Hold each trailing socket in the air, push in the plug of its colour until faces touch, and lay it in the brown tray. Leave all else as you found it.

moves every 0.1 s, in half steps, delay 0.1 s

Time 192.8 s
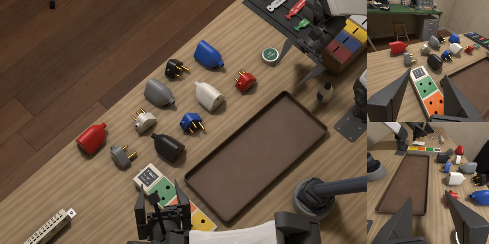C566 R553814423434546441427482566075 L472813352488547588599499514075

hold
R500488500502498501500 L502498501499506502500
R499470497506496502500 L503494503500514506500
R500458500514492503500 L503492508495524511500
R499460502524484504500 L504494512491532516500
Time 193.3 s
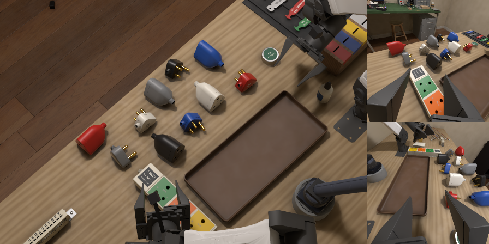C566 R553811422435547440427481565075 L472813352492547588600501508075

R497472503532480502500 L505500515488536519500
R492484503533478503500 L506506518488538519500
R487492505533478503500 L505508519488538519500
R481498509533478503500 L506506522487538521500
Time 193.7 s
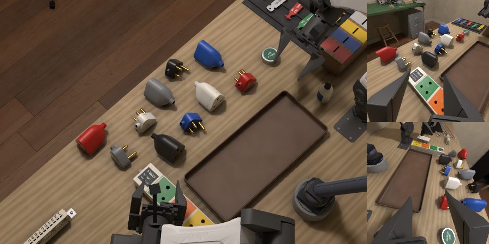C566 R552807423441556442420470552075 L474813355507552585598511485075

R476502512533478503500 L504506523487538521500
R472506510533478503500 L504506523488538519500
R469508511534478501500 L502506522488538519500
R466510514534478501500 L502508522488538519500
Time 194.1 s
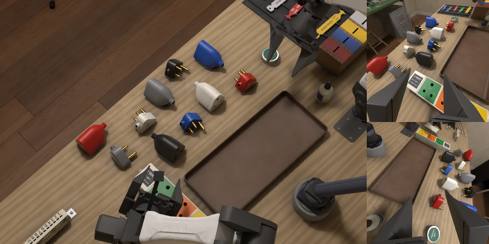C566 R548807424447566447415460534075 L476814359521559578589520460075

R463512517533480503500 L502508522488538519500
R458512517533480503500 L502510522488538519500
R456512519533478503500 L502508522487538521500
R453512520533478503500 L499508523487538521500
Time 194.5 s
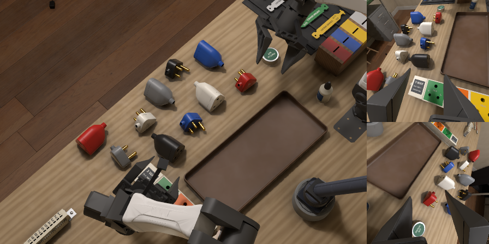C566 R541809427453576455412454515075 L477815363532567567574526438075

R451516519532478502500 L501510524488540519500
R449516518532478502500 L499512523488540519500
R447516519532478502500 L501512524488540519500
R444514520533480503500 L499510523488540519500
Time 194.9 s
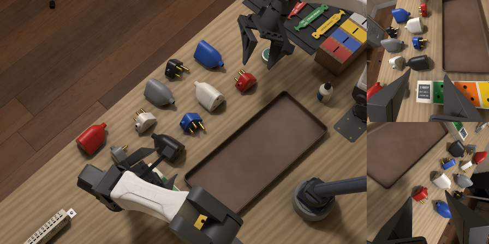C566 R533811429457583464412452494075 L477817367539576552553528420075

R442514521533480503500 L499512523488540519500
R442514520533478503500 L499512523488538519500
R438514520532478502500 L502514522488538519500
R432514518532478502500 L500512522489540517500
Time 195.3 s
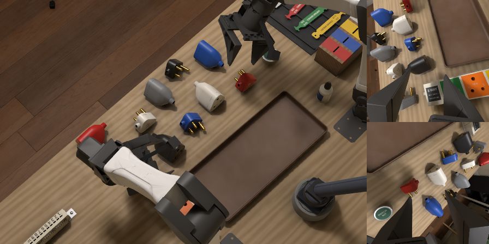C566 R523814433460588475415455474075 L477819371541584537528527408075

R427516520533478503500 L499512523489540517500
R427520520533478503500 L497512523488540519500
R428522522532478502500 L499514523488540519500
R427522524532480502500 L498512521488540519500
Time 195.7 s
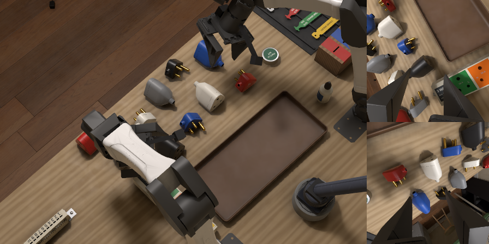C566 R511816436462592488420461454075 L477820375538590520501522402075

R427522526532480502500 L498512521489540517500
R427524524532478502500 L500512522489540517500
R427526524532478502500 L500514522489542517500
R428526522530478500500 L499514519488542519500
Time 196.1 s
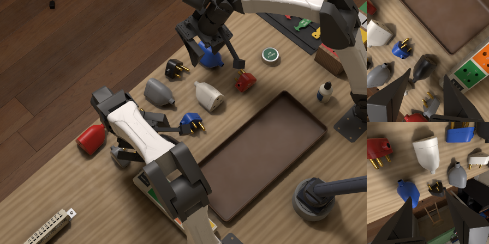C566 R498820440462592501427471438075 L477822379531595505475514404075

R428524522530478500500 L496514516488540519500
R426520524532478502500 L494514515486540518500
R438520520530480501500 L495514513488538514500
R451520514525484502500 L495512511490532513500
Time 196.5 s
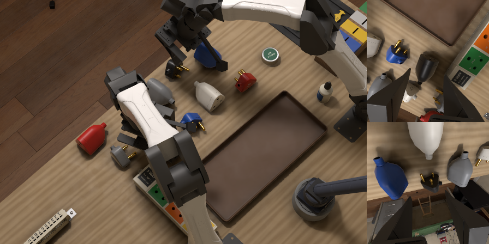C566 R486823445460590514436483425075 L476824381519598492451502413075

R471518508520488499500 L497510507492524510500
R486510503515490500500 L498508504494518508500
R494506500 L499508502496512505500
hold
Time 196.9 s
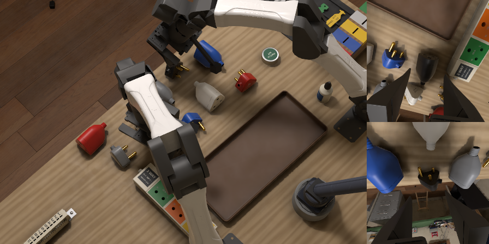C566 R481824446458588521442492419075 L476826382511598486439496421075

hold
hold
R499506497503498499497 L501506503
R497518492495500496500 L506520502499502497500
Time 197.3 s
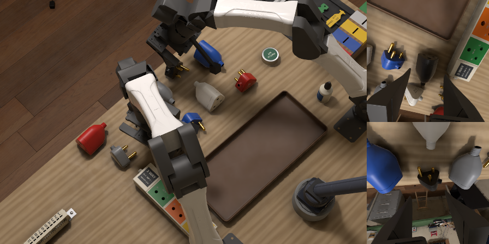C566 R481825446458588521442492419074 L476826382511598485438495421075

R494532489490502494500 L511536500498502495500
R487552488487502490500 L512552498
R485562489489500491500 L512560498498500495500
R483562493492500494500 L510560497
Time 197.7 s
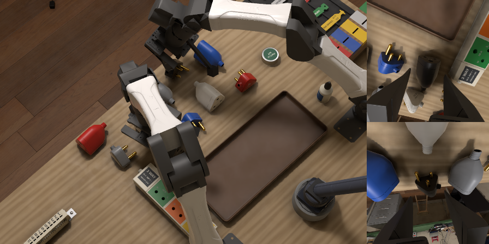C566 R480830445461591517441490420072 L477832383512598485438496421075

R484556496 L508554497497500497500
R484546498496500498500 L506542496
R489538500496502498500 L505532498
R493528497 L505524498
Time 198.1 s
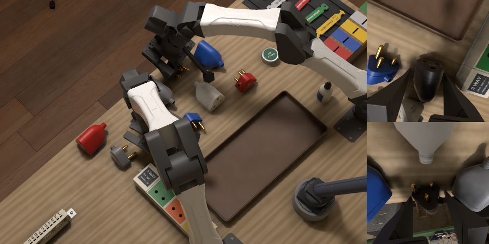C566 R478839445464592514441489420072 L477839383513598485438496421075

R494518500 L505520498
R496516500
hold
hold
R500518496496500498460 L505510498497500497460
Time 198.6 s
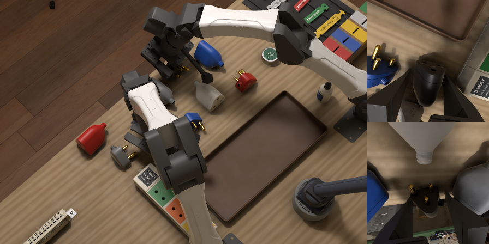C566 R477840445463592515441489420072 L477841383513598485438496421075

R500518496496500498460 L505510498497500497460
R500518496497500497460 L504510500499500497460
R501518498497500497490 L504508500498500499490
R501500498501496498490 L504506500498502499490
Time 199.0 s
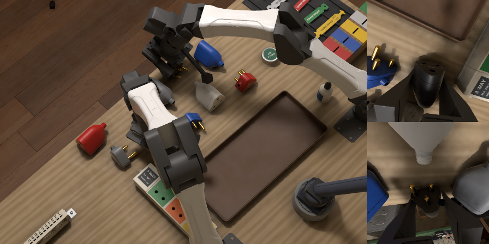C566 R477840445463592514441489420061 L477841382514598485439497421058

R499470493510486502490 L505504498499500497490
R505448493517478501500
R516434483522470500500
R524424473523464503500
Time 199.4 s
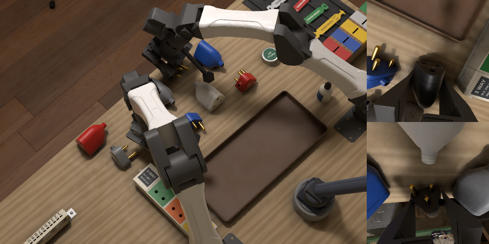C566 R478839445464592516446493416061 L478841382514598485438496421058

R529416471524462505500
R529418471524462505500
R534428469524462504500
R540442465523462501500
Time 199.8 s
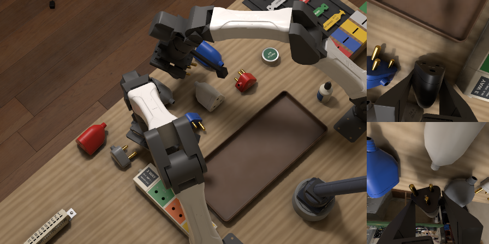C566 R484829439461590519467506406061 L478841382514598485438496421058

R546450463524464499500
R547454463523464501500
R547452463525464502500
R546454461525462502500 L506486500502504496500
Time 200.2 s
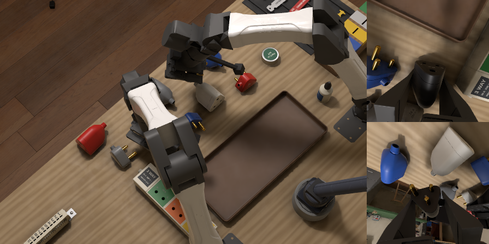C566 R492821432458588521491519402061 L478841382514598485438496421058

R545456458524462504500 L512458503507508494500
R548464457523462503500 L519438506512514487500
R551470460523464501500 L531428515520520482500
R550474462523464501500 L537434520526524478500
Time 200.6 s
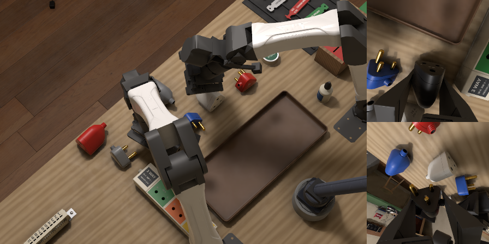C566 R501816424454586522515532406061 L479838382517597485435500424058

R550476462523464501500 L543442522527528476500
R549476460523464503500 L544450525527528476500
R548476461523464503500 L548454526527528476500
R549480460523464503500 L551456529527526476500
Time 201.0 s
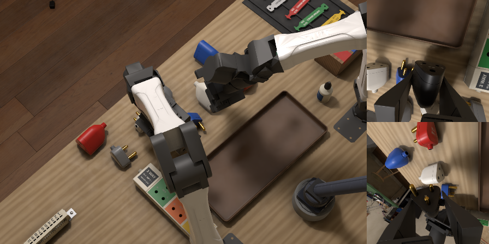C566 R511813416451584522536543417061 L486829385530595495425520436058

R547484459523464501500 L553456535529526477500
R545488458525462502500 L554458537531526478500
R546490461524462504500 L557466536531526478500
R546492463523464503500 L557472534529526477500
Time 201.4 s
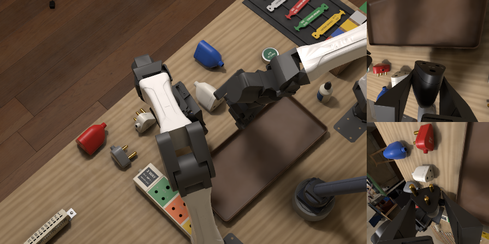C566 R520812408447582521555552435061 L495825390543590503421539453058

R543496464523464503500 L561472536531526478500
R541500463523464501500 L562470538531526476500
R545504464523464501500 L564470539531526476500
R544506466523464503500 L563468541530526475500
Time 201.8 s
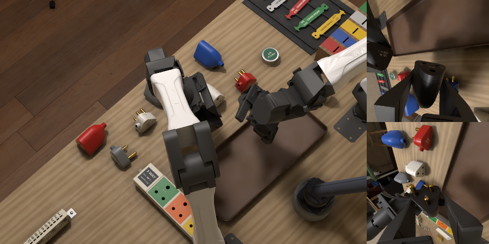C566 R529813400443580519569559458061 L505821395556582509421556474058

R543506470523462503500 L566470540530526475500
R538506470523462503500 L568474539530526475500
R534508471521464502500 L572476536528526475500
R534510471521464502500 L574474535528526475500
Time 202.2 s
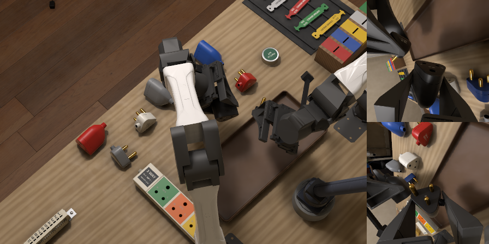C566 R537815394440579515577562483061 L517816402569572512428569498058

R534508475522464500500 L577472534528526475500
R529504482521466502500 L580468531528526475500
R521500491518472503500 L584466528528528473500
R512500498514480503500 L572472521522522477500
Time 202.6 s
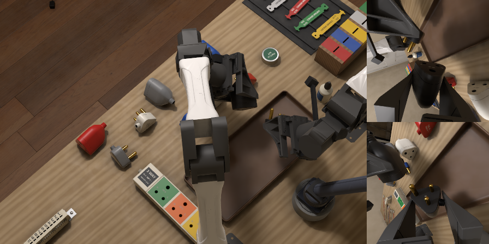C566 R544818388439578511579560509061 L530812407580559511440577521058

R504496500509488504500 L546482515
L520490508507506492500
hold
hold
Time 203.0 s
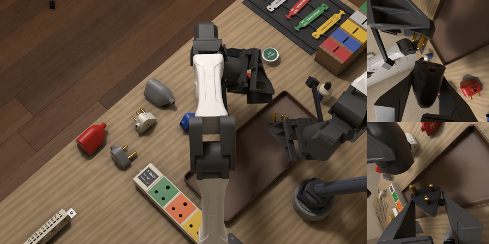C566 R546818387438578509578559520061 L538809409585552508449580533058

hold
R499496502503496503500 L538484507508510486500
R501496503504492502500 L569476507516520476500
L583474504520524473500
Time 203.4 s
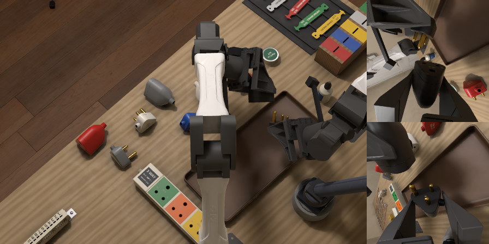C566 R546818388438578509578559521061 L541808409587548506453580537058

L572480497516522476500
L554488494509516482500
L536494491505510487500
L522496494504506491500
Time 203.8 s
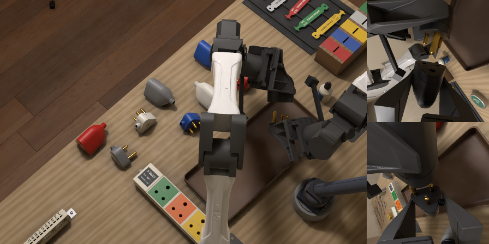C566 R546818388438578509578559523061 L553805408592539498467581548058

hold
hold
hold
R500498511497498503500
R502498520493498501500
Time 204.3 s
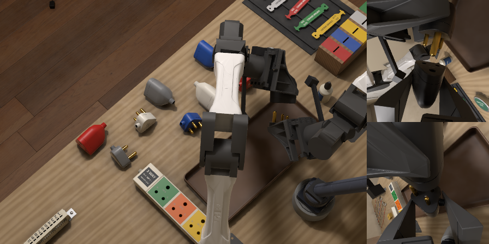C566 R546818388438578509578559523061 L554806407593538498468581549058

R505494526
R505492526498500499500
R504492521
R504492517
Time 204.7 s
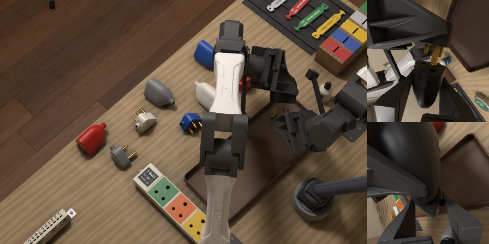C566 R547817392438578506577560521061 L554806407593538498468581549058

R501490513
R500488511
R500490506499500502500
hold
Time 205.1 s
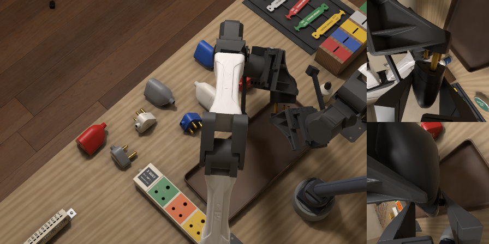C566 R547817394439579506578559522061 L554806408593538498468581549058

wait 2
R500490511503502503500 L506496490497502497500
R501486518506504502500 L506498485494502498500
R501484524507506503500 L504502480490502498500
R502482533511510505500 L501506477487502499500
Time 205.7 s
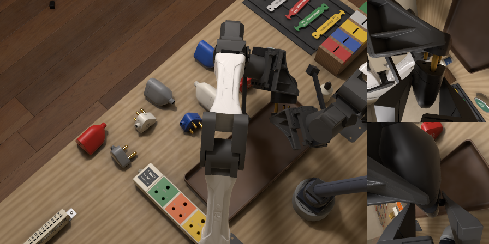C566 R547816394439579507578559522061 L554806407593538497468582549058

R502476548515514506500 L498512469484502502500
R506468565520520508500 L495518459476500505500
R516458589530526510500 L492528445465500512500
R526448616543534511500 L486542423449502518500
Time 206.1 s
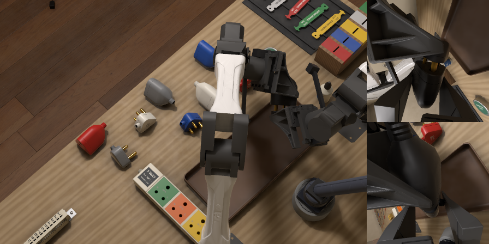C566 R547816395439579508578558522061 L554807406592538496468582548058

R535438642556540512500 L482552402436502525500
R543426665566546512500 L477558378421504530500
R557416683578552510500 L470566356406504535500
R568408699589556509500 L465572339393506538500
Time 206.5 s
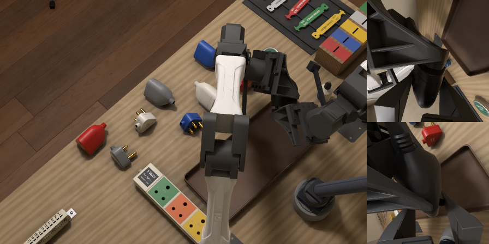C566 R548815397438578509578559522061 L554809405592539496467582547058

R574402705594558508500 L463570331386508540500
R575402706596558509500 L464568330384508541500
R575402706598558508500 L462566329383506543500
hold
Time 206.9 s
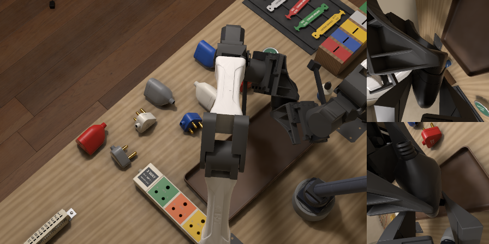C566 R548814398438578510578559521061 L554810404592540496467582547058

hold
R566414683586550507500 L467558353394506537500
R556428659573544506500 L473552376409504532500
R545440637562538506500 L477542398423502525500
R532452611550530505500 L480536418438500520500
R520462584539522505500 L485526437452498513500
R509470558526514504500 L489512459468498509500
R499478528514504503500 L492496477484498502500
R494484498503496503500 L494480498499498497500
R490488468490486503500 L498460516515498491500
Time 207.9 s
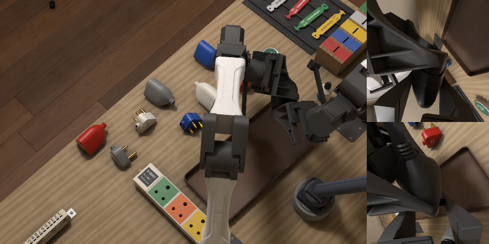C566 R547814397439578508578559521061 L554808405593537497469582549058

R483490441481478503500 L499442530525498486500
R481490436479476504500 L498438536529498486500
R479490435479476504500 L498438536
R482490449483482504500 L499448528524500488500
R485492463488486504500 L501462518516500492500
R491496481494492504500 L503476508509500493500
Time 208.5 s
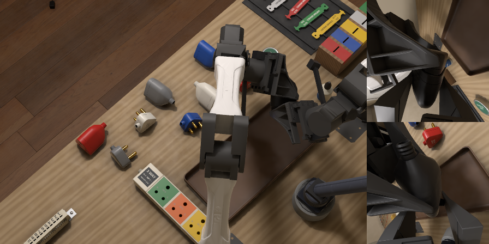C566 R547814396438579506578559521061 L554807406593537498469581549058

R496498494498496504500 L503488499502500496500
R496498494499496502500 L503490499
L502490501502500496500
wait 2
R500500494499498502514 L503484499500500496500
R504500495 L504480500
R504492495499500502500 L504478502
R506486496499502502500
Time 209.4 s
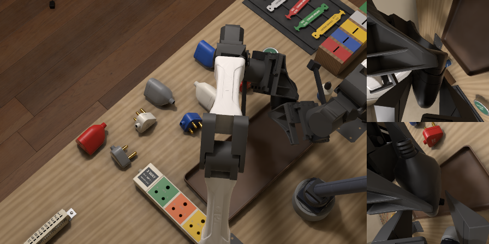C566 R548814396438578507577560521075 L554807405593538497469582549058

R509480493499502502500
R514472486 L499484502500498496500
R522468477497504503500 L487490512497496497500
R532466470494508504500 L473496519493494501500
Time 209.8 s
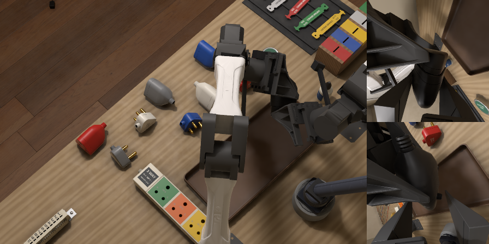C566 R550812394438578507578559521075 L553807406593538498468581549058

R530468474492514503500 L461498512485488509500
R522474488490520504500 L454500496478484517500
R512478503486524507500 L457504484478480521500
R505482513484524508500 L459504479480480522500
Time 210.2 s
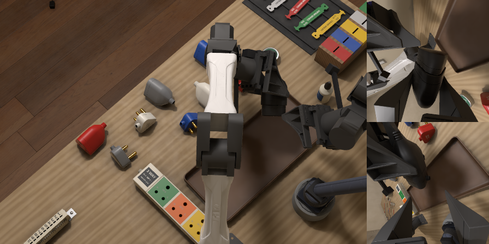C566 R555807390438578508578562510075 L546809407589546500458582538058

R501492518482522506500 L459498468482480523500
R498498521483522504500 L458492459483480521500
R495502524483524504500 L460490449480480522500
R493506523482522506500 L462494445478480521500
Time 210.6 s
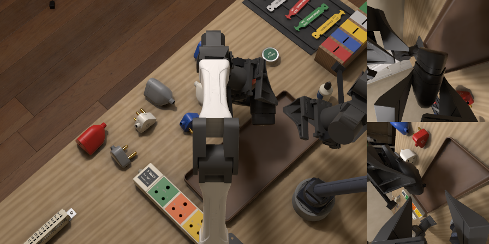C566 R555807394437577509577564493075 L538813401580560504441578521058

R491508527482522506500 L463496444478480523500
R490512530483522504500 L460500440476478522500
R489514532483522504500 L462502439474480522500
R486514533485522505500 L465504438474480522500
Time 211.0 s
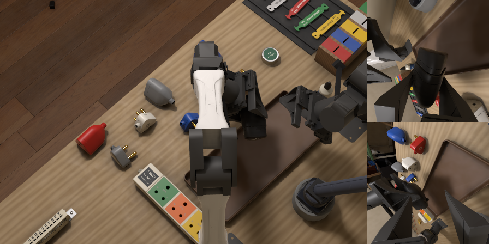C566 R553808399435576511572565476075 L531816392568573503427568503058

R484514533485520505500 L466504436473480524500
R483512532485518505500 L466504436476478522500
R484512533487518505500 L463506437478478523500
R486512533487518505500 L461506437478480523500
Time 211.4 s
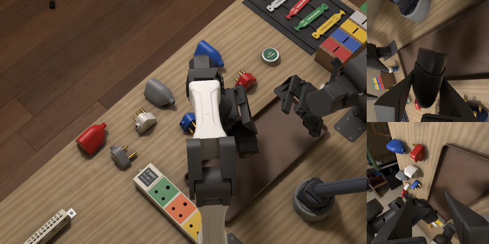C566 R550809405435575513566564461075 L524820381555583498418555484058

R486512533486518503500 L461508437476480522500
R486514533485518505500 L464512435475480524500
R487518531485520505500 L467516439478480523500
R488522530484522502500 L468520441479480524500
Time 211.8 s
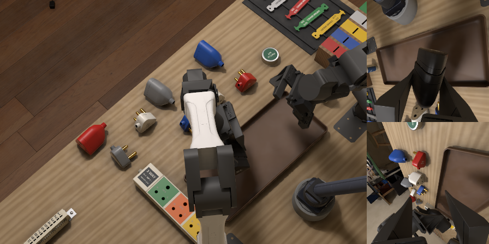C566 R548811411434574515558562448075 L516824371541591491413537468058

R488518530482524501500 L468524441479480524500
R490516530484522502500 L472528443479480526500
R490514530484522502500 L473536446477480525500
R489512528485520505500 L476542449475480524500
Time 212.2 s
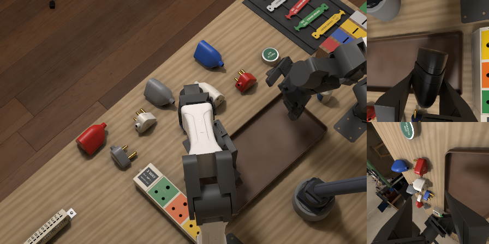C566 R546814417435574517549558434075 L510830361527595482412516455058

R489506521485518505500 L483540458478484521500
R489498515489514506500 L493536469482490517500
R492498510491512505500 L498532480487492512500
R492496503493508506500 L502524486489496506500
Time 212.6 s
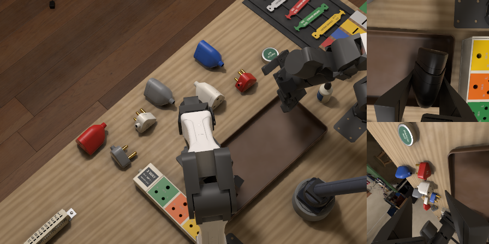C566 R545814421435574519540554426075 L507837355516595474416500446058

L505514489490498503500
R492494499497502503500
hold
hold
L504508491494498500510
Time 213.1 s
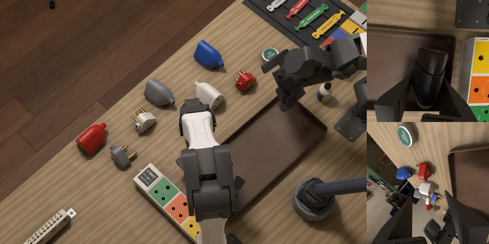C566 R544814421435574519538553424075 L506839355514595473416497445058

R494494500 L504508491494498500506
hold
hold
R494494498497502503500 L503504493
R494496500493508501500 L501490498499500502500
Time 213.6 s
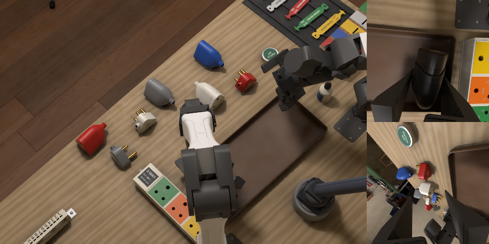C566 R544814422435574519538553424075 L506839354514595473416497445064

R490498503489514500500 L498472506501500503500
R478498511485522500500 L491454516504500502500
R466498521480530501500 L485444526506500500500
R459500526478536502500 L479450535
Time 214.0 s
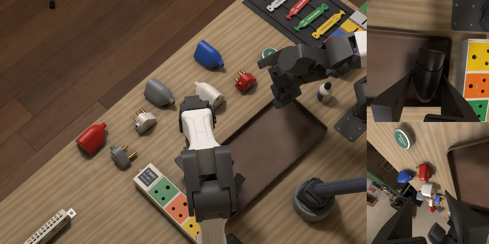C566 R542815423438575521530547417075 L506835355514595472416496445064

R454502529478538502500 L475460540506500500500
R450504532478538502500 L475472546506500500500
R447504534478536502500 L476480548506500500511
R449506535478536502500 L475484550508502501500
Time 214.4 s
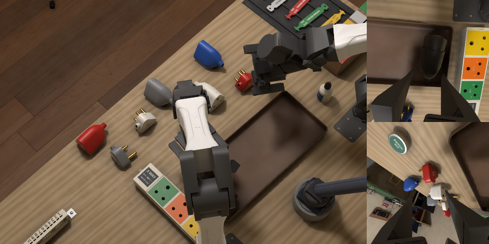C566 R535817428444579525509535407075 L502827363514596476417499445064

R451508534478538500500 L476486553509502504500
R453510535480538501500 L476488553509502504500
R451514534481538499500 L475490555510500502500
R451514534481538499500 L474492554510500502500
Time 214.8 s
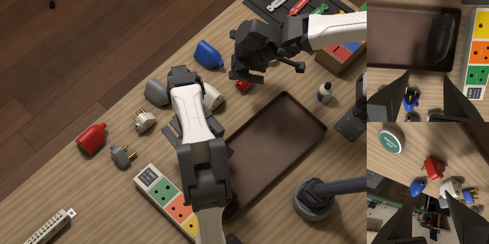C566 R527819435450582527486524404075 L499825373513598483416501445075

R451514536478540500500 L474494554510500502500
R454512537480540501500 L475498557509502504500
R456512538480540501500 L475500557509502504500
R457516536480538501500 L473502556509502504500
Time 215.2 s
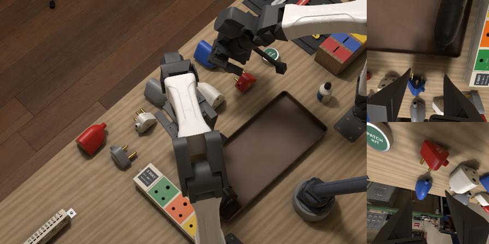C566 R518821442457585529463513408075 L495824383511599490416504445075

R457518536481540499500 L471502555507500503500
R460520535481540499500 L471506555507500503500
R461518532483538499500 L472508553507502503500
R470518526485536500500 L475510546506502502500
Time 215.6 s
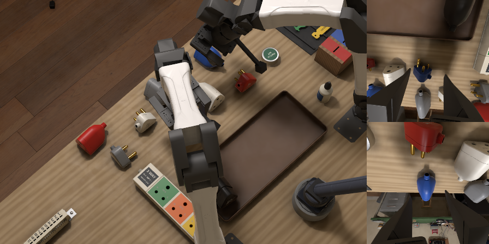C566 R510824448464588529441503419075 L490824394510599496416506445075

R476518521487530499500 L477514540
R487516516492522499500 L483516532504500502500
R494512510494516500500 L488518525504500502500
L491512516
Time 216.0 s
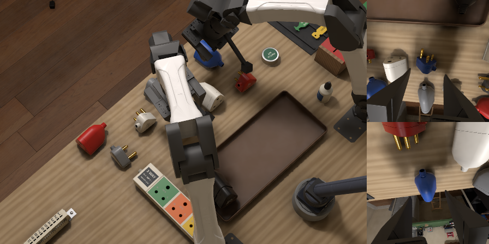C566 R506826451468590529428497430075 L488825400509600499416507446075

R498504506
hold
hold
R501530509501504498500 L508526506502500501497
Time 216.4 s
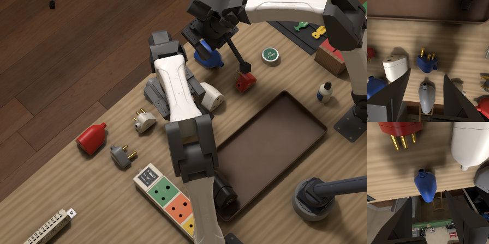C566 R506826452468590529427497432075 L487826402509600500416507446075

R503556514502506496500 L519546506
R503574519 L522570500498498499500
R506578518 L520574498496500498500
R505566515500502496500 L516564498
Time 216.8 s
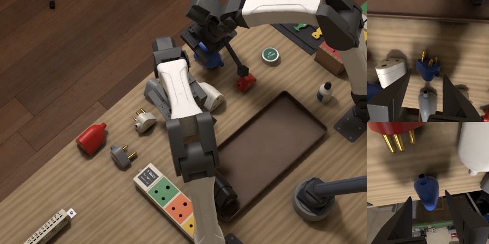C566 R505834454469590531426497433075 L490834402509600501417508445072

R503554508 L512552498
R502538505 L507536499
R503528503 L505526498
hold
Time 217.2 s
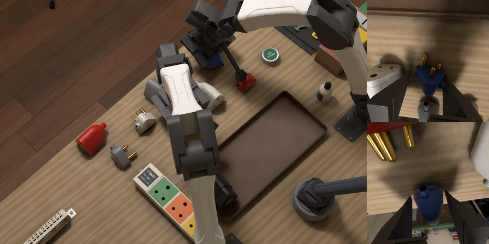C566 R505840455470590531425497433075 L491841403509600501416508446072

hold
R506516502500500496460 L506516496494498498460
R506516502500500496460 L506516496494498498460
R506514502500500496460 L506514496496500498460
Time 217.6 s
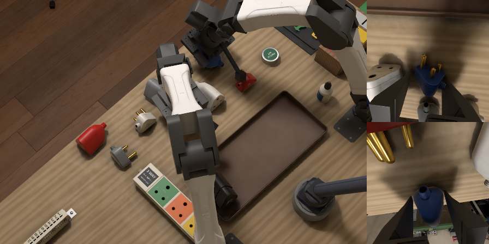C566 R505841454470590531425498433061 L491841403509600500416508446059

R504514502502500496490 L505514498496500498490
R504508502499500497490 L505510498496498498490
R498478499495496502490 L502488496502492494490
R490444483486490507500 L496462494509484489500
R487420453477486510500 L495442485516474483500
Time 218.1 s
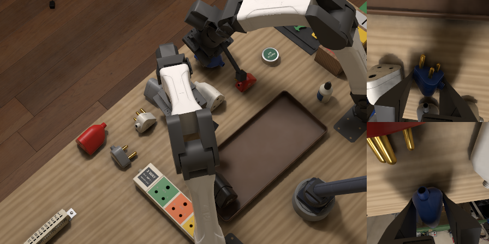C566 R505840454470591528427496432058 L491841402510599501418509444058

R485404427471486514500 L489428478521468480500
R487398415468488515500 L486428475524466479500
R486398403468486515500 L489434474524466478500
R488408393469484513500 L491444470522466477500
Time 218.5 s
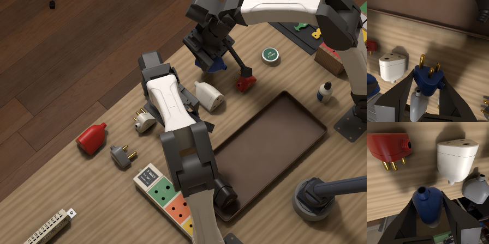C566 R505829440466594506432480429058 L489831398521597515432525431058

R494420389468484510500 L491452464522466477500
R501428386466486510500 L489456463521466476500
R502430389466486510500 L489456463521466476500
R504428389466486510500 L493458465522466477500
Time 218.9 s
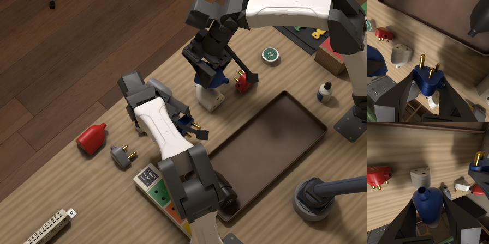C566 R505818420464591482440463429058 L486823392529590532453543423058

R505428388466486510500 L494460463522466477500
R508432386466486510500 L493464465522466477500
R509436383464486509500 L490466466522466477500
R510442381462484508500 L490468466522468477500
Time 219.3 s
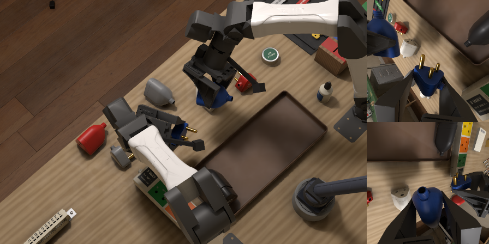C566 R506809400464584461448447434058 L484818385532581550477557421058

R510446381463484506500 L491466464523468475500
R507450382461484506500 L493466465523468475500
R507452384461484506500 L495466465522468477500
R504458391461484506500 L496468468522468477500
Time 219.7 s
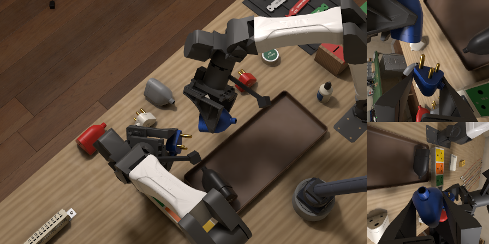C566 R507802379467572439455431443058 L482813378530569566502569427058

R502464401462484504500 L498468469522468477500
R500472420464484503500 L502474475520472478500
R496482440470486500500 L507478483517476481500
R495496465477490499500 L508484490512484486500
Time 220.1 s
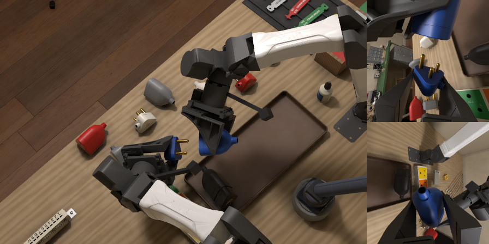C566 R507796363471557423462419455058 L481809373524557578525575438058

R495504485484494498500 L509486495511490489500
R499504491 L505490498
L504492500506498496500
hold
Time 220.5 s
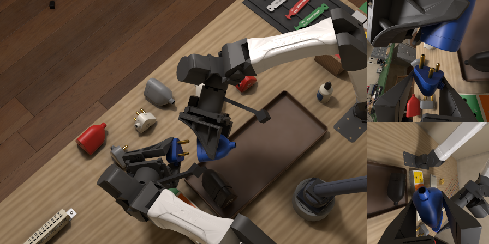C566 R506796361473551419463416460058 L482808372522553582532575443058

hold
L514492497506498502500
L526490494507498505500
L530490495
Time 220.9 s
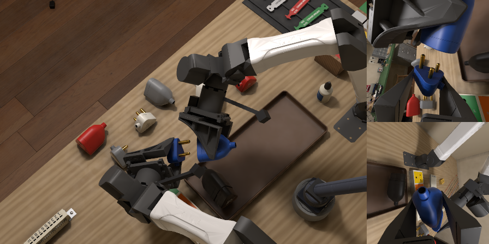C566 R506796361473551419463416459058 L483808372520552583532576444058

L527490498
L520492499
L518494499
L515496500501500498500
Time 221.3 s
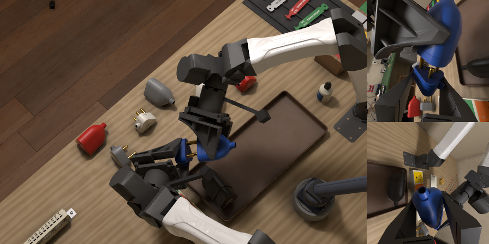C566 R506796361473551419463416459058 L487806371519551584531578445058

L515496500
L513496501
hold
hold
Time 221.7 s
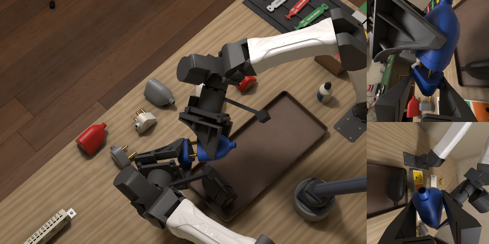C566 R506796361473551418463416460058 L488806371519552583532577445058

R478498506498502506500 L522490498505508493500
R458498517502506512500 L538486496508514490500
R443504524505510515500 L552482493510520487500
R431510537511516520500 L567478489510524480500
R406514556518526529500 L593468480512534470500
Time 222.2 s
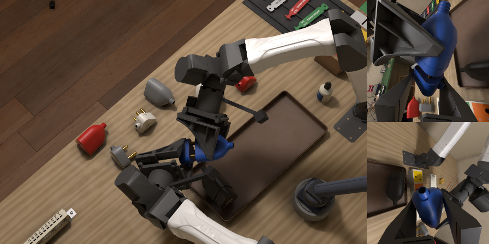C566 R504797361473551419463416460058 L489806371520551584531578445058

R375520578525534540500 L619458469515544463500
R341526603533544550500 L640450460516552450500
R310532627540554560500 L658442448518560440500
R280534656547566569500 L671428436520568430500
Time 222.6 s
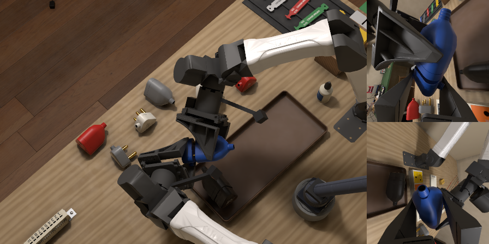C566 R503798362473552419462417459059 L492805371522550584532577445058

R256534679552576578500 L684416426522574420500
R253532686554578580500 L683414422522574416500
R254530689555578581500 L682412421
hold
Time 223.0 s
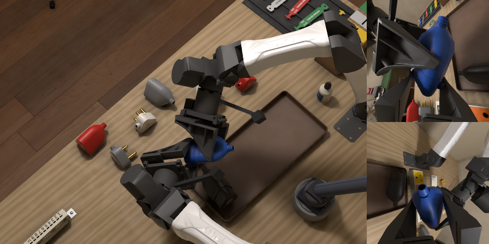C566 R502799362473552419461417459058 L494805370524550584530578445058

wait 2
R254522689556578584500 L680416420519572413500
R256516690556578586500 L680418420517572412500
hold
R260516685555576583500 L676420423516570414500
R285518660549568576500 L661430434514562424500
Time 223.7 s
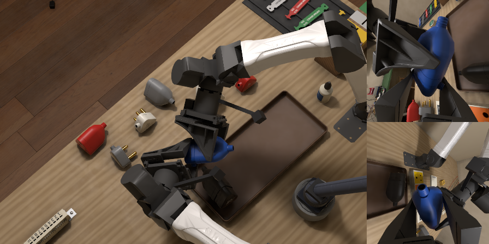C566 R502799362473552419462417459058 L494805370523550584530578445058

R314516631542558567500 L640440447514554434500
R345512605533548557500 L615448461511546446500
R372508580526538547500 L591456473509536456500
R404502556520528536500 L566464482507526466500
R436496534511518526500 L538472492505516478500
R467488512505510515500 L509480499503506488500
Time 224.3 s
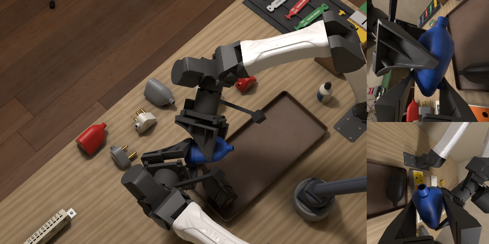C566 R503798361475551418462417460058 L493805371521551584530578445058

R497480490498500506500 L480486507503494499500
R528470475492492494500 L452488511503484510500
R550460462486486488500 L435488512502476516500
R539464473487490490500 L446488510503478514500
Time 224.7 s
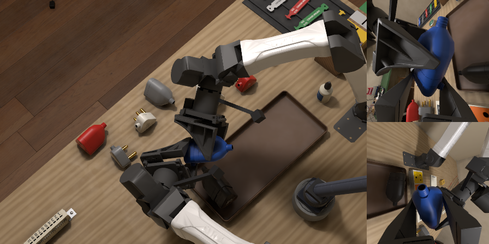C566 R504797360476550417462416460058 L491806371520552583530577445058

R525470482493494495500 L464486509504486510500
R510478491496498500500 L481486505504494506500
R496482498500502506500 L494486504506498502500
R494482500500502506500 L495488502504498502500
hold
L495488502
hold
L495488502504498502517
R497478497 L493492501
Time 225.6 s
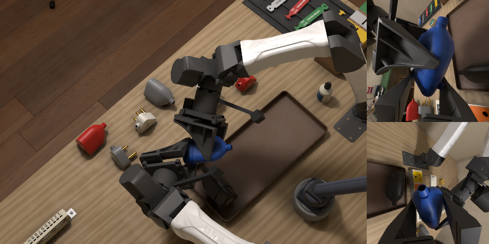C566 R503797361475550417462416460058 L491806371520552583531577445058

R498474495497500507500 L491494501502500501500
R502474494 L493494497
R505476493498500506500 L494490493
R509478493503502503500 L489484485502502501500
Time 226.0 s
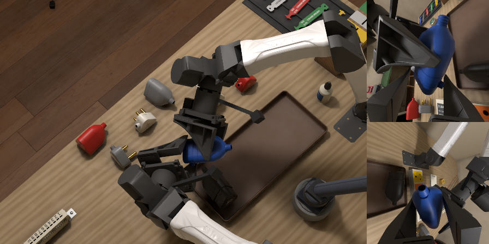C566 R503797360475550417462416460058 L490806371519552583531577445075

R512480492507504503500 L483480478504504502500
R518484494516508504500 L477482478504514510500
R519488495523512503500 L477488482505524519500
R520494498527516502500 L475494492505528526500
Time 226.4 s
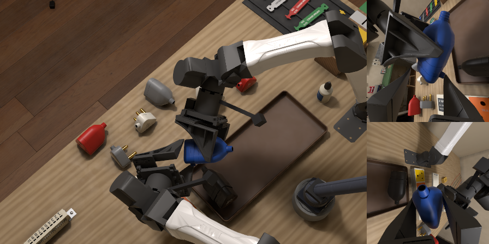C566 R504798360473556422460419456058 L488804367521552583528578444075

R520498499529516503500 L475498498505530526500
R521504502529516503500 L474504500504530528500
R521506502529516503500 L471508501504530528500
R521508502529518503500 L474508505504530528500
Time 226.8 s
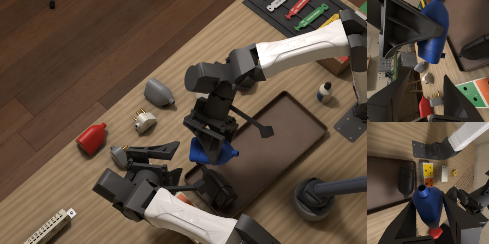C566 R507802361466571438454430445058 L483804366528554579504582443075

R519510501527518502500 L475508507504532528500
R517512501527518502500 L475510507503532529500
R516514502529518503500 L475512509503532529500
R516514502529518503500 L475514509504530528500
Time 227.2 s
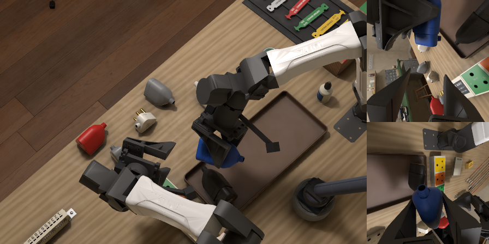C566 R511808362462582458446443438058 L479806367533557575479582447075

R516516504530518501500 L473514508504530528500
R516526504530518500500 L474514511501530529500
R516534504530518500500 L473512513501530529500
R516540504530516500500 L474512511504530528500
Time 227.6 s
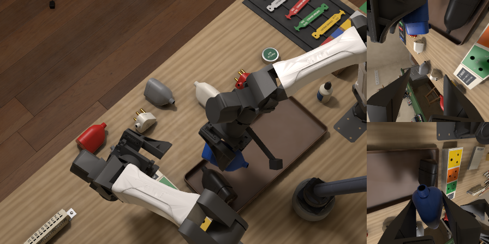C566 R514814363460590481438458433058 L475808368537561570455578455075

R516544502532516500500 L475512509504530528500
R516552504533518498500 L477514510502530527500
R515558506532518496500 L476514512501530529500
R514562508534518497500 L477516510503530529500
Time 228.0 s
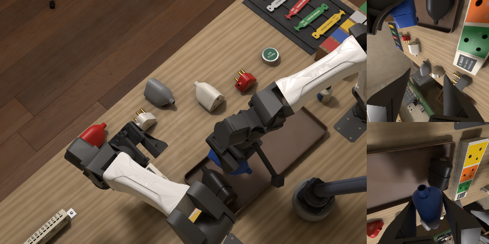C566 R517822364460591504431472433058 L471810370539566564435569468075

R514562508533516498500 L479514509504530528500
R508554506529514499500 L484510508504526523500
R500544504523512501500 L486508507501522520500
R497532503516510502500 L492504503500516515500
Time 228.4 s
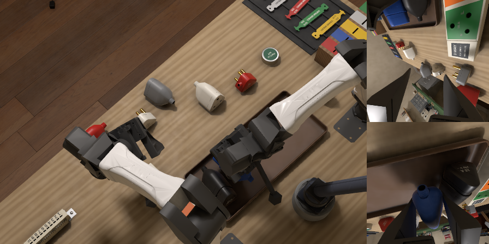C566 R519833365464590525424487436058 L467813371538571559420558483075

R490518498511506505500 L495502502500510511500
R488504497
hold
hold
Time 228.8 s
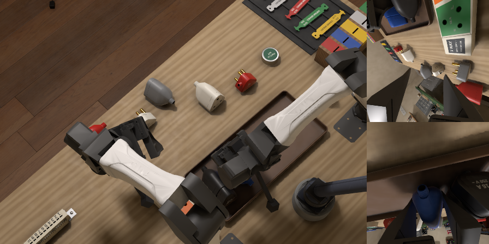C566 R520838366466588533421493438058 L466814371538573557416553488075

R490496498502502505510
R490496498502502505506
hold
hold
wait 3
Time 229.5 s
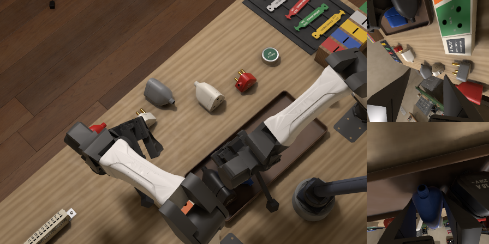C566 R520838366466588533421493439065 L466814371538573557416553488075

hold
R492484499503500503500 L497500503500506504500
R495462502501496503500 L497502503501512507500
R484442517501494503500 L490506504503520510500
R464430539498494506500 L481508505504528512500
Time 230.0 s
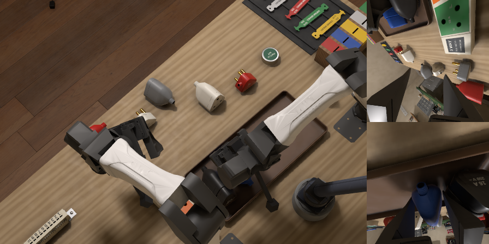C566 R520836366466588534422493438064 L466814372538573556415551491075

R441430560496494509500 L471512508505532515500
R429442573498494510500 L467512508506534518500
R429460573501494509511 L463512506506534518500
R430468571503494510500 L459512505508534516500
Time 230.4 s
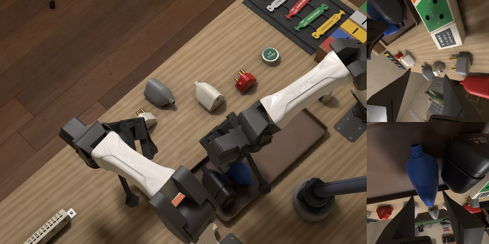C566 R512828376463587533424492435064 L462815372542575552411544509075

R430478571505492509500 L458514507509534515500
R428488574505492509500 L458516507509534515500
R428500576506494507500 L458518507507534514500
R429504579507494505500 L460520507508536512500
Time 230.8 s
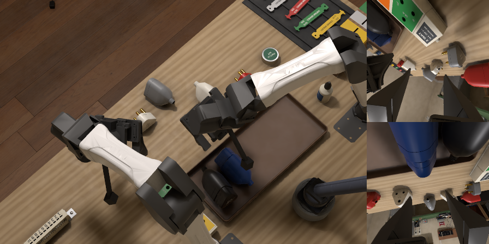C566 R500823390457584534428490432075 L455817374545576547411534531075

R424506579509494504500 L461522506510536513500
R422504580508494506500 L464522505511536511500
R421504582508496506500 L463522506513536512500
R426506584508496506500 L461524510513536512500
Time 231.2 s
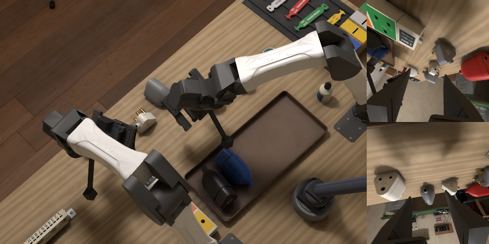C566 R487824405454580537430493429075 L449820375550577541419525553075

R432508580508496506500 L463524511514534512500
R444512568 L467524508513528512500
R455514551504498502500 L476522505510522508500
R465514533 L489522500505516504500
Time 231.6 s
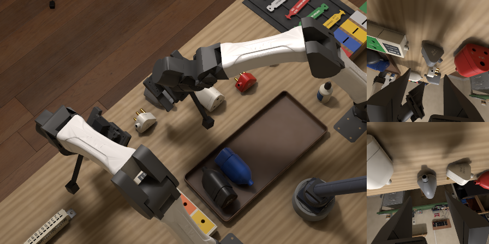C566 R476824419451577541431494427075 L443824377553577537431513571075

R477514519 L497520497502510501500
R485510509
L500512496498502499500
hold
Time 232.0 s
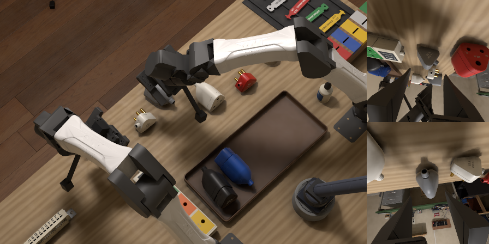C566 R472826423451576541432495427075 L442826378553577536436509576075

hold
R491534505501500498500 L510534496494502498497
R491560507 L520558499493502495500
R488578508 L522572500492500494500
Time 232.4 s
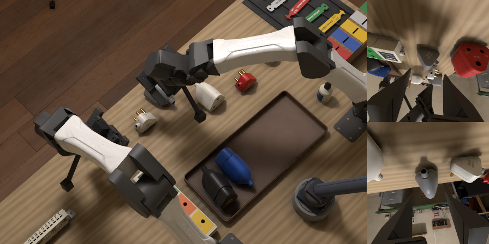C566 R472827423450576542432495427075 L443827378554577535436509576072

R492580510500500496500 L521572506
R493570512 L517560505494502498500
R497558512 L515548500
R501542509 L510534497
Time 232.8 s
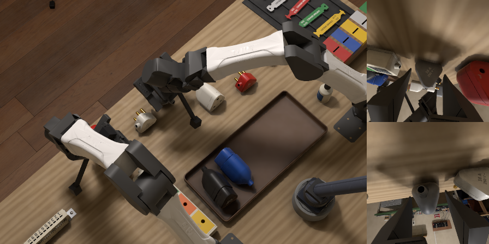C566 R469837424450576542431494428075 L446838379555577533437512576072

R502532505 L508526497
R503526503
L506514496
hold
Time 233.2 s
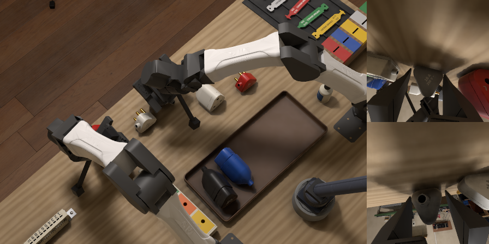C566 R468840425450576542431495428075 L446841379555577533437512577072

R505522504500498496460 L506514496496500498460
R505522504500498496460 L506514496496500498460
R506522502500500496460 L507514494496500498460
R506522502500500496490 L507514494494500498490
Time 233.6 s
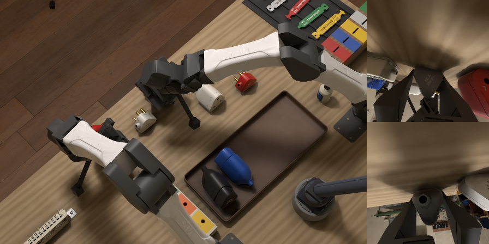C566 R468840425450576542431495428059 L446841379555577533437512577059

R500504500503496499490 L508500497497498497490
R494472493510490508490 L503476499500492496490
R497444492516484513500 L513458499499486493500
R505420487523478518500 L530446500497484490500
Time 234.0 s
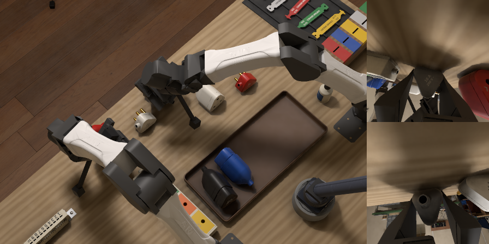C566 R468839424448574542434496425058 L447840379556576534435514575058

R509398484526472521500 L538438498499482491500
R510386480528470527500 L546438499501480492500
R511386479527470528500 L550442499502480490500
R515398478526470526500 L552448495502480490500
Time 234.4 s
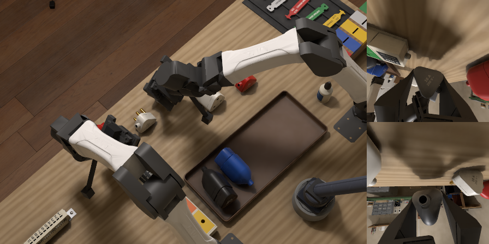C566 R472827421435563542449504414058 L453832378555574539428519567058

R521410480527470524500 L553452492500480489500
R529418482528468522500 L556454490500480489500
R532420479528468520500 L556454490499482491500
R533416472528468522500 L556456490499482491500
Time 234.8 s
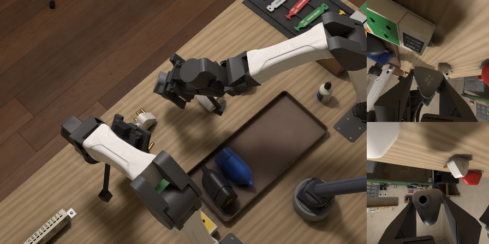C566 R477815418421549537466514407058 L461825376554571545421524557058

R532414470527470524500 L555456492501482492500
R534416471525470523500 L554456494502482490500
R537418474525470523500 L556456495502482490500
R537422474527468524500 L559458494502482490500
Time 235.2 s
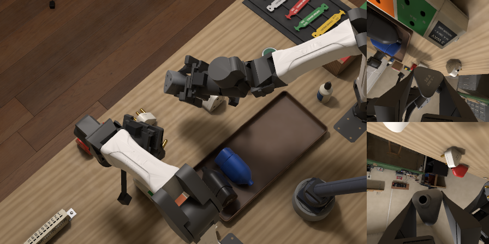C566 R484804413411536528482528406058 L470818374552570550416529547058

R535426473527468524500 L561460493502484490500
R535428473528470522500 L560462490500484489500
R537430472528470522500 L558464489499482491500
R540432471527468524500 L555466486497482490500
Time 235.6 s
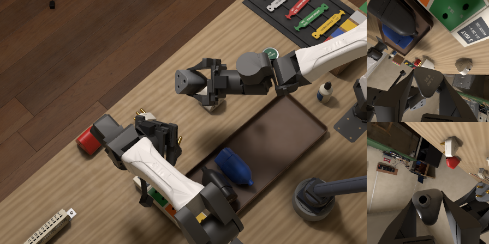C566 R491794409404523515497543410058 L480811372549568554413534537058

R541436469527468524500 L555468486499482493500
R543438470527468524500 L554468490499484493500
R542442472527470524500 L556468490499484493500
R543444474527470524500 L555468492499484493500
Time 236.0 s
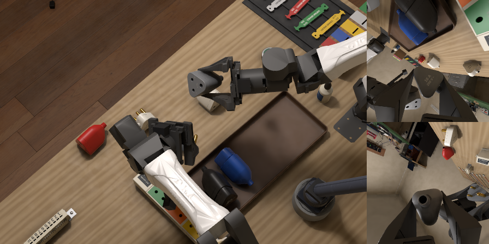C566 R498786405401513498509559419058 L490806370547566559412538527058

R542446476527472524500 L556470490499482493500
R541448478527472524500 L553470492499482493500
R541452478528470522500 L551470493499482493500
R542460476527470520500 L549470492500484494500
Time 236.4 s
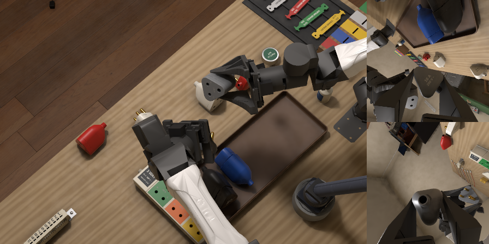C566 R506781401402505482516573433058 L500800368543565562411543516058

R543464479527470520500 L551470491500484494500
R544470477528472520500 L552470489500482494500
R542472476529472518500 L553466492500482494500
R541476474529470518500 L554460496502482494500
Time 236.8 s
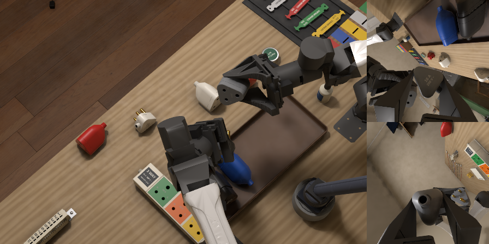C566 R513776396407500464520584450058 L510794366539564566412547507058

R540480475529470518500 L553456498505484493500
R540484477528470520500 L552450500507484494500
R540486475528470520500 L552446500509482493500
R538488475529470518500 L553446502509482493500
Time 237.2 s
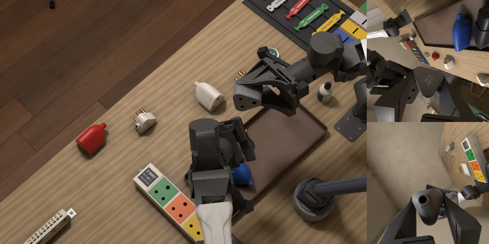C566 R520774391416500446519593470058 L520789364535563569414551497058

R537484474529472518500 L551454502507482494500
R535480473528472522500 L550464503502484494500
R528474479522476520500 L542474504502488496500
R515476489513486516500 L524480505
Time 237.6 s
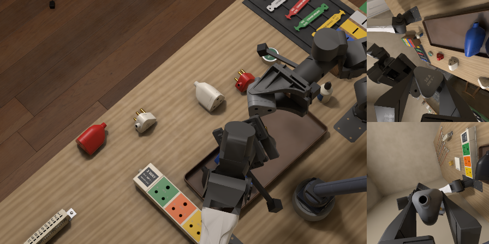C566 R526774386427503432514598490058 L529784363531562572417554489058

R508476497
hold
hold
R504482495509492510500 L515478506
R506486492514486512500 L527472507
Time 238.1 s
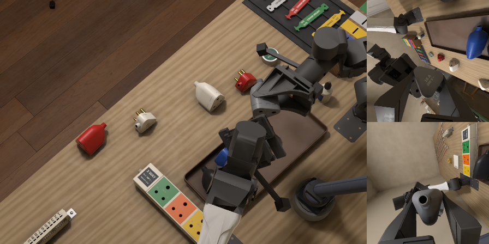C566 R527774385430504429513599493058 L531783363530562572417554488058

R504486491514486512500 L529470510
R500482494511488511500 L520474510505498498500
L511480509
hold
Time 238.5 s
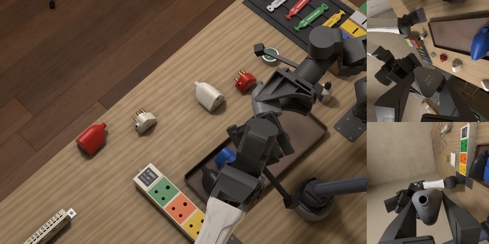C566 R528775383435508424511599502058 L535780364529562573417554488058

L504484506
hold
R501476498
R506472490500500511500
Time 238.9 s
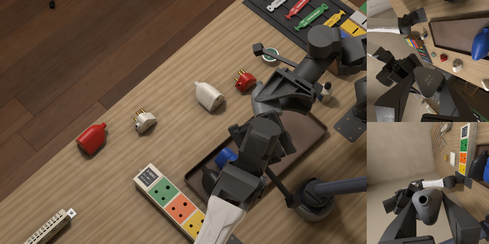C566 R528775383436509424511599502058 L536780364529562573417554488058

R510468480498500514500
R513468473497500514500
R512478475
R508488480
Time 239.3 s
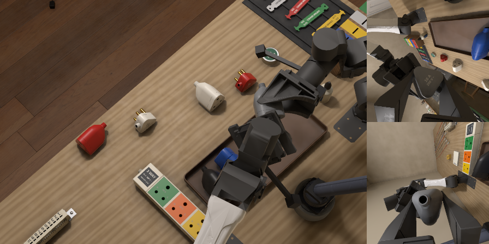C566 R530772380435506424507600501058 L536780364529562573417554488058

R506492485
R505490487
R506488485499498508500
R506486485
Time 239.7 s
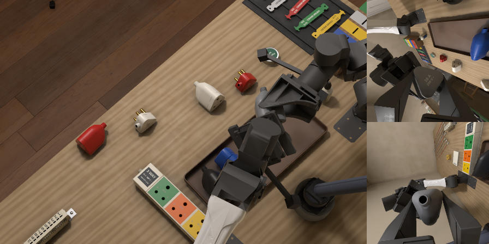C566 R530773378434506425508600501058 L536781363529563572416553487058

hold
hold
L504480502512504498500
L505482493513508501500
R507484488 L505482498
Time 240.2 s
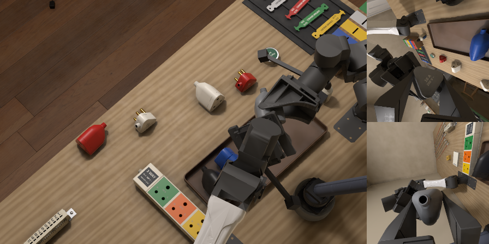C566 R530773378434506425507600502058 L536781363529563572416553488058

L505486509507504499500
L503488519
L502484522
L499482523508500497500
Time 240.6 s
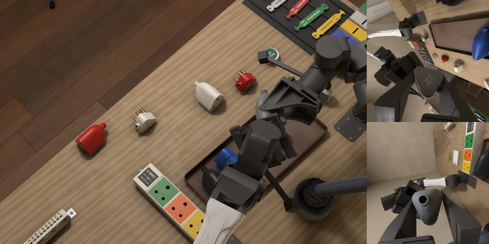C566 R530773377435506425507600502058 L536780362531562572416553492058

L496480524
hold
hold
hold
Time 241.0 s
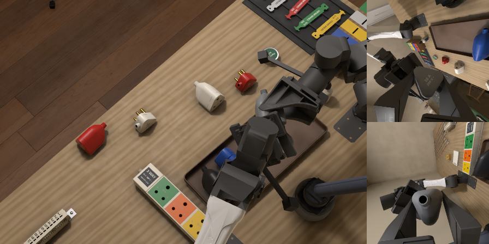C566 R530773377434506425507600502058 L536780363534562571416554492058

L499482513512494498500
L500486504512492496500
hold
L501490507508496497500
L503492510
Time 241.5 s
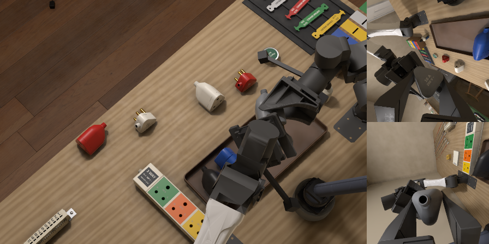C566 R530773377434506425507600502058 L536780362532560573417554492058

L501492513
L502490516
L503488519505500498500
L502486522
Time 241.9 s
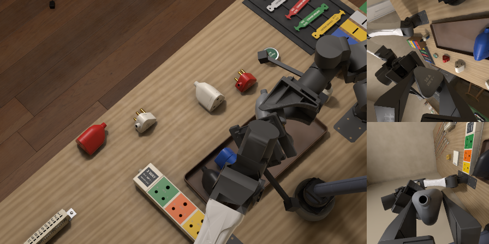C566 R530773377434506425507600502058 L536780363533561573417555492058

L500482526
L498480525509498499500
hold
L495476524
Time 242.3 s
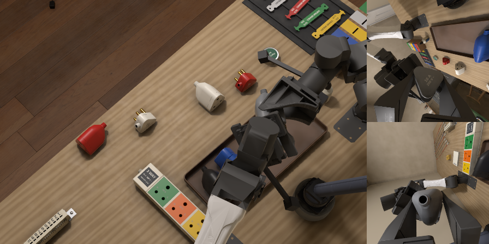C566 R530773377434506425507600502058 L537781363534562570417555493058

hold
R507484494497496507500
R511482505493500506500
R514482512491502505500
R514480508493502508500
R506480502497504507500
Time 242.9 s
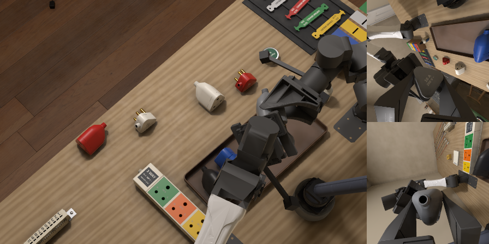C566 R531773378433505426508600499058 L537781363534562571417555492058

R503484497
R502486496
R502484494
R503484493
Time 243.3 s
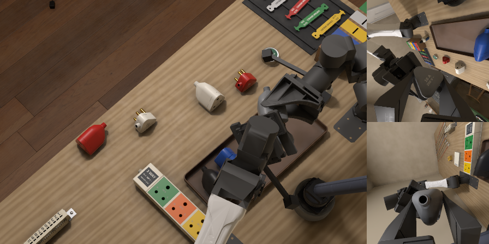C566 R531773379431504428508600498058 L537780364533562571416554492058

hold
hold
R497480501498496506500
R492478510496498505500
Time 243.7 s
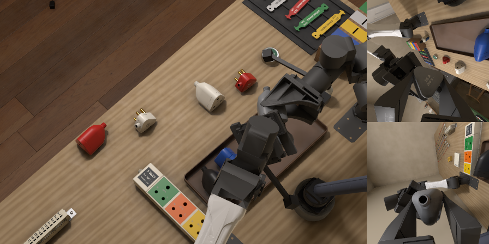C566 R531773379431504428508600498058 L537780364533562571416554492058

R491476505
R494470500
R498466495
hold
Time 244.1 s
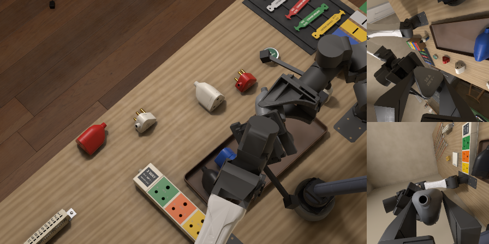C566 R530774379431505428511599497058 L537780364533562571416554492058

R500466496
hold
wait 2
R500462500498498514500
R502460501499496517500
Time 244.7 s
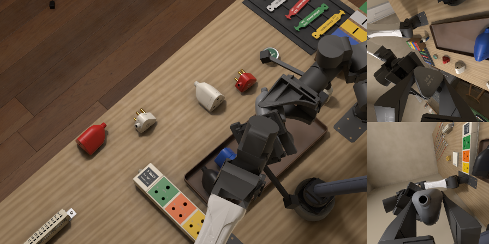C566 R530774379432505427511599497058 L537780364533562571416554492058

R502462496
R499468493
R499472493500500511500
R499472493
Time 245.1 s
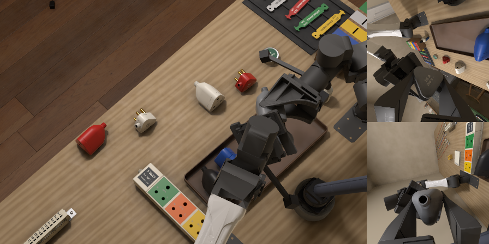C566 R530773379432504426508600497058 L537780364533562571416554492058

R501472492
R503474488
R502474486499498508500
R505476483
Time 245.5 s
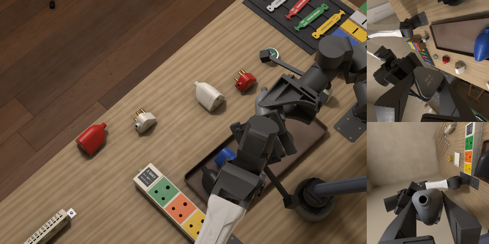C566 R530773379431504428508600497058 L537780364533562571416554492058

R506476481
hold
hold
hold
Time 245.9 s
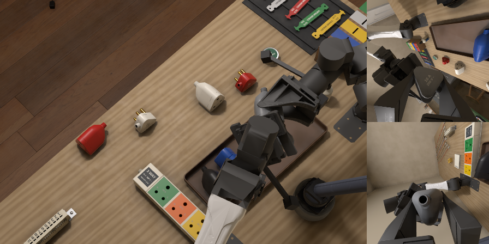C566 R529773378429504429508600497058 L537781363534562571416554492058

R506476492499494508500 L489470500510502497500
R503474497498498510500 L482466482506508496500
R503474499498500510500 L485470489506508496500
L495478507
R503476499 L500484515
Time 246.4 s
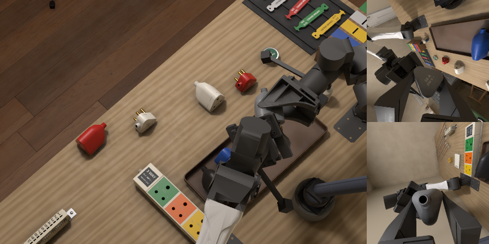C566 R529773378429504429508600497058 L534779361537562569417555495058

L498484516
L498482514
L501482513
hold
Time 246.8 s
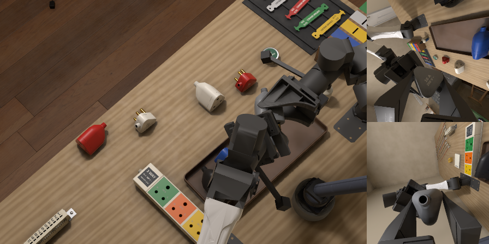C566 R529773378429504429508600497058 L534779362537563569417555494058

hold
hold
R501470498500498511500 L503482508508504497500
R497466497501496513500 L502482512
R502466486501492513500 L499478523510500497500
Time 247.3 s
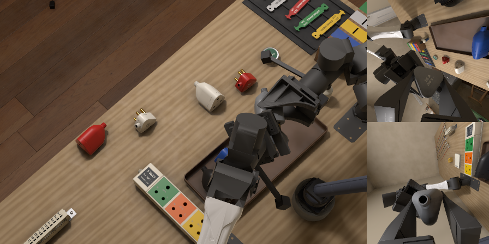C566 R529773379429504429508600497058 L534779363537563569417555495058

R506466474499490513500 L495472534513496499500
R513468469498488510500 L490468541517492501500
R519468458498482510500 L485466546521490502500
R526470452498476510500 L476462557526484504500
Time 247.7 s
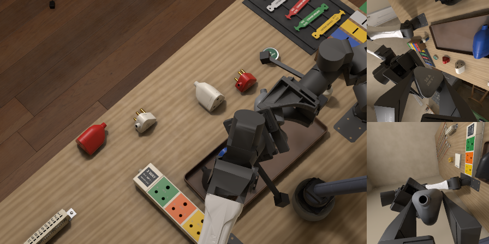C566 R529773377430503428507600498058 L534779364537563569417556494058

R532470444498470510500 L461454573531476508500
R550474419496456509500 L445440596541466510500
R573476391497440507500 L429424620550456514500
R598478372497422507500 L411404643562446517500
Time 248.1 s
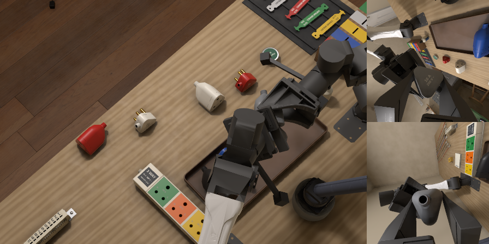C566 R530773376431503428507600498058 L533779366536562569417555494058

R621480353497406507500 L389380664574436520500
R647480336496390505500 L370360685586426522500
R668480322496376505500 L354344697596418524500
R676482317498372506500 L350336698599416528500
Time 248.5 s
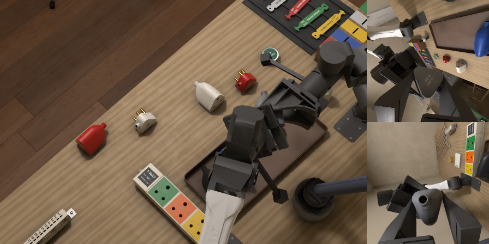C566 R530772375432502427507600497058 L533779368536562570417556493058

R679482316498370506500 L347334699599414528500
R681484317
hold
hold
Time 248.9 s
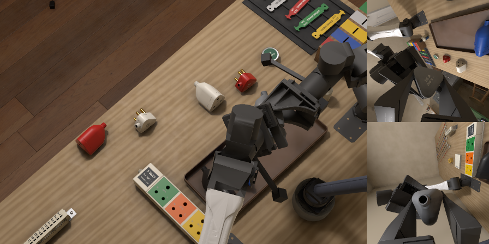C566 R530772374431502428506600497058 L533779369535562570417555492058

hold
R686480315498364504500 L348332697602414526500
R690478312498360506500 L346332701
R691478313
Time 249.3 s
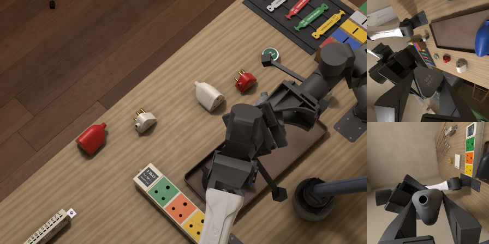C566 R530772374431503428507600497058 L533779369536562570418556493058

R686478315497364507500 L350336698601414528500
R666480328497376507500 L367356683593424527500
R639480345497392507500 L386376663581436524500
R614478363497408507500 L407396641569446522500
R591476384497424507500 L427414619560458518500
R569474410496440509500 L448432595548468515500
R549472434496456509500 L467448569537478511500
R530472458496472509500 L484466539523488507500
R513470484498488510500 L500486511510498502500
R498470510497504512500 L514496482499508497500
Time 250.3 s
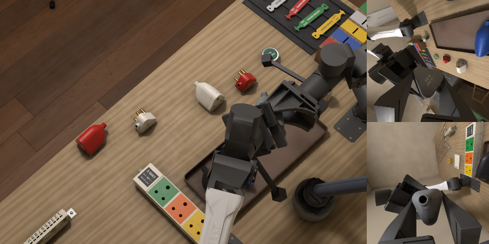C566 R529773375429504430508600498058 L533779367538562569417556495058

R486468535497518512500 L523506455488514493500
R481468546497524512500 L528510442482516491500
R480468548497526512500 L530514437480518490500
R487470536497518512500 L526510452487514490500
R496470520495510511500 L518504471492508493500
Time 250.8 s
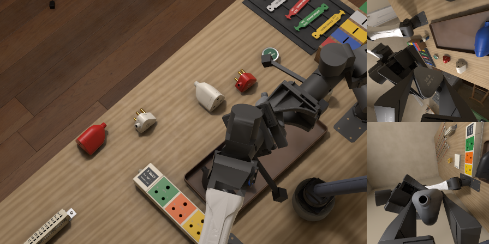C566 R529773376427505431508600499058 L533779366538563567416555496058

R502472505495502511500 L511496489498504495500
R509472493495494511500 L501490503503500497500
R510474491496494509500 L500490506505498498500
R510474491496494509500
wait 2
R507468499495496511500 L496494500504500502517
R508462501495498511500 L492496499503498503500
R510456502497498514500 L492492494
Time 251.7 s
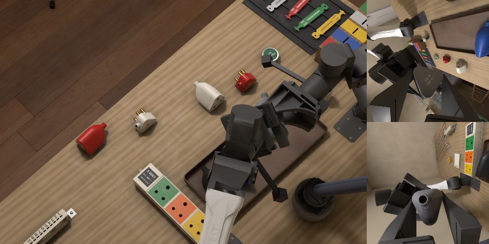C566 R529773376429505430508600498058 L533779366538563568417555495075

R510454506 L491488490502500501500
R510452517498498514500 L491482479503502499500
R512454524502498512500 L491478470
R512462524502496505500 L484480465503500499500
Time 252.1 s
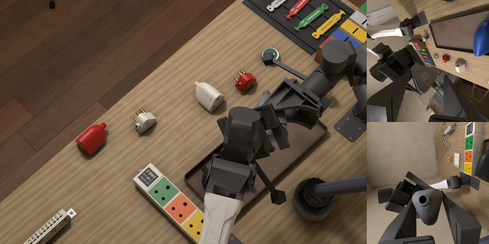C566 R530772378429505430509600499058 L532778364538562569417555496075

R508470516503494499500 L477482467502498501500
R504480512502494494500 L472484469501496503500
R500486511503494493500 L468486474502494505500
R498498510503492486500 L452506500501486509500
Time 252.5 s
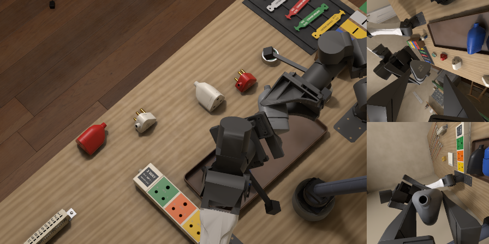C566 R532775381432513428518598501058 L527776359536563569416554494075

R499508508504492480500 L434528529498478514500
R500514506504490476500 L427544546495474517500
R498516504504490474500 L429548547495476517500
R496518500504490474500 L433550548496480516500
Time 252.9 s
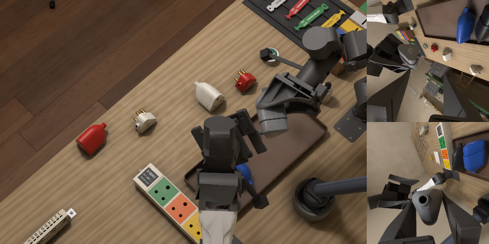C566 R532783383440529426539592505058 L516780364520565573414547481075

R493520495502488473500 L431554547494480515500
R494524493502488473500 L427554546494480515500
R496526494502488473500 L425550545495482513500
R498530488502488473500 L426548543495482513500
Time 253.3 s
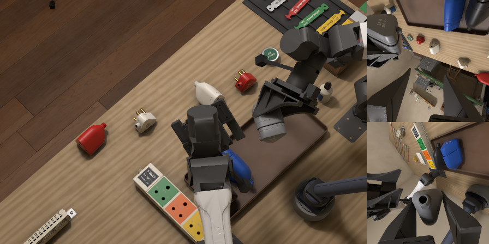C566 R533792382453545424560579510058 L503788373503568573413538468075

R498534484501488470500 L429548542493484512500
R496538483502488468500 L429552540492484514500
R495540485502488468500 L428556539490482513500
R495544485502488468500 L427560535491482511500
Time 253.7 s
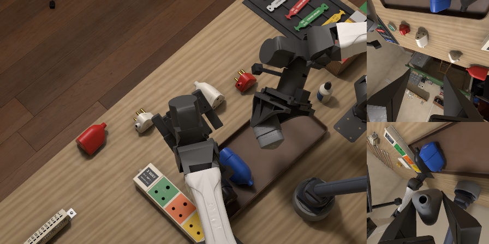C566 R534803381471558424578561516058 L490796381490571570415530457075

R495548487502490468500 L426562532491482511500
R493550486502490468500 L427562531491484511500
R493550486503490467500 L430564529490484513500
R495554485504490465500 L430568529490484513500
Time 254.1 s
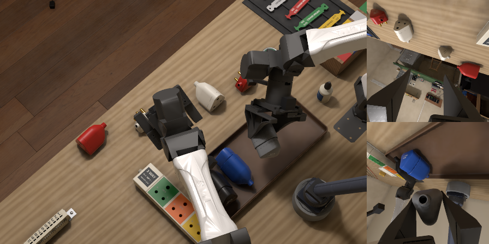C566 R535815380490564424589539522058 L478806388477573565419522446075

R499558487504490463500 L433574527489484511500
R499562487503490462500 L437578528490482509500
R498562488502492464500 L443578528491480507500
R498556488502492468500 L457570526493484508500
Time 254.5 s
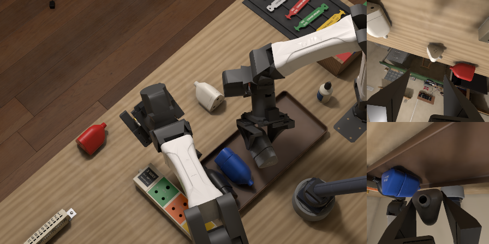C566 R535827378512567426595514528058 L466818394465574558424514437075

R498548488502494475500 L468562519493488506500
R499534491501494483500 L481546514
R500522494500496489500 L492534510497494501500
hold
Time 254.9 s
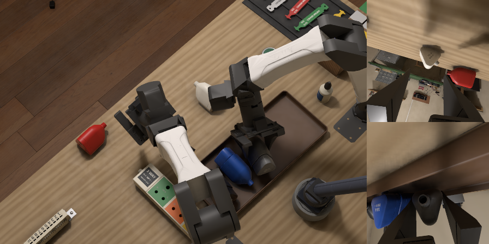C566 R536837377524566428595498531058 L461827399460574553427509432075

R498502495
hold
R498496495
R498494495498498499510
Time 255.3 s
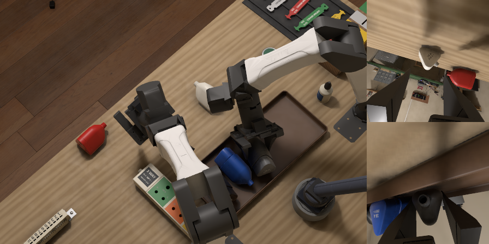C566 R536838377525565429595497531058 L461828399459574553428509431075

R498496495498498499506
R498496495
hold
R498494495498500499500
R495474496498504499500 L501512498
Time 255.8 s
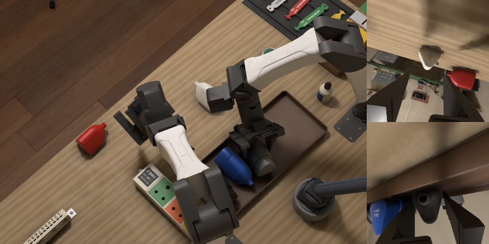C566 R536837377525565429595497531064 L461828399459574553428509431075

R494454498499512497500
R493442501502524496500 L502508496498500499500
R491440505502534494500 L502504494
R487446512504540495500 L507500494
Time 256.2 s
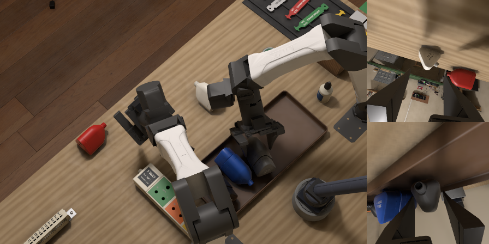C566 R536832378521566428597493522064 L460828399459574553428509431075

R483456519504542495511 L507498494
R483466519505542493500 L504494495
R483474519506542492500 L505490498500502500500
R483478519506542492500 L504488500
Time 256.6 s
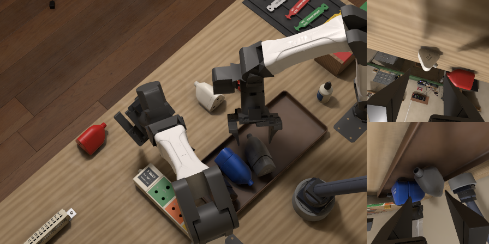C566 R532824381504568427599488495075 L461828398459575552428508431075

R484480524506542492500 L503486503503502503500
R482480527506542492500 L503484503
R482482529506542490500 L502484505
R482486529508542490500 L502486505
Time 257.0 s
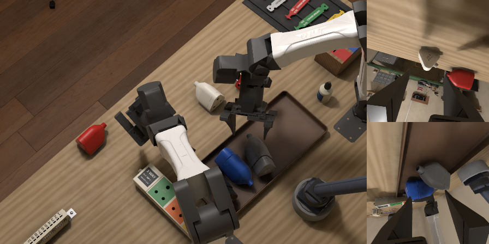C566 R529821384490570429593482469075 L461828398459575552428508431075

R481488531507542492500 L502484505
R478490532507542492500
R478492532506542492500 L502482505503502503500
R477490530507542494500 L502480505503504503500
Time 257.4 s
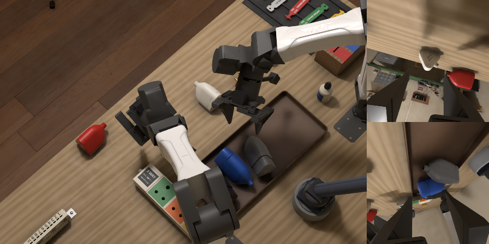C566 R525819389478574436581477445075 L462828398459575552427508432075

R473484530506544496500
R472484532506542496500 L500482504
R475490535507542494500
R473494534507542492500 L502484505
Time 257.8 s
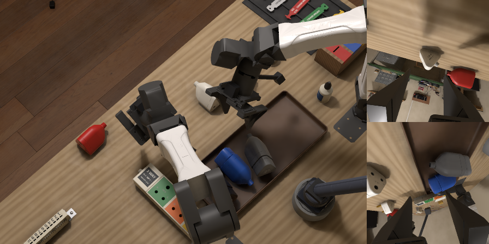C566 R521819394467577446562475426075 L462827398460575553427508432075

R471498534507542492500
R469498533507542494500 L501488507504504502500
R469502533505544493500 L501492509
R469504533506544492500 L503494510
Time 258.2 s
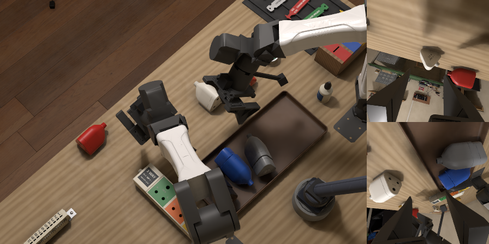C566 R518819399459582459539475411075 L462827398460575553426508433075

R471506534506542490500 L502500505501502503500
R475506535506542490500 L501504503
R481506535506542490500 L502508501
R481504535506544490500 L501510498498502499500
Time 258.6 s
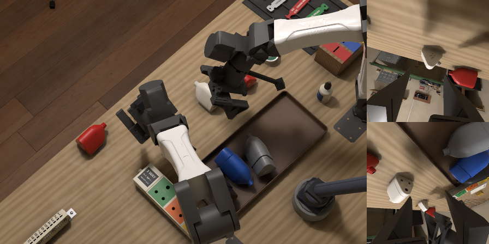C566 R514820405456586473513477404075 L462826399460574554426508433075

R478504532506542490500 L502512496
R478506532505542489500 L503514497
R481508531505542487500
R483510532505544487500 L502516496
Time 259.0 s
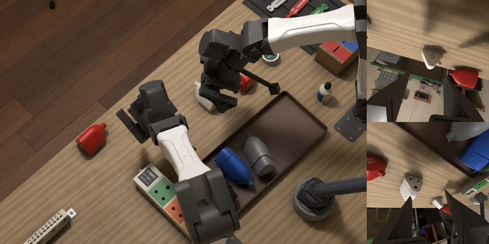C566 R511821410457589488486480403075 L462827399460574554426509434075

R484510534507544488500
R486512535506542490500 L502516496
R486512533506542490500
R486512529506542490500 L501514498
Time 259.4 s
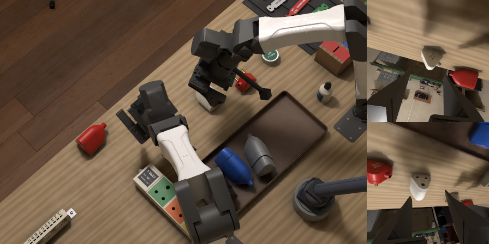C566 R508822416461592502460485410075 L462827399460574554426509433075

R485514526506542490500 L501514498
R487514527507542488500 L503514499496502500500
R489514526505542487500 L503514499
R491512516505536489500
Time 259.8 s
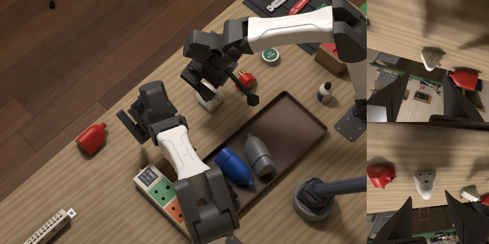C566 R506824420470594515437492423075 L462828399460574554426508434075

R493512506506528492500
R496510505505522493500
R496508500504514495500
hold
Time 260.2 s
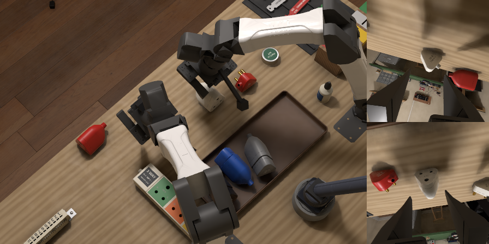C566 R505826421477595522424497435075 L462828399460575554426508433075

R497504497501502498500
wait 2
R499530497499498497500 L488530502497498501497
R499556497497496497500 L479552504497496501500
R497576501 L478570506
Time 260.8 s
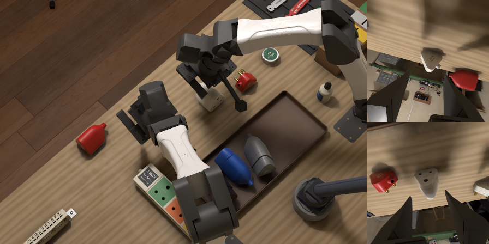C566 R504827421478595522423497436075 L462829400460574553426508433072

R498578506 L479570504
R499568508 L482558506497498501500
R501552507 L490542504
R504536506 L496530500
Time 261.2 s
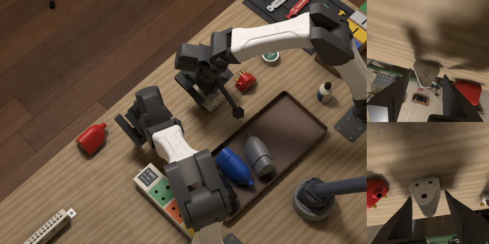C566 R503838422478595521425497434075 L458840402459575552427508432072

R503526503 L497522497498500499500
hold
L498514495
hold
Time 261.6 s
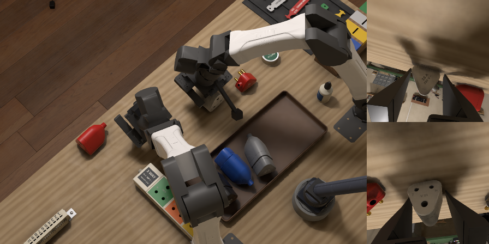C566 R503841422478595521424497435075 L458842403459574553427508432072

R506516502497498497460 L498514495498500499460
R506516502497498497460 L498514495498500499460
R506516500498500495460 L498514495498500499460
R506516500500500496490 L499514493496500498490
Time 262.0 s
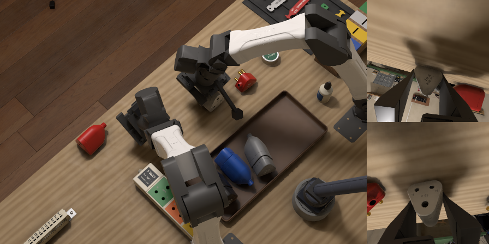C566 R503841422477595521425497434059 L458842403459574553427508432058

R506500500496500498490 L502494496502498496490
R506472500490500504490 L509456504513496490490
R511444494482498512500 L530428500521492480500
R516422487476498521500 L560414490526492474500
R519414480472500525500 L579416481527490470500
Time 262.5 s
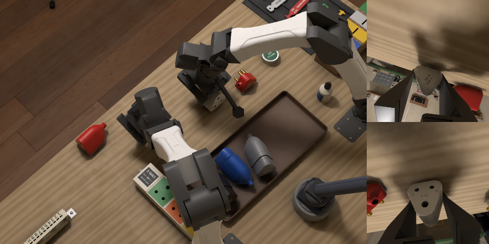C566 R504839422476596516425492435058 L461838402463575555430516431058

R515418474469502528500 L589426474526488469500
R512428470469502528500 L592434471526488469500
R508440469470502526500 L592440466526488469500
R504446469469500524500 L591444464526486469500
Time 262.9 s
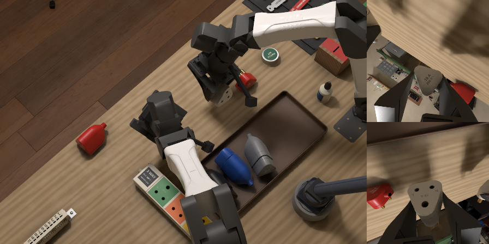C566 R507826417462593498427469439058 L476824398472571565440540431058

R498448467469498524500 L591446464526484469500
R493446465468498526500 L591448464526484469500
R485444462468500526500 L592450464525484471500
R478444454468498526500 L596452461525484471500
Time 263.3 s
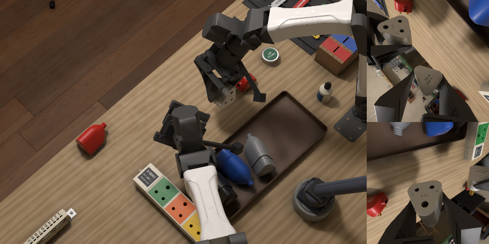C566 R508819411452585480433450446058 L492814392479564574456561434058

R474446446468496526500 L598454460526484469500
R472452443466494525500 L591458462525486471500
R468460441467494523500 L581464466521488476500
R466462441465494522500 L563468478516490483500
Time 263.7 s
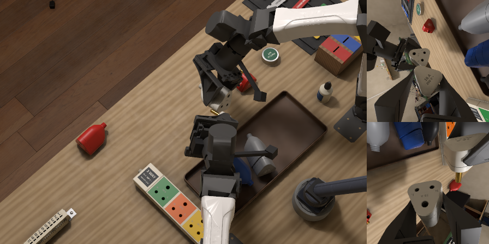C566 R504812403442573464441432457058 L510805385484555582475578443058

R468462441465496522500 L544474492
R479462446468496521500 L524480499
R492462451473496519500 L511480505
R506464459478496517500
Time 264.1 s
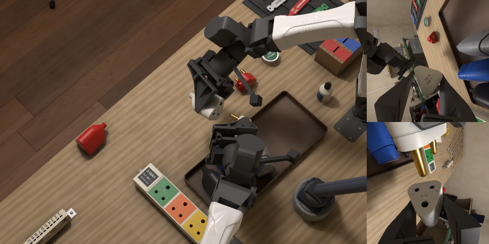C566 R498805393434556450452417471058 L520802381485552584482582445058

R514466467483496515500
R514468476490496513500
R509470482
R507474488496496509500
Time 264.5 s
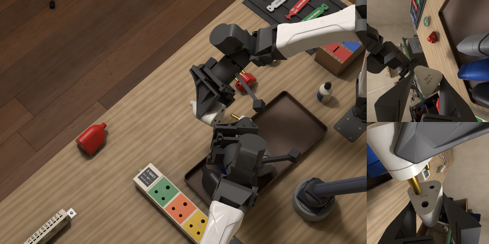C566 R499804388431547445456412480058 L520802381485552584482582445058

hold
hold
R509480489497496507500
R514480486
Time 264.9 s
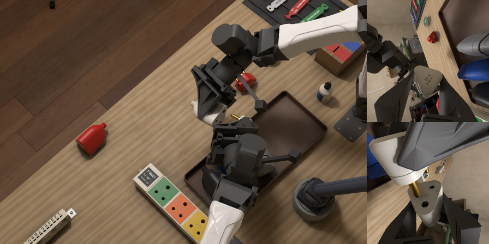C566 R499803388431546445457412480058 L520802381485552584482582445058

R515480485497498507500
R513480484499500508500
R513480484
R512480486
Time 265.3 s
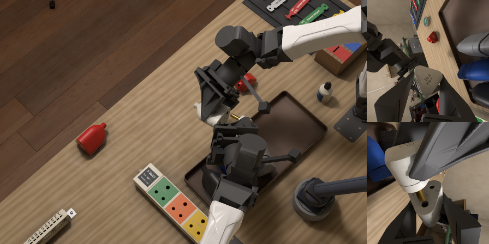C566 R502803386431546444458412480058 L520802381485552584482582445058

R509480489
R508480490
R506482492
hold
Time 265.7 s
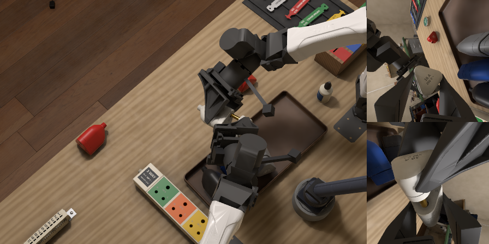C566 R504802385431546445458412480058 L520802381485552584482582445058

hold
R514480482496494505500 L480496507503490503500
R527474472492488503500 L458512507499484508500
R535470462488482502500 L448520505497480512500
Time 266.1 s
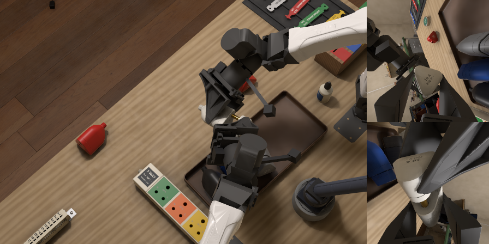C566 R504802385430546445458412480058 L520802382484552584482582445058

R546468450485476500500 L435528499494474515500
R566466434480468496500 L413540490489464521500
R587460415473458493500 L384550483483452530500
R613450399466446488500 L354558472478438538500
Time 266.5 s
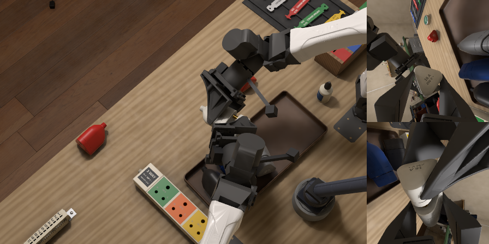C566 R505802383431545443459411480058 L518802382482552584481582446058

R640440385459434483500 L326566461472428547500
R664430375452424480500 L300572446468418556500
R685420366446414478500 L277576432463408563500
R693418361443410476500 L267580426462404567500
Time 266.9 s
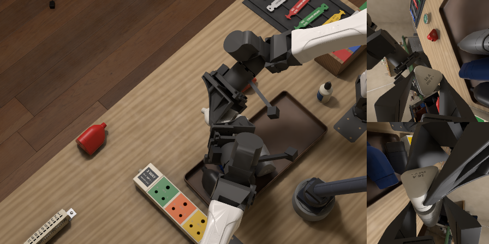C566 R507801382432545442459411480058 L517803383480552583481581445058

R697414358442408474500 L261582419459400569500
R698416361 L264582416
hold
hold
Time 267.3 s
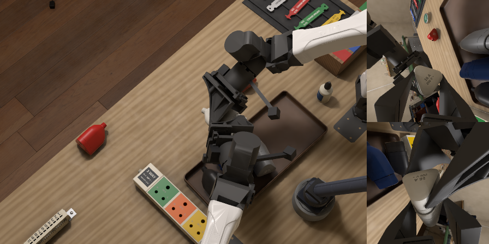C566 R508801381432545441459411480058 L516803384480552583481581445058

hold
R697418358439406471500 L267578420462400571500
R697422358439408469500 L269574425
R697422358439408469500
R691422360439410469500 L272570428465404570500
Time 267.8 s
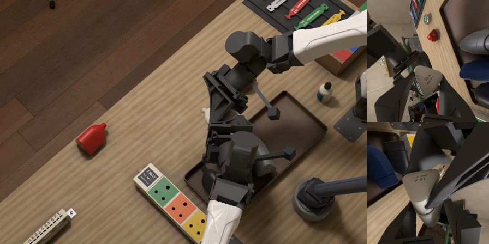C566 R507802381432546443458412480058 L516803384481552583482582445058

R670428369444418473500 L294560439470414563500
R647436383453428478500 L321550452476424553500
R622444399459438483500 L348536466482436544500
R598452415467450486500 L375528477486446535500
R572460435472460489500 L406516487491458527500
R549468455479472494500 L435502495499472519500
R526474474486482498500 L466490499504484510500
R504480495493494501500 L497474503509496504500
R483486519500506506500 L522458505515508495500
R466490540505516509500 L545444506520520489500
R459492546507520509500 L556436506521526485500
R456492549509522510500 L558432506524526484500
R465490538507516509500 L547442506520522489500
R475486524503510508500 L530456506516514493500
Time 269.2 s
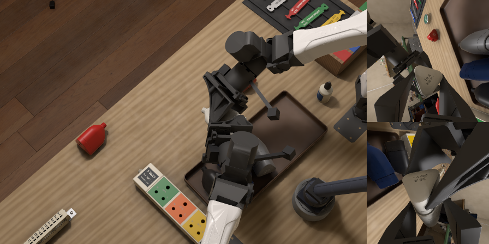C566 R506802383430546446458412480058 L517803383484553583484582445058

R488482508500502506500 L512470507512508498500
R497480497498498506500 L500480506508502501500
R498480495498498506500 L498482506507500503500
L500484504
R497482497498498506500
hold
R497480497 L500484504506502500517
R497476497499498508500 L497492503506500502500
R496474494 L495498502503500503500
R494470498501498509500 L493502501
R494468500503498510500
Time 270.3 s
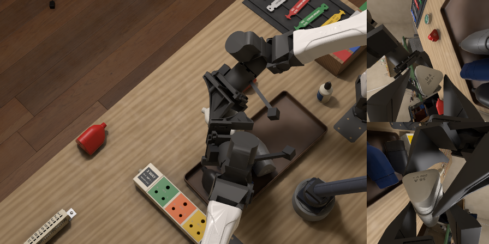C566 R506802383430546445458412480058 L517802383484552584484582446075

R493472501506498507500
R496476505510498502500 L499502497
R507480514518498499500 L504490484500500500500
R523486522524498495500 L506480470499496497500
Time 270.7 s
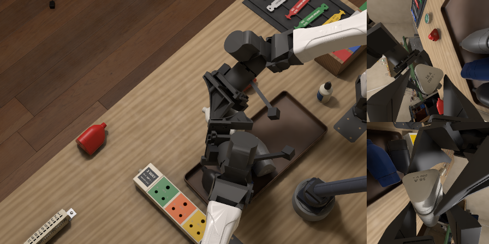C566 R507803384432550447456414476058 L517802383484552584483582446075

R542492524527498492500 L491484475492486499500
R553496524529498488500 L471490492484474498500
R561504521529496486500 L449500509479470498500
R566510518529496486500 L439506516478472495500
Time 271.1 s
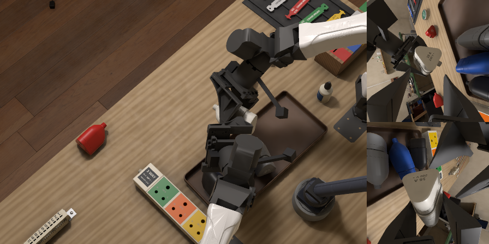C566 R515807388439566455446425462058 L515801379478557579488579440075

R567510521529496486500 L426512524478472495500
R570514520527496487500 L421514530477474497500
R576526520528496484500 L416512537477474497500
R582538523529496482500 L411512537477474497500
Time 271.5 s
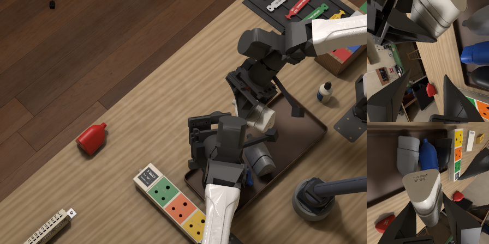C566 R528811392449580469439441447058 L502804383465568565500569428075

R582542521529496482500 L402512538477472499500
R580542520529496482500 L395514535476470501500
R574542520529496482500 L398516534477470497500
R568546524529496482500 L404518534478468495500
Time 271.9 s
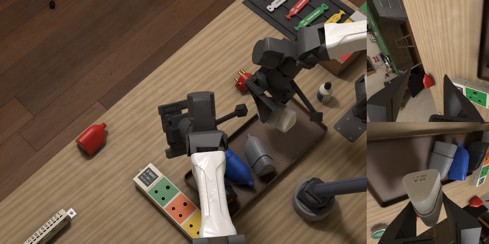C566 R543820397462591485433462437058 L484807390455576546516558420075

R562554523528498484500 L408518534477470497500
R557558519526500485500 L413516533477470497500
R546562515523500486500 L415516532477472499500
R532562511521500487500 L420516532478472500500
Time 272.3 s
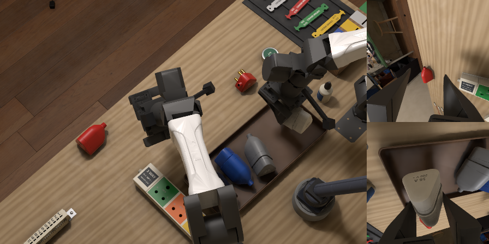C566 R555830401475597502430483431058 L467810397449582525532546417075

R517550507515500491500 L434514525480474501500
R507534503509500495500 L453512515483478499500
R502518501 L475506509487486499500
L491504507493492501500
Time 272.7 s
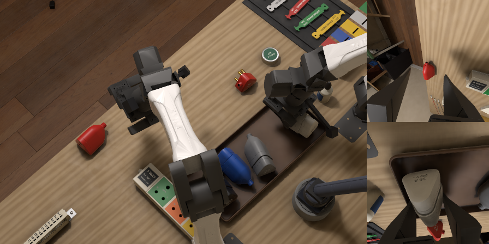C566 R560840403482598512429496429058 L456812402447584507545535418075

hold
L495502502497496501500
hold
hold
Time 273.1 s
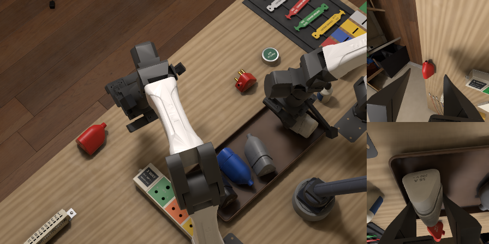C566 R560840403482598512430496429058 L455812402447585502548532418075

R498508499503500499510
R498508499503500499506
hold
R498504499499502502500
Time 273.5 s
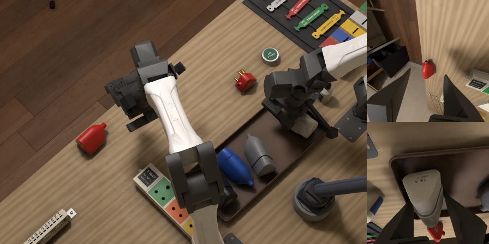C566 R560840403483598513430497429064 L455812402447585502548532418075

R497498501 L495502502
R495476507501500503500 L482508497496496500500
R489448515503500503500 L467514491492494499500
R467426532507502505500 L444522484488486497500
R445420549511506509511 L428526479486478497500
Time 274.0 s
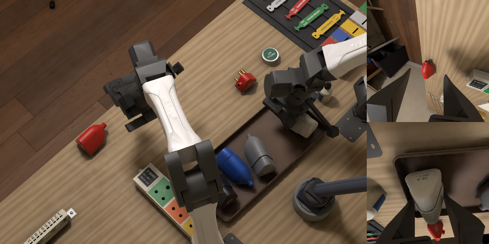C566 R560837404483598513430497429064 L453813402447585500549530418075

R423434561521510513500 L420530478483474495500
R414456568527514513500 L422532474483474495500
R413476575532518511500 L426536470483476495500
R414486579532518511500 L432538466483478495500
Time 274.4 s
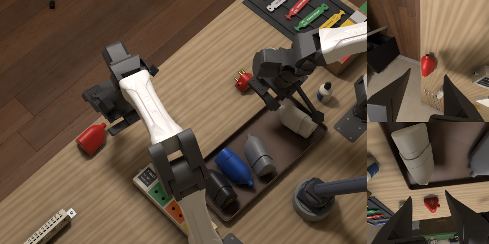C566 R547825414477594524426499433075 L440818398451586484561521424075

R420494573529516510500 L443538470484480496500
R431502563520512508500 L458534476486482497500
R449508544 L473530482490486498500
R464512529 L481522488492490499500
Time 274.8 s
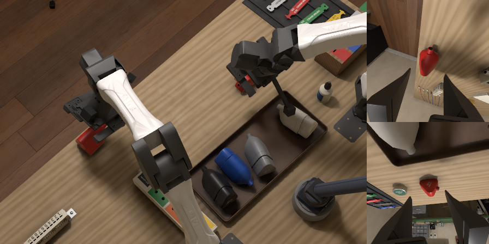C566 R534824426476587542419506441075 L430824393457585470571511430075

R479508515501500503500 L488514493
hold
hold
L493506497
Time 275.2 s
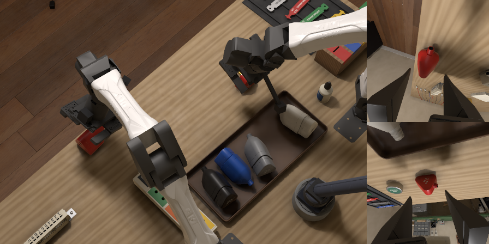C566 R530826429475586544419506442075 L428826392459585466573509433075

R493504506500500500497 L491510496499498502497
R496524509503500499500 L487526495499500502500
R499548513503500497500 L483546493499502502500
R504566517 L483568489496502500500
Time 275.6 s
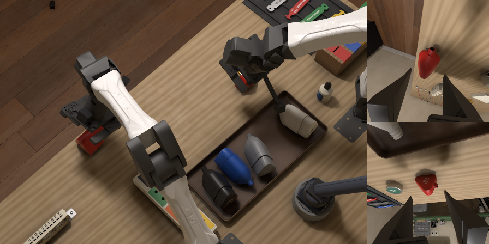C566 R530827430475586544419506442072 L427827392458585467573510433072

R506570518 L482576486496502500500
R505558515 L483566489
R502546512 L487552490
R503532508499500497500 L492536493
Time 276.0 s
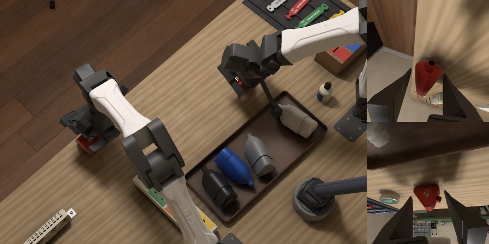C566 R530837432475586545418507442072 L425839391458585467573510432072

R507522505 L496528490494500498500
hold
R506512500
hold
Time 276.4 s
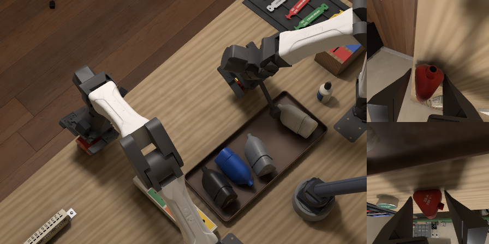C566 R530840433476586545418507443072 L424840391458585468573511432072

R506510500499500497460 L498524488494500498460
R506510500499500497460 L498524488494500498460
R506512500499500497460 L496522490494500498460
R504512500499500497490 L497522490494500498490
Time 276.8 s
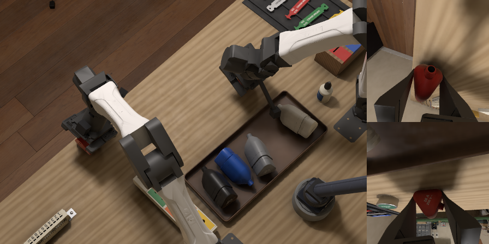C566 R530840433476586545418507443058 L424841391458585468573510432058

R501498498500494500490 L499510493499502497490
R496474494501486503490 L498488499508506497490
R494450489503476508500 L505470504518512494500
R494434482504466510500 L516454509525518491500
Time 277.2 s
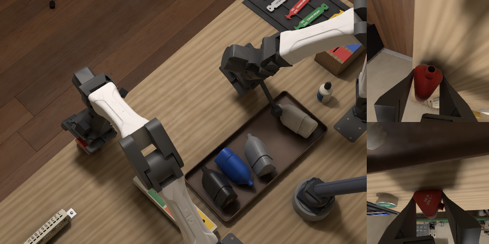C566 R530839432474586544421507439058 L424840391458586470571511430058

R492428477507460514500 L527440513530522491500
R490434477507458514500 L533434520533522492500
R492444477507458514500 L539436520533522492500
R492450477508458512500 L547442517533524492500
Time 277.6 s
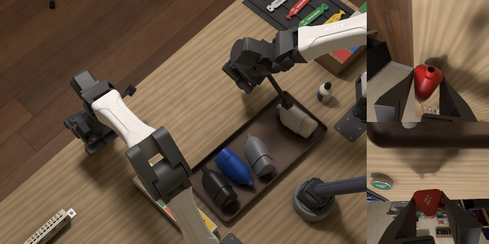C566 R528827429458582539438505422058 L430833393463592491563517424058

R494452474508458512500 L553448513532524490500
R492452471508456512500 L557450513531524489500
R492456473507456514500 L561450514530524491500
R492458473507458514500 L563450509531524493500
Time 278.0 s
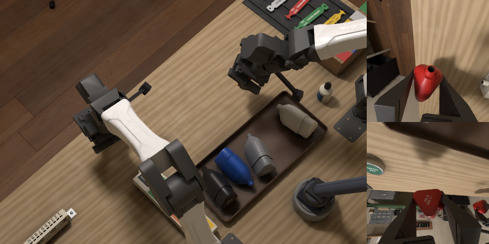C566 R527819424444578530460506408058 L441826396472595513553527419058

R492460473507458514500 L568450508531526493500
R492462473507458514500 L571450507532528491500
R492462473507458514500 L572452508533528492500
R492462471507458514500 L574458504532526491500
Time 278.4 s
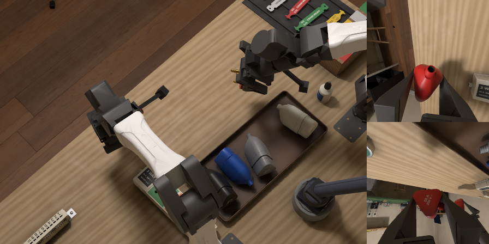C566 R527813420434573517485509402058 L453819396482593533542538418058

R491460468509458515500 L575460501532526491500
R490458468508458516500 L574458498532526491500
R489456469508458516500 L575456492533526492500
R492456473507458516500 L575452490532526490500
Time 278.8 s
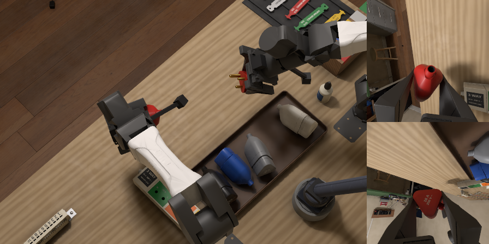C566 R526808415427569502510513401058 L467814395494586550533549419058

R492454473508458516500 L574452487532526490500
R491452475508460516500 L574452487532526490500
R491450481508462516500 L576456484534526490500
R491452479508460516500 L577458482534526490500
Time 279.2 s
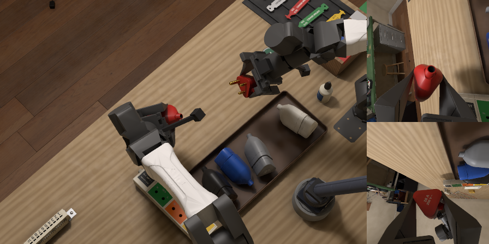C566 R526804410426565486534519408058 L480807392509576564526561425058

R494460478507460516500 L577460482532526490500
R493468475507460514500 L578458484531524487500
R494470474508460512500 L579458481531524487500
R492468471507460514500 L581458477531524487500
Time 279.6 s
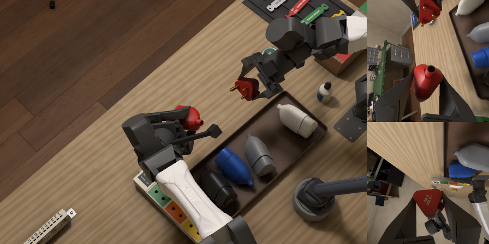C566 R526800406428562470555525420058 L493801388525562574521571433058

R492470473507460514500 L580458472531526489500
R492474473506458511500 L579458472531526489500
R494476474506458511500 L577460471531526487500
R494474472505458513500 L578462469531524487500
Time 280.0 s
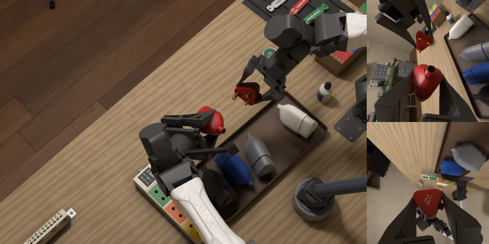C566 R525797401434560455572532438058 L507795383540546579517581444058

R495474470505460513500 L575466466531524487500
R494476472505460513500 L571466464531526489500
R494478472505458513500 L569468463529526488500
R497480466506456511500 L567470463529526488500
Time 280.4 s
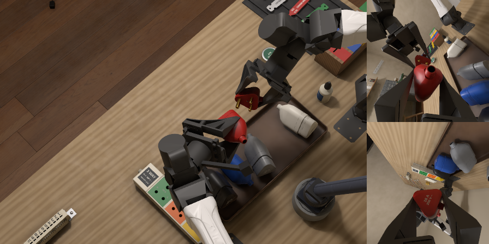C566 R526794396444559441583539459058 L520790377555528579516589457058

R499478465506456511500 L564476466529526488500
R500478468505456513500 L558482470527526487500
R500480470504464512500 L544488477520520489500
R498484480501478509500 L526492485511512494500
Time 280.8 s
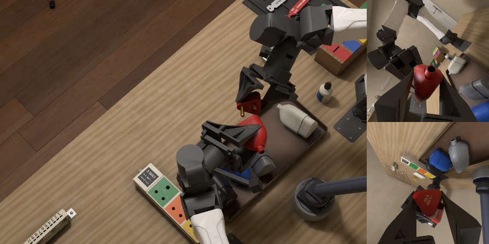C566 R526793391458559431588544485058 L531786372568511573518593469058

L512496492
hold
hold
R496488488498486504500 L511496494508508497500
R497488481500478506500 L517494490513514495500
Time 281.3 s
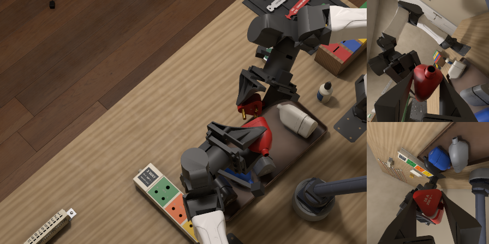C566 R526792389461559430588546490058 L532786371570508571519594471058

R497488481499478508500 L515496489513514495500
R500486485500484506500 L510496491510510496500
hold
R497486490498494506500 L504498495504504500500
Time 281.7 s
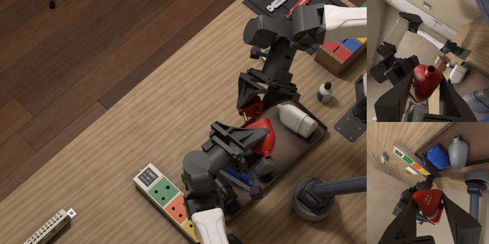C566 R527792388467560427588547499058 L534785370574501567520595476058

L503500497
R497490492 L503500497
hold
R502488486494498504500
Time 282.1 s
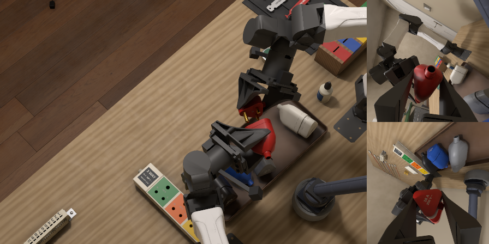C566 R527792388468560427588548500058 L534785370575500566520595477058

R506486479491502505500
R508488475493504506500
R510490476
R505490483500500504500
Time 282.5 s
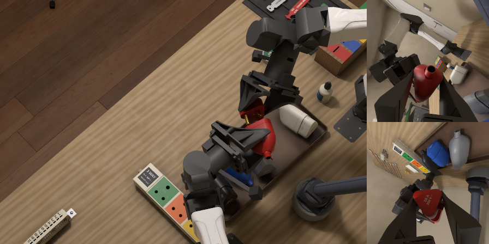C566 R528791385466558426588548497058 L534785370575500566520595477058

R500492489500500504500
R500494494
hold
R502492496
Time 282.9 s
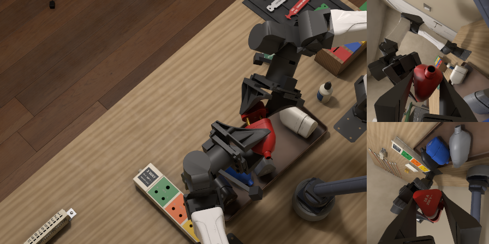C566 R528791383466558426588548497058 L534785370575500566520595477058

R501492492
R502492490
R502492490
R501490492
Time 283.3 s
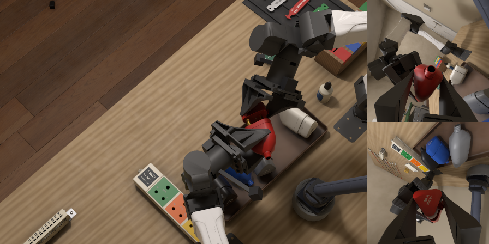C566 R528791383466558426588548497058 L534785370575500566520595477058

hold
hold
R515482474492492503500 L493502512499494497500
R527474455488484504500 L482506527497486497500
R534470445483480504500 L471502540497478497500
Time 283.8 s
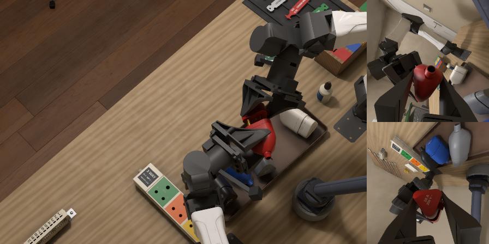C566 R529790382466558426588548497058 L534785371575500567520595477058

R543464433478476502500 L457500552495470496500
R562454417468466498500 L440506568491456496500
R582438395457454495500 L421516588487442495500
R604424372447444491500 L396524606483428495500
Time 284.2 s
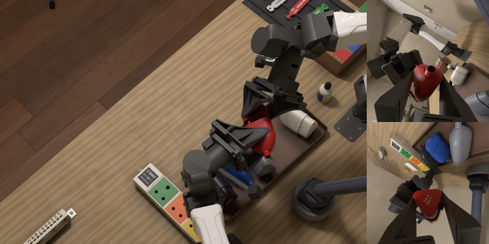C566 R529790380466557425587549498058 L534785372574500567521595477058

R631410350436434487500 L371530624479412494500
R654396334427426483500 L346538638474396494500
R676384328418418479500 L325546647472384495500
R677382331418416479500 L323546646472382495500
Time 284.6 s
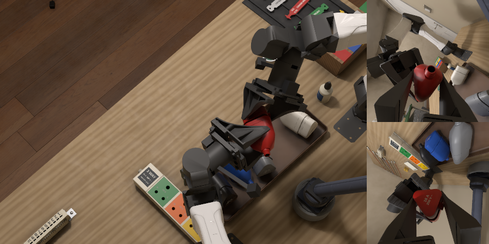C566 R530789378468556424588547498058 L533786374574501568521595476058

R677380331 L324546644472382495500
L322546643
hold
R675378332
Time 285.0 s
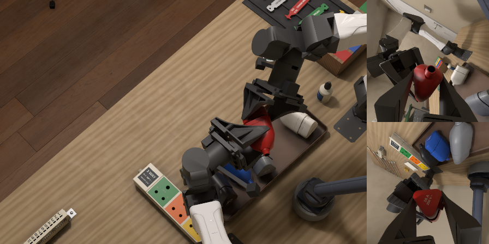C566 R531789378469557424588547499058 L533786374574501567521595476058

R673370325412414483500 L322554650467376495500
R673362316408410486500 L320560653465374496500
R673362316 L319562653
R673362320409408489500
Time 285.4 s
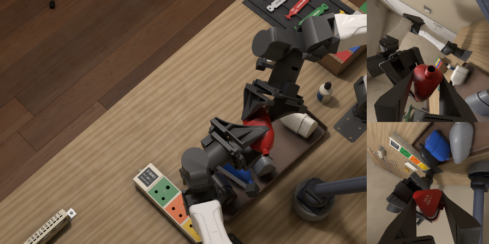C566 R530789377468556424588547498058 L533786374574501567521595476058

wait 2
R667364324413410490500 L323566652462374497500
R663364325 L326572649458376496500
R662362326
R659364328412412492500 L329568648460378497500
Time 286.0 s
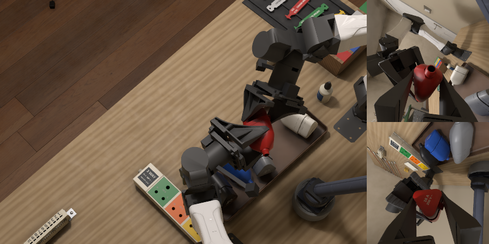C566 R530789377468557424588548499058 L533787374574501567521594475058

R639378341422422494500 L351560638467390497500
R617394358432432496500 L376548624471406497500
R595412375442440500500 L398540607477420497500
R574428394454450503500 L420530590482434497500
R552442415464462505500 L440520573488448497500
R532458438474472505500 L462510551494462500500
R514472465484482507500 L483502532498476499500
R499484491494492508500 L500498511502492501500
R483496521504502510500 L516494487506506502500
R468506547513512510500 L527488466511518505500
R464510557518516509500 L531488456511524505500
R462510560518518509500 L532486453511526505500
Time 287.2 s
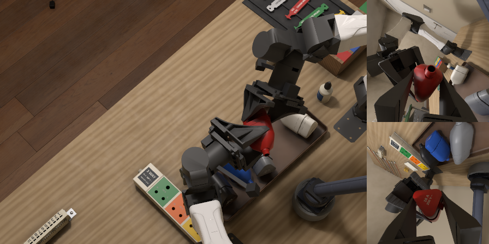C566 R528790380464558427587549497058 L534786372576499565520595478058

R470506546512514507500 L524488462509522504500
R482498529507510505500 L516490476506514502500
R490494513503504503500 L507492492504506502500
R497488501498500504500 L501492503502500501500
R498488499497500503500 L500492504503498499500
L500492504
hold
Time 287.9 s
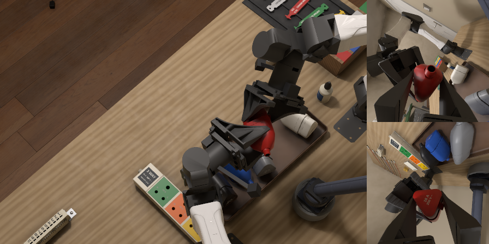C566 R529790379465558426587549497058 L534786373575500566520595478058

R497488501498500504500
hold
hold
R498492504499500502517 L499486502506498500500
R501496507500500500500 L499480502510498502500
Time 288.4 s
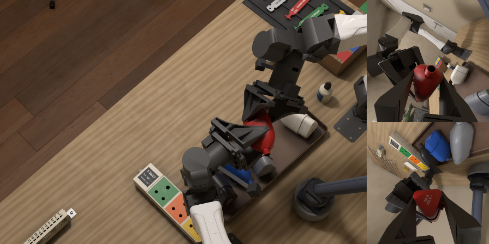C566 R529790379465558426587549497060 L534786373575499566520595478058

R503492508499500502500
R503486510
R503482519
R507478531497502501500 L501480503509500504500
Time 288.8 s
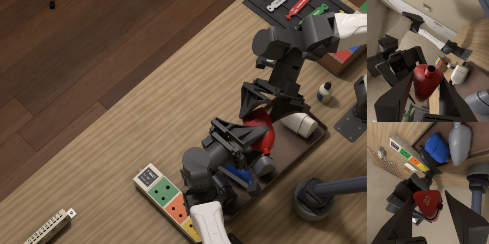C566 R529790381465558427587549497075 L534786373575499566520595478058

R514480545493514497500 L504480502510498508500
R519482553488526493500 L510478502510498517500
R516484556484532496500 L518482509507498525500
R511490552484534496500 L524488521504496532500
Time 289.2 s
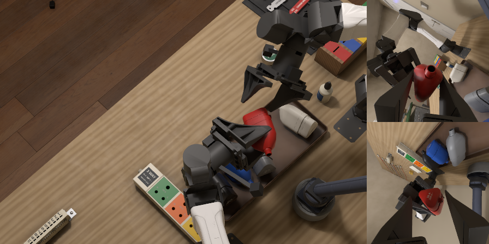C566 R531787390458556429588546485075 L535786373575504566514596477058

R507500551487534495500 L526502530501494535500
R508502549487532495500 L528508537499494534500
R509506551487534495500 L526508541500494532500
R510508549487536495500 L527506544502494533500
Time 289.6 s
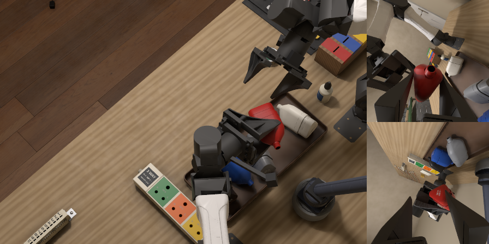C566 R532787400445553435583541463075 L540791377570524567494596471058

R508508544487536495500 L526504543503494534500
R508510544489536495500 L526506541502494533500
R509512542489536495500 L525506540502494533500
R509512541489536495500 L525508540502494531500
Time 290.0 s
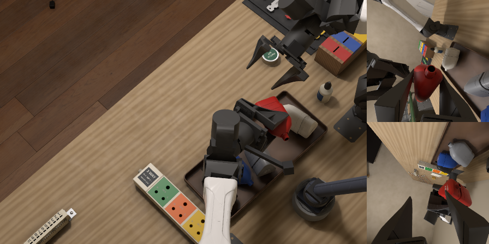C566 R534789408433550445574534442075 L544797383559543568475590465058

R508512538488536493500 L523508540502494531500
R508510538488536493500 L520510536502494531500
R508512538490536494500 L519510534502494531500
R511514537489536495500 L519512534500494530500
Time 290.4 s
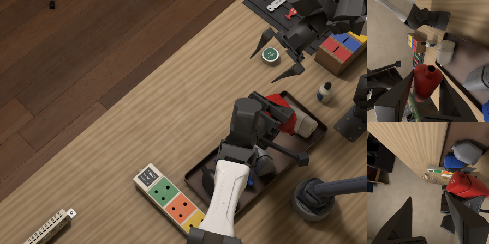C566 R535790415425549456560526425075 L547803388545558568457581459058

R512514535489538495500 L518514531500494530500
R510512534487538495500 L518516531500494530500
R510510532489536495500 L515518528500494530500
R510512532489536495500 L514520525500492530500
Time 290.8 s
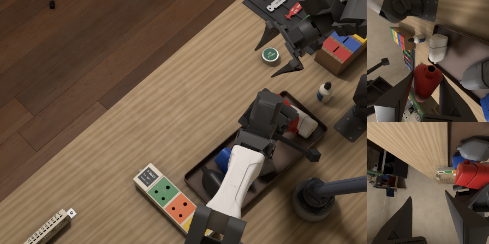C566 R537792421418549470543518411075 L549811391527570566443567453058

R511512531489536495500 L512520522499492530500
R509512530487536495500 L512520522499490530500
R509510521487534495500 L509522519499490528500
R509510515487534495500 L505526515498490527500
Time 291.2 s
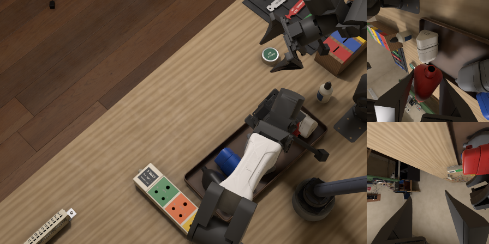C566 R539794425415550485523509403075 L549819393507577563432550446058

R510510513489534495500 L503530510497490529500
R510510513489534495500 L501534509497490529500
R513512512488534493500 L501538507498492532500
R516512509488534493500 L498540504499492530500
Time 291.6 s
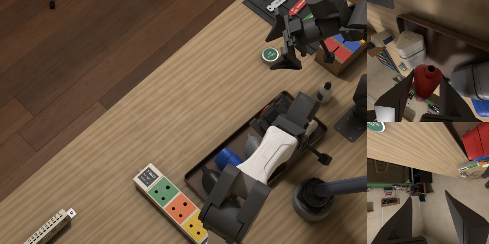C566 R541796428415553499501501400075 L548828392488581558426531440058

R513506505490530494500 L498538504500492526500
R507498503491524496500 L498532504500492522500
R503498503493518497500 L501520507502494516500
R500496504494512498500 L505510509503496510500
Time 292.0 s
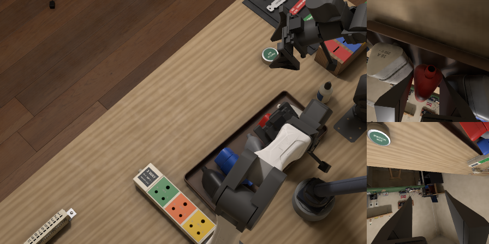C566 R542796430418556511484495402075 L547837390472579554424515437058

hold
L505494513
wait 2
L504494510506498500510
L504494510506498500505
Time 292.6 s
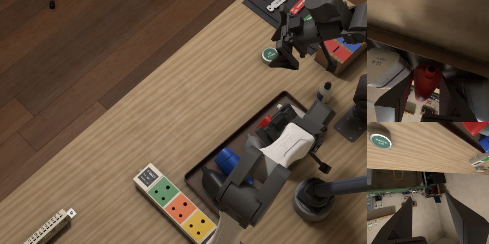C566 R542797430418556513480493402075 L547838390469579553424513437058

hold
hold
R498498499 L501484509
R498506499 L493460506503496499500
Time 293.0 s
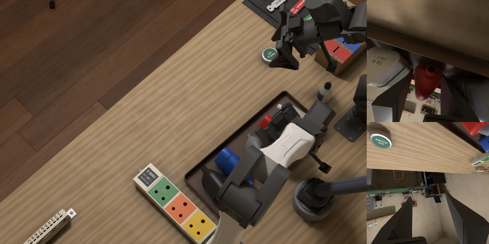C566 R542797430418556513480493402075 L547838390469578554424513436063

R496512498499500497500 L482432497499494497500
R494514498 L466402484499490493500
R495516496499502497500 L446398469499486493512
R494516493 L426414448497486497500
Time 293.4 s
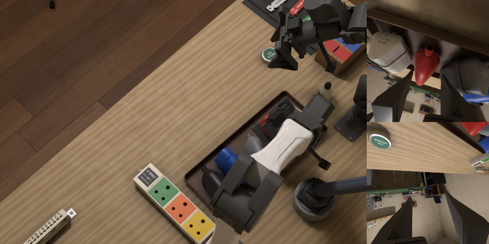C566 R542797430419557512481493402075 L542827388468580550426512433067

R494514493 L412438436496488498500
R493512495 L403456430498488499500
R493514495 L398468426498488499500
R493516495 L400472427497488501500
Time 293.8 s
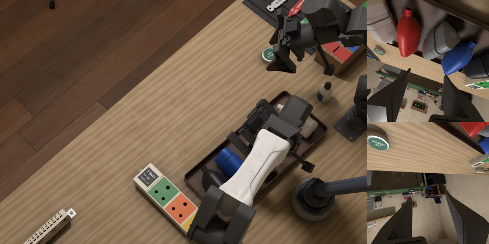C566 R541799429419557513480493402075 L526815378464580547432512428075

R493516495 L400472429499488502500
R493514495 L398474428501488503500
R493512495 L398478428503490503500
R494512493 L399484430504490506500
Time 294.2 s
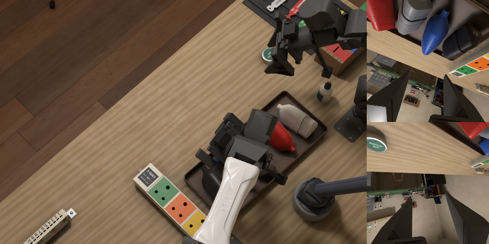C566 R540800428419557513480493402075 L507809366460579546438514423075

R493512495 L396488432503490508500
R493514495 L396494432501488509500
R493514497 L398498437503488510500
R493514495 L399502439502490512500
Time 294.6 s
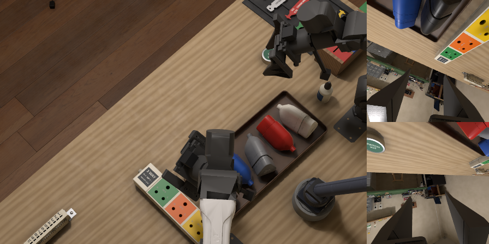C566 R539801427419557513480493402075 L488806355452576545444513418075

R493512495 L397504440500490515500
R493512495 L395504444499490517500
R493514495 L394504448499490519500
R493516495 L389508450496490520500
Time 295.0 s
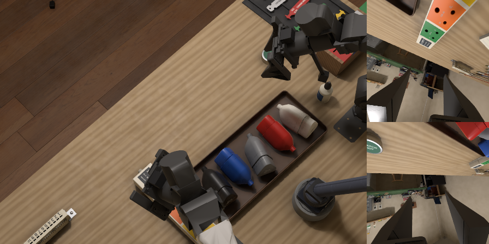C566 R538802426419557513480493402075 L468806344442570540451509413075

R493516495 L395512457494490521500
R495514496 L408516467492492519500
R497512497 L427510479494496515500
L444502488
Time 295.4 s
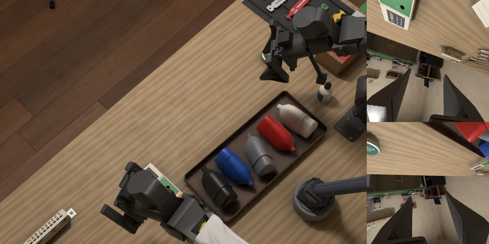C566 R537804425419557513480493402075 L449807337430563533457500410075

R498508499 L464498494500502504500
R498508499 L482498497
L489492500501500503500
hold
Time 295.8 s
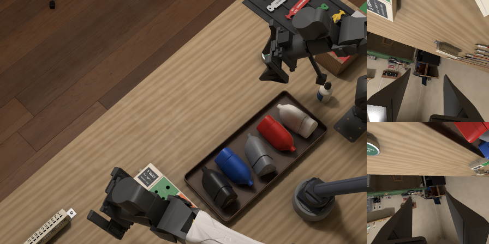C566 R537804425419557513480493402075 L444808335428561533457499410075

hold
hold
hold
hold
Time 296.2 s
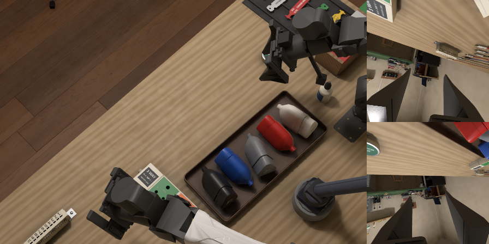C566 R537804425419557512480493402075 L443808335429562533457498410075

hold
hold
hold
hold
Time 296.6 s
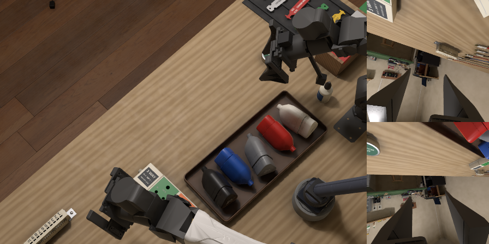C566 R537804425419557512480493402075 L443808335429562533457498410075

hold
hold
hold
hold
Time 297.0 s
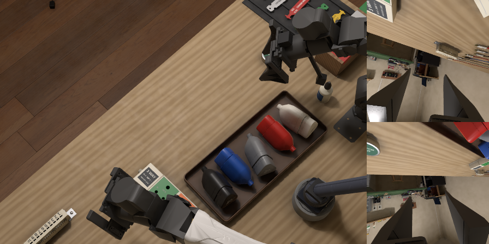C566 R537804425419557512480493402075 L443808335429562533457498410075

done
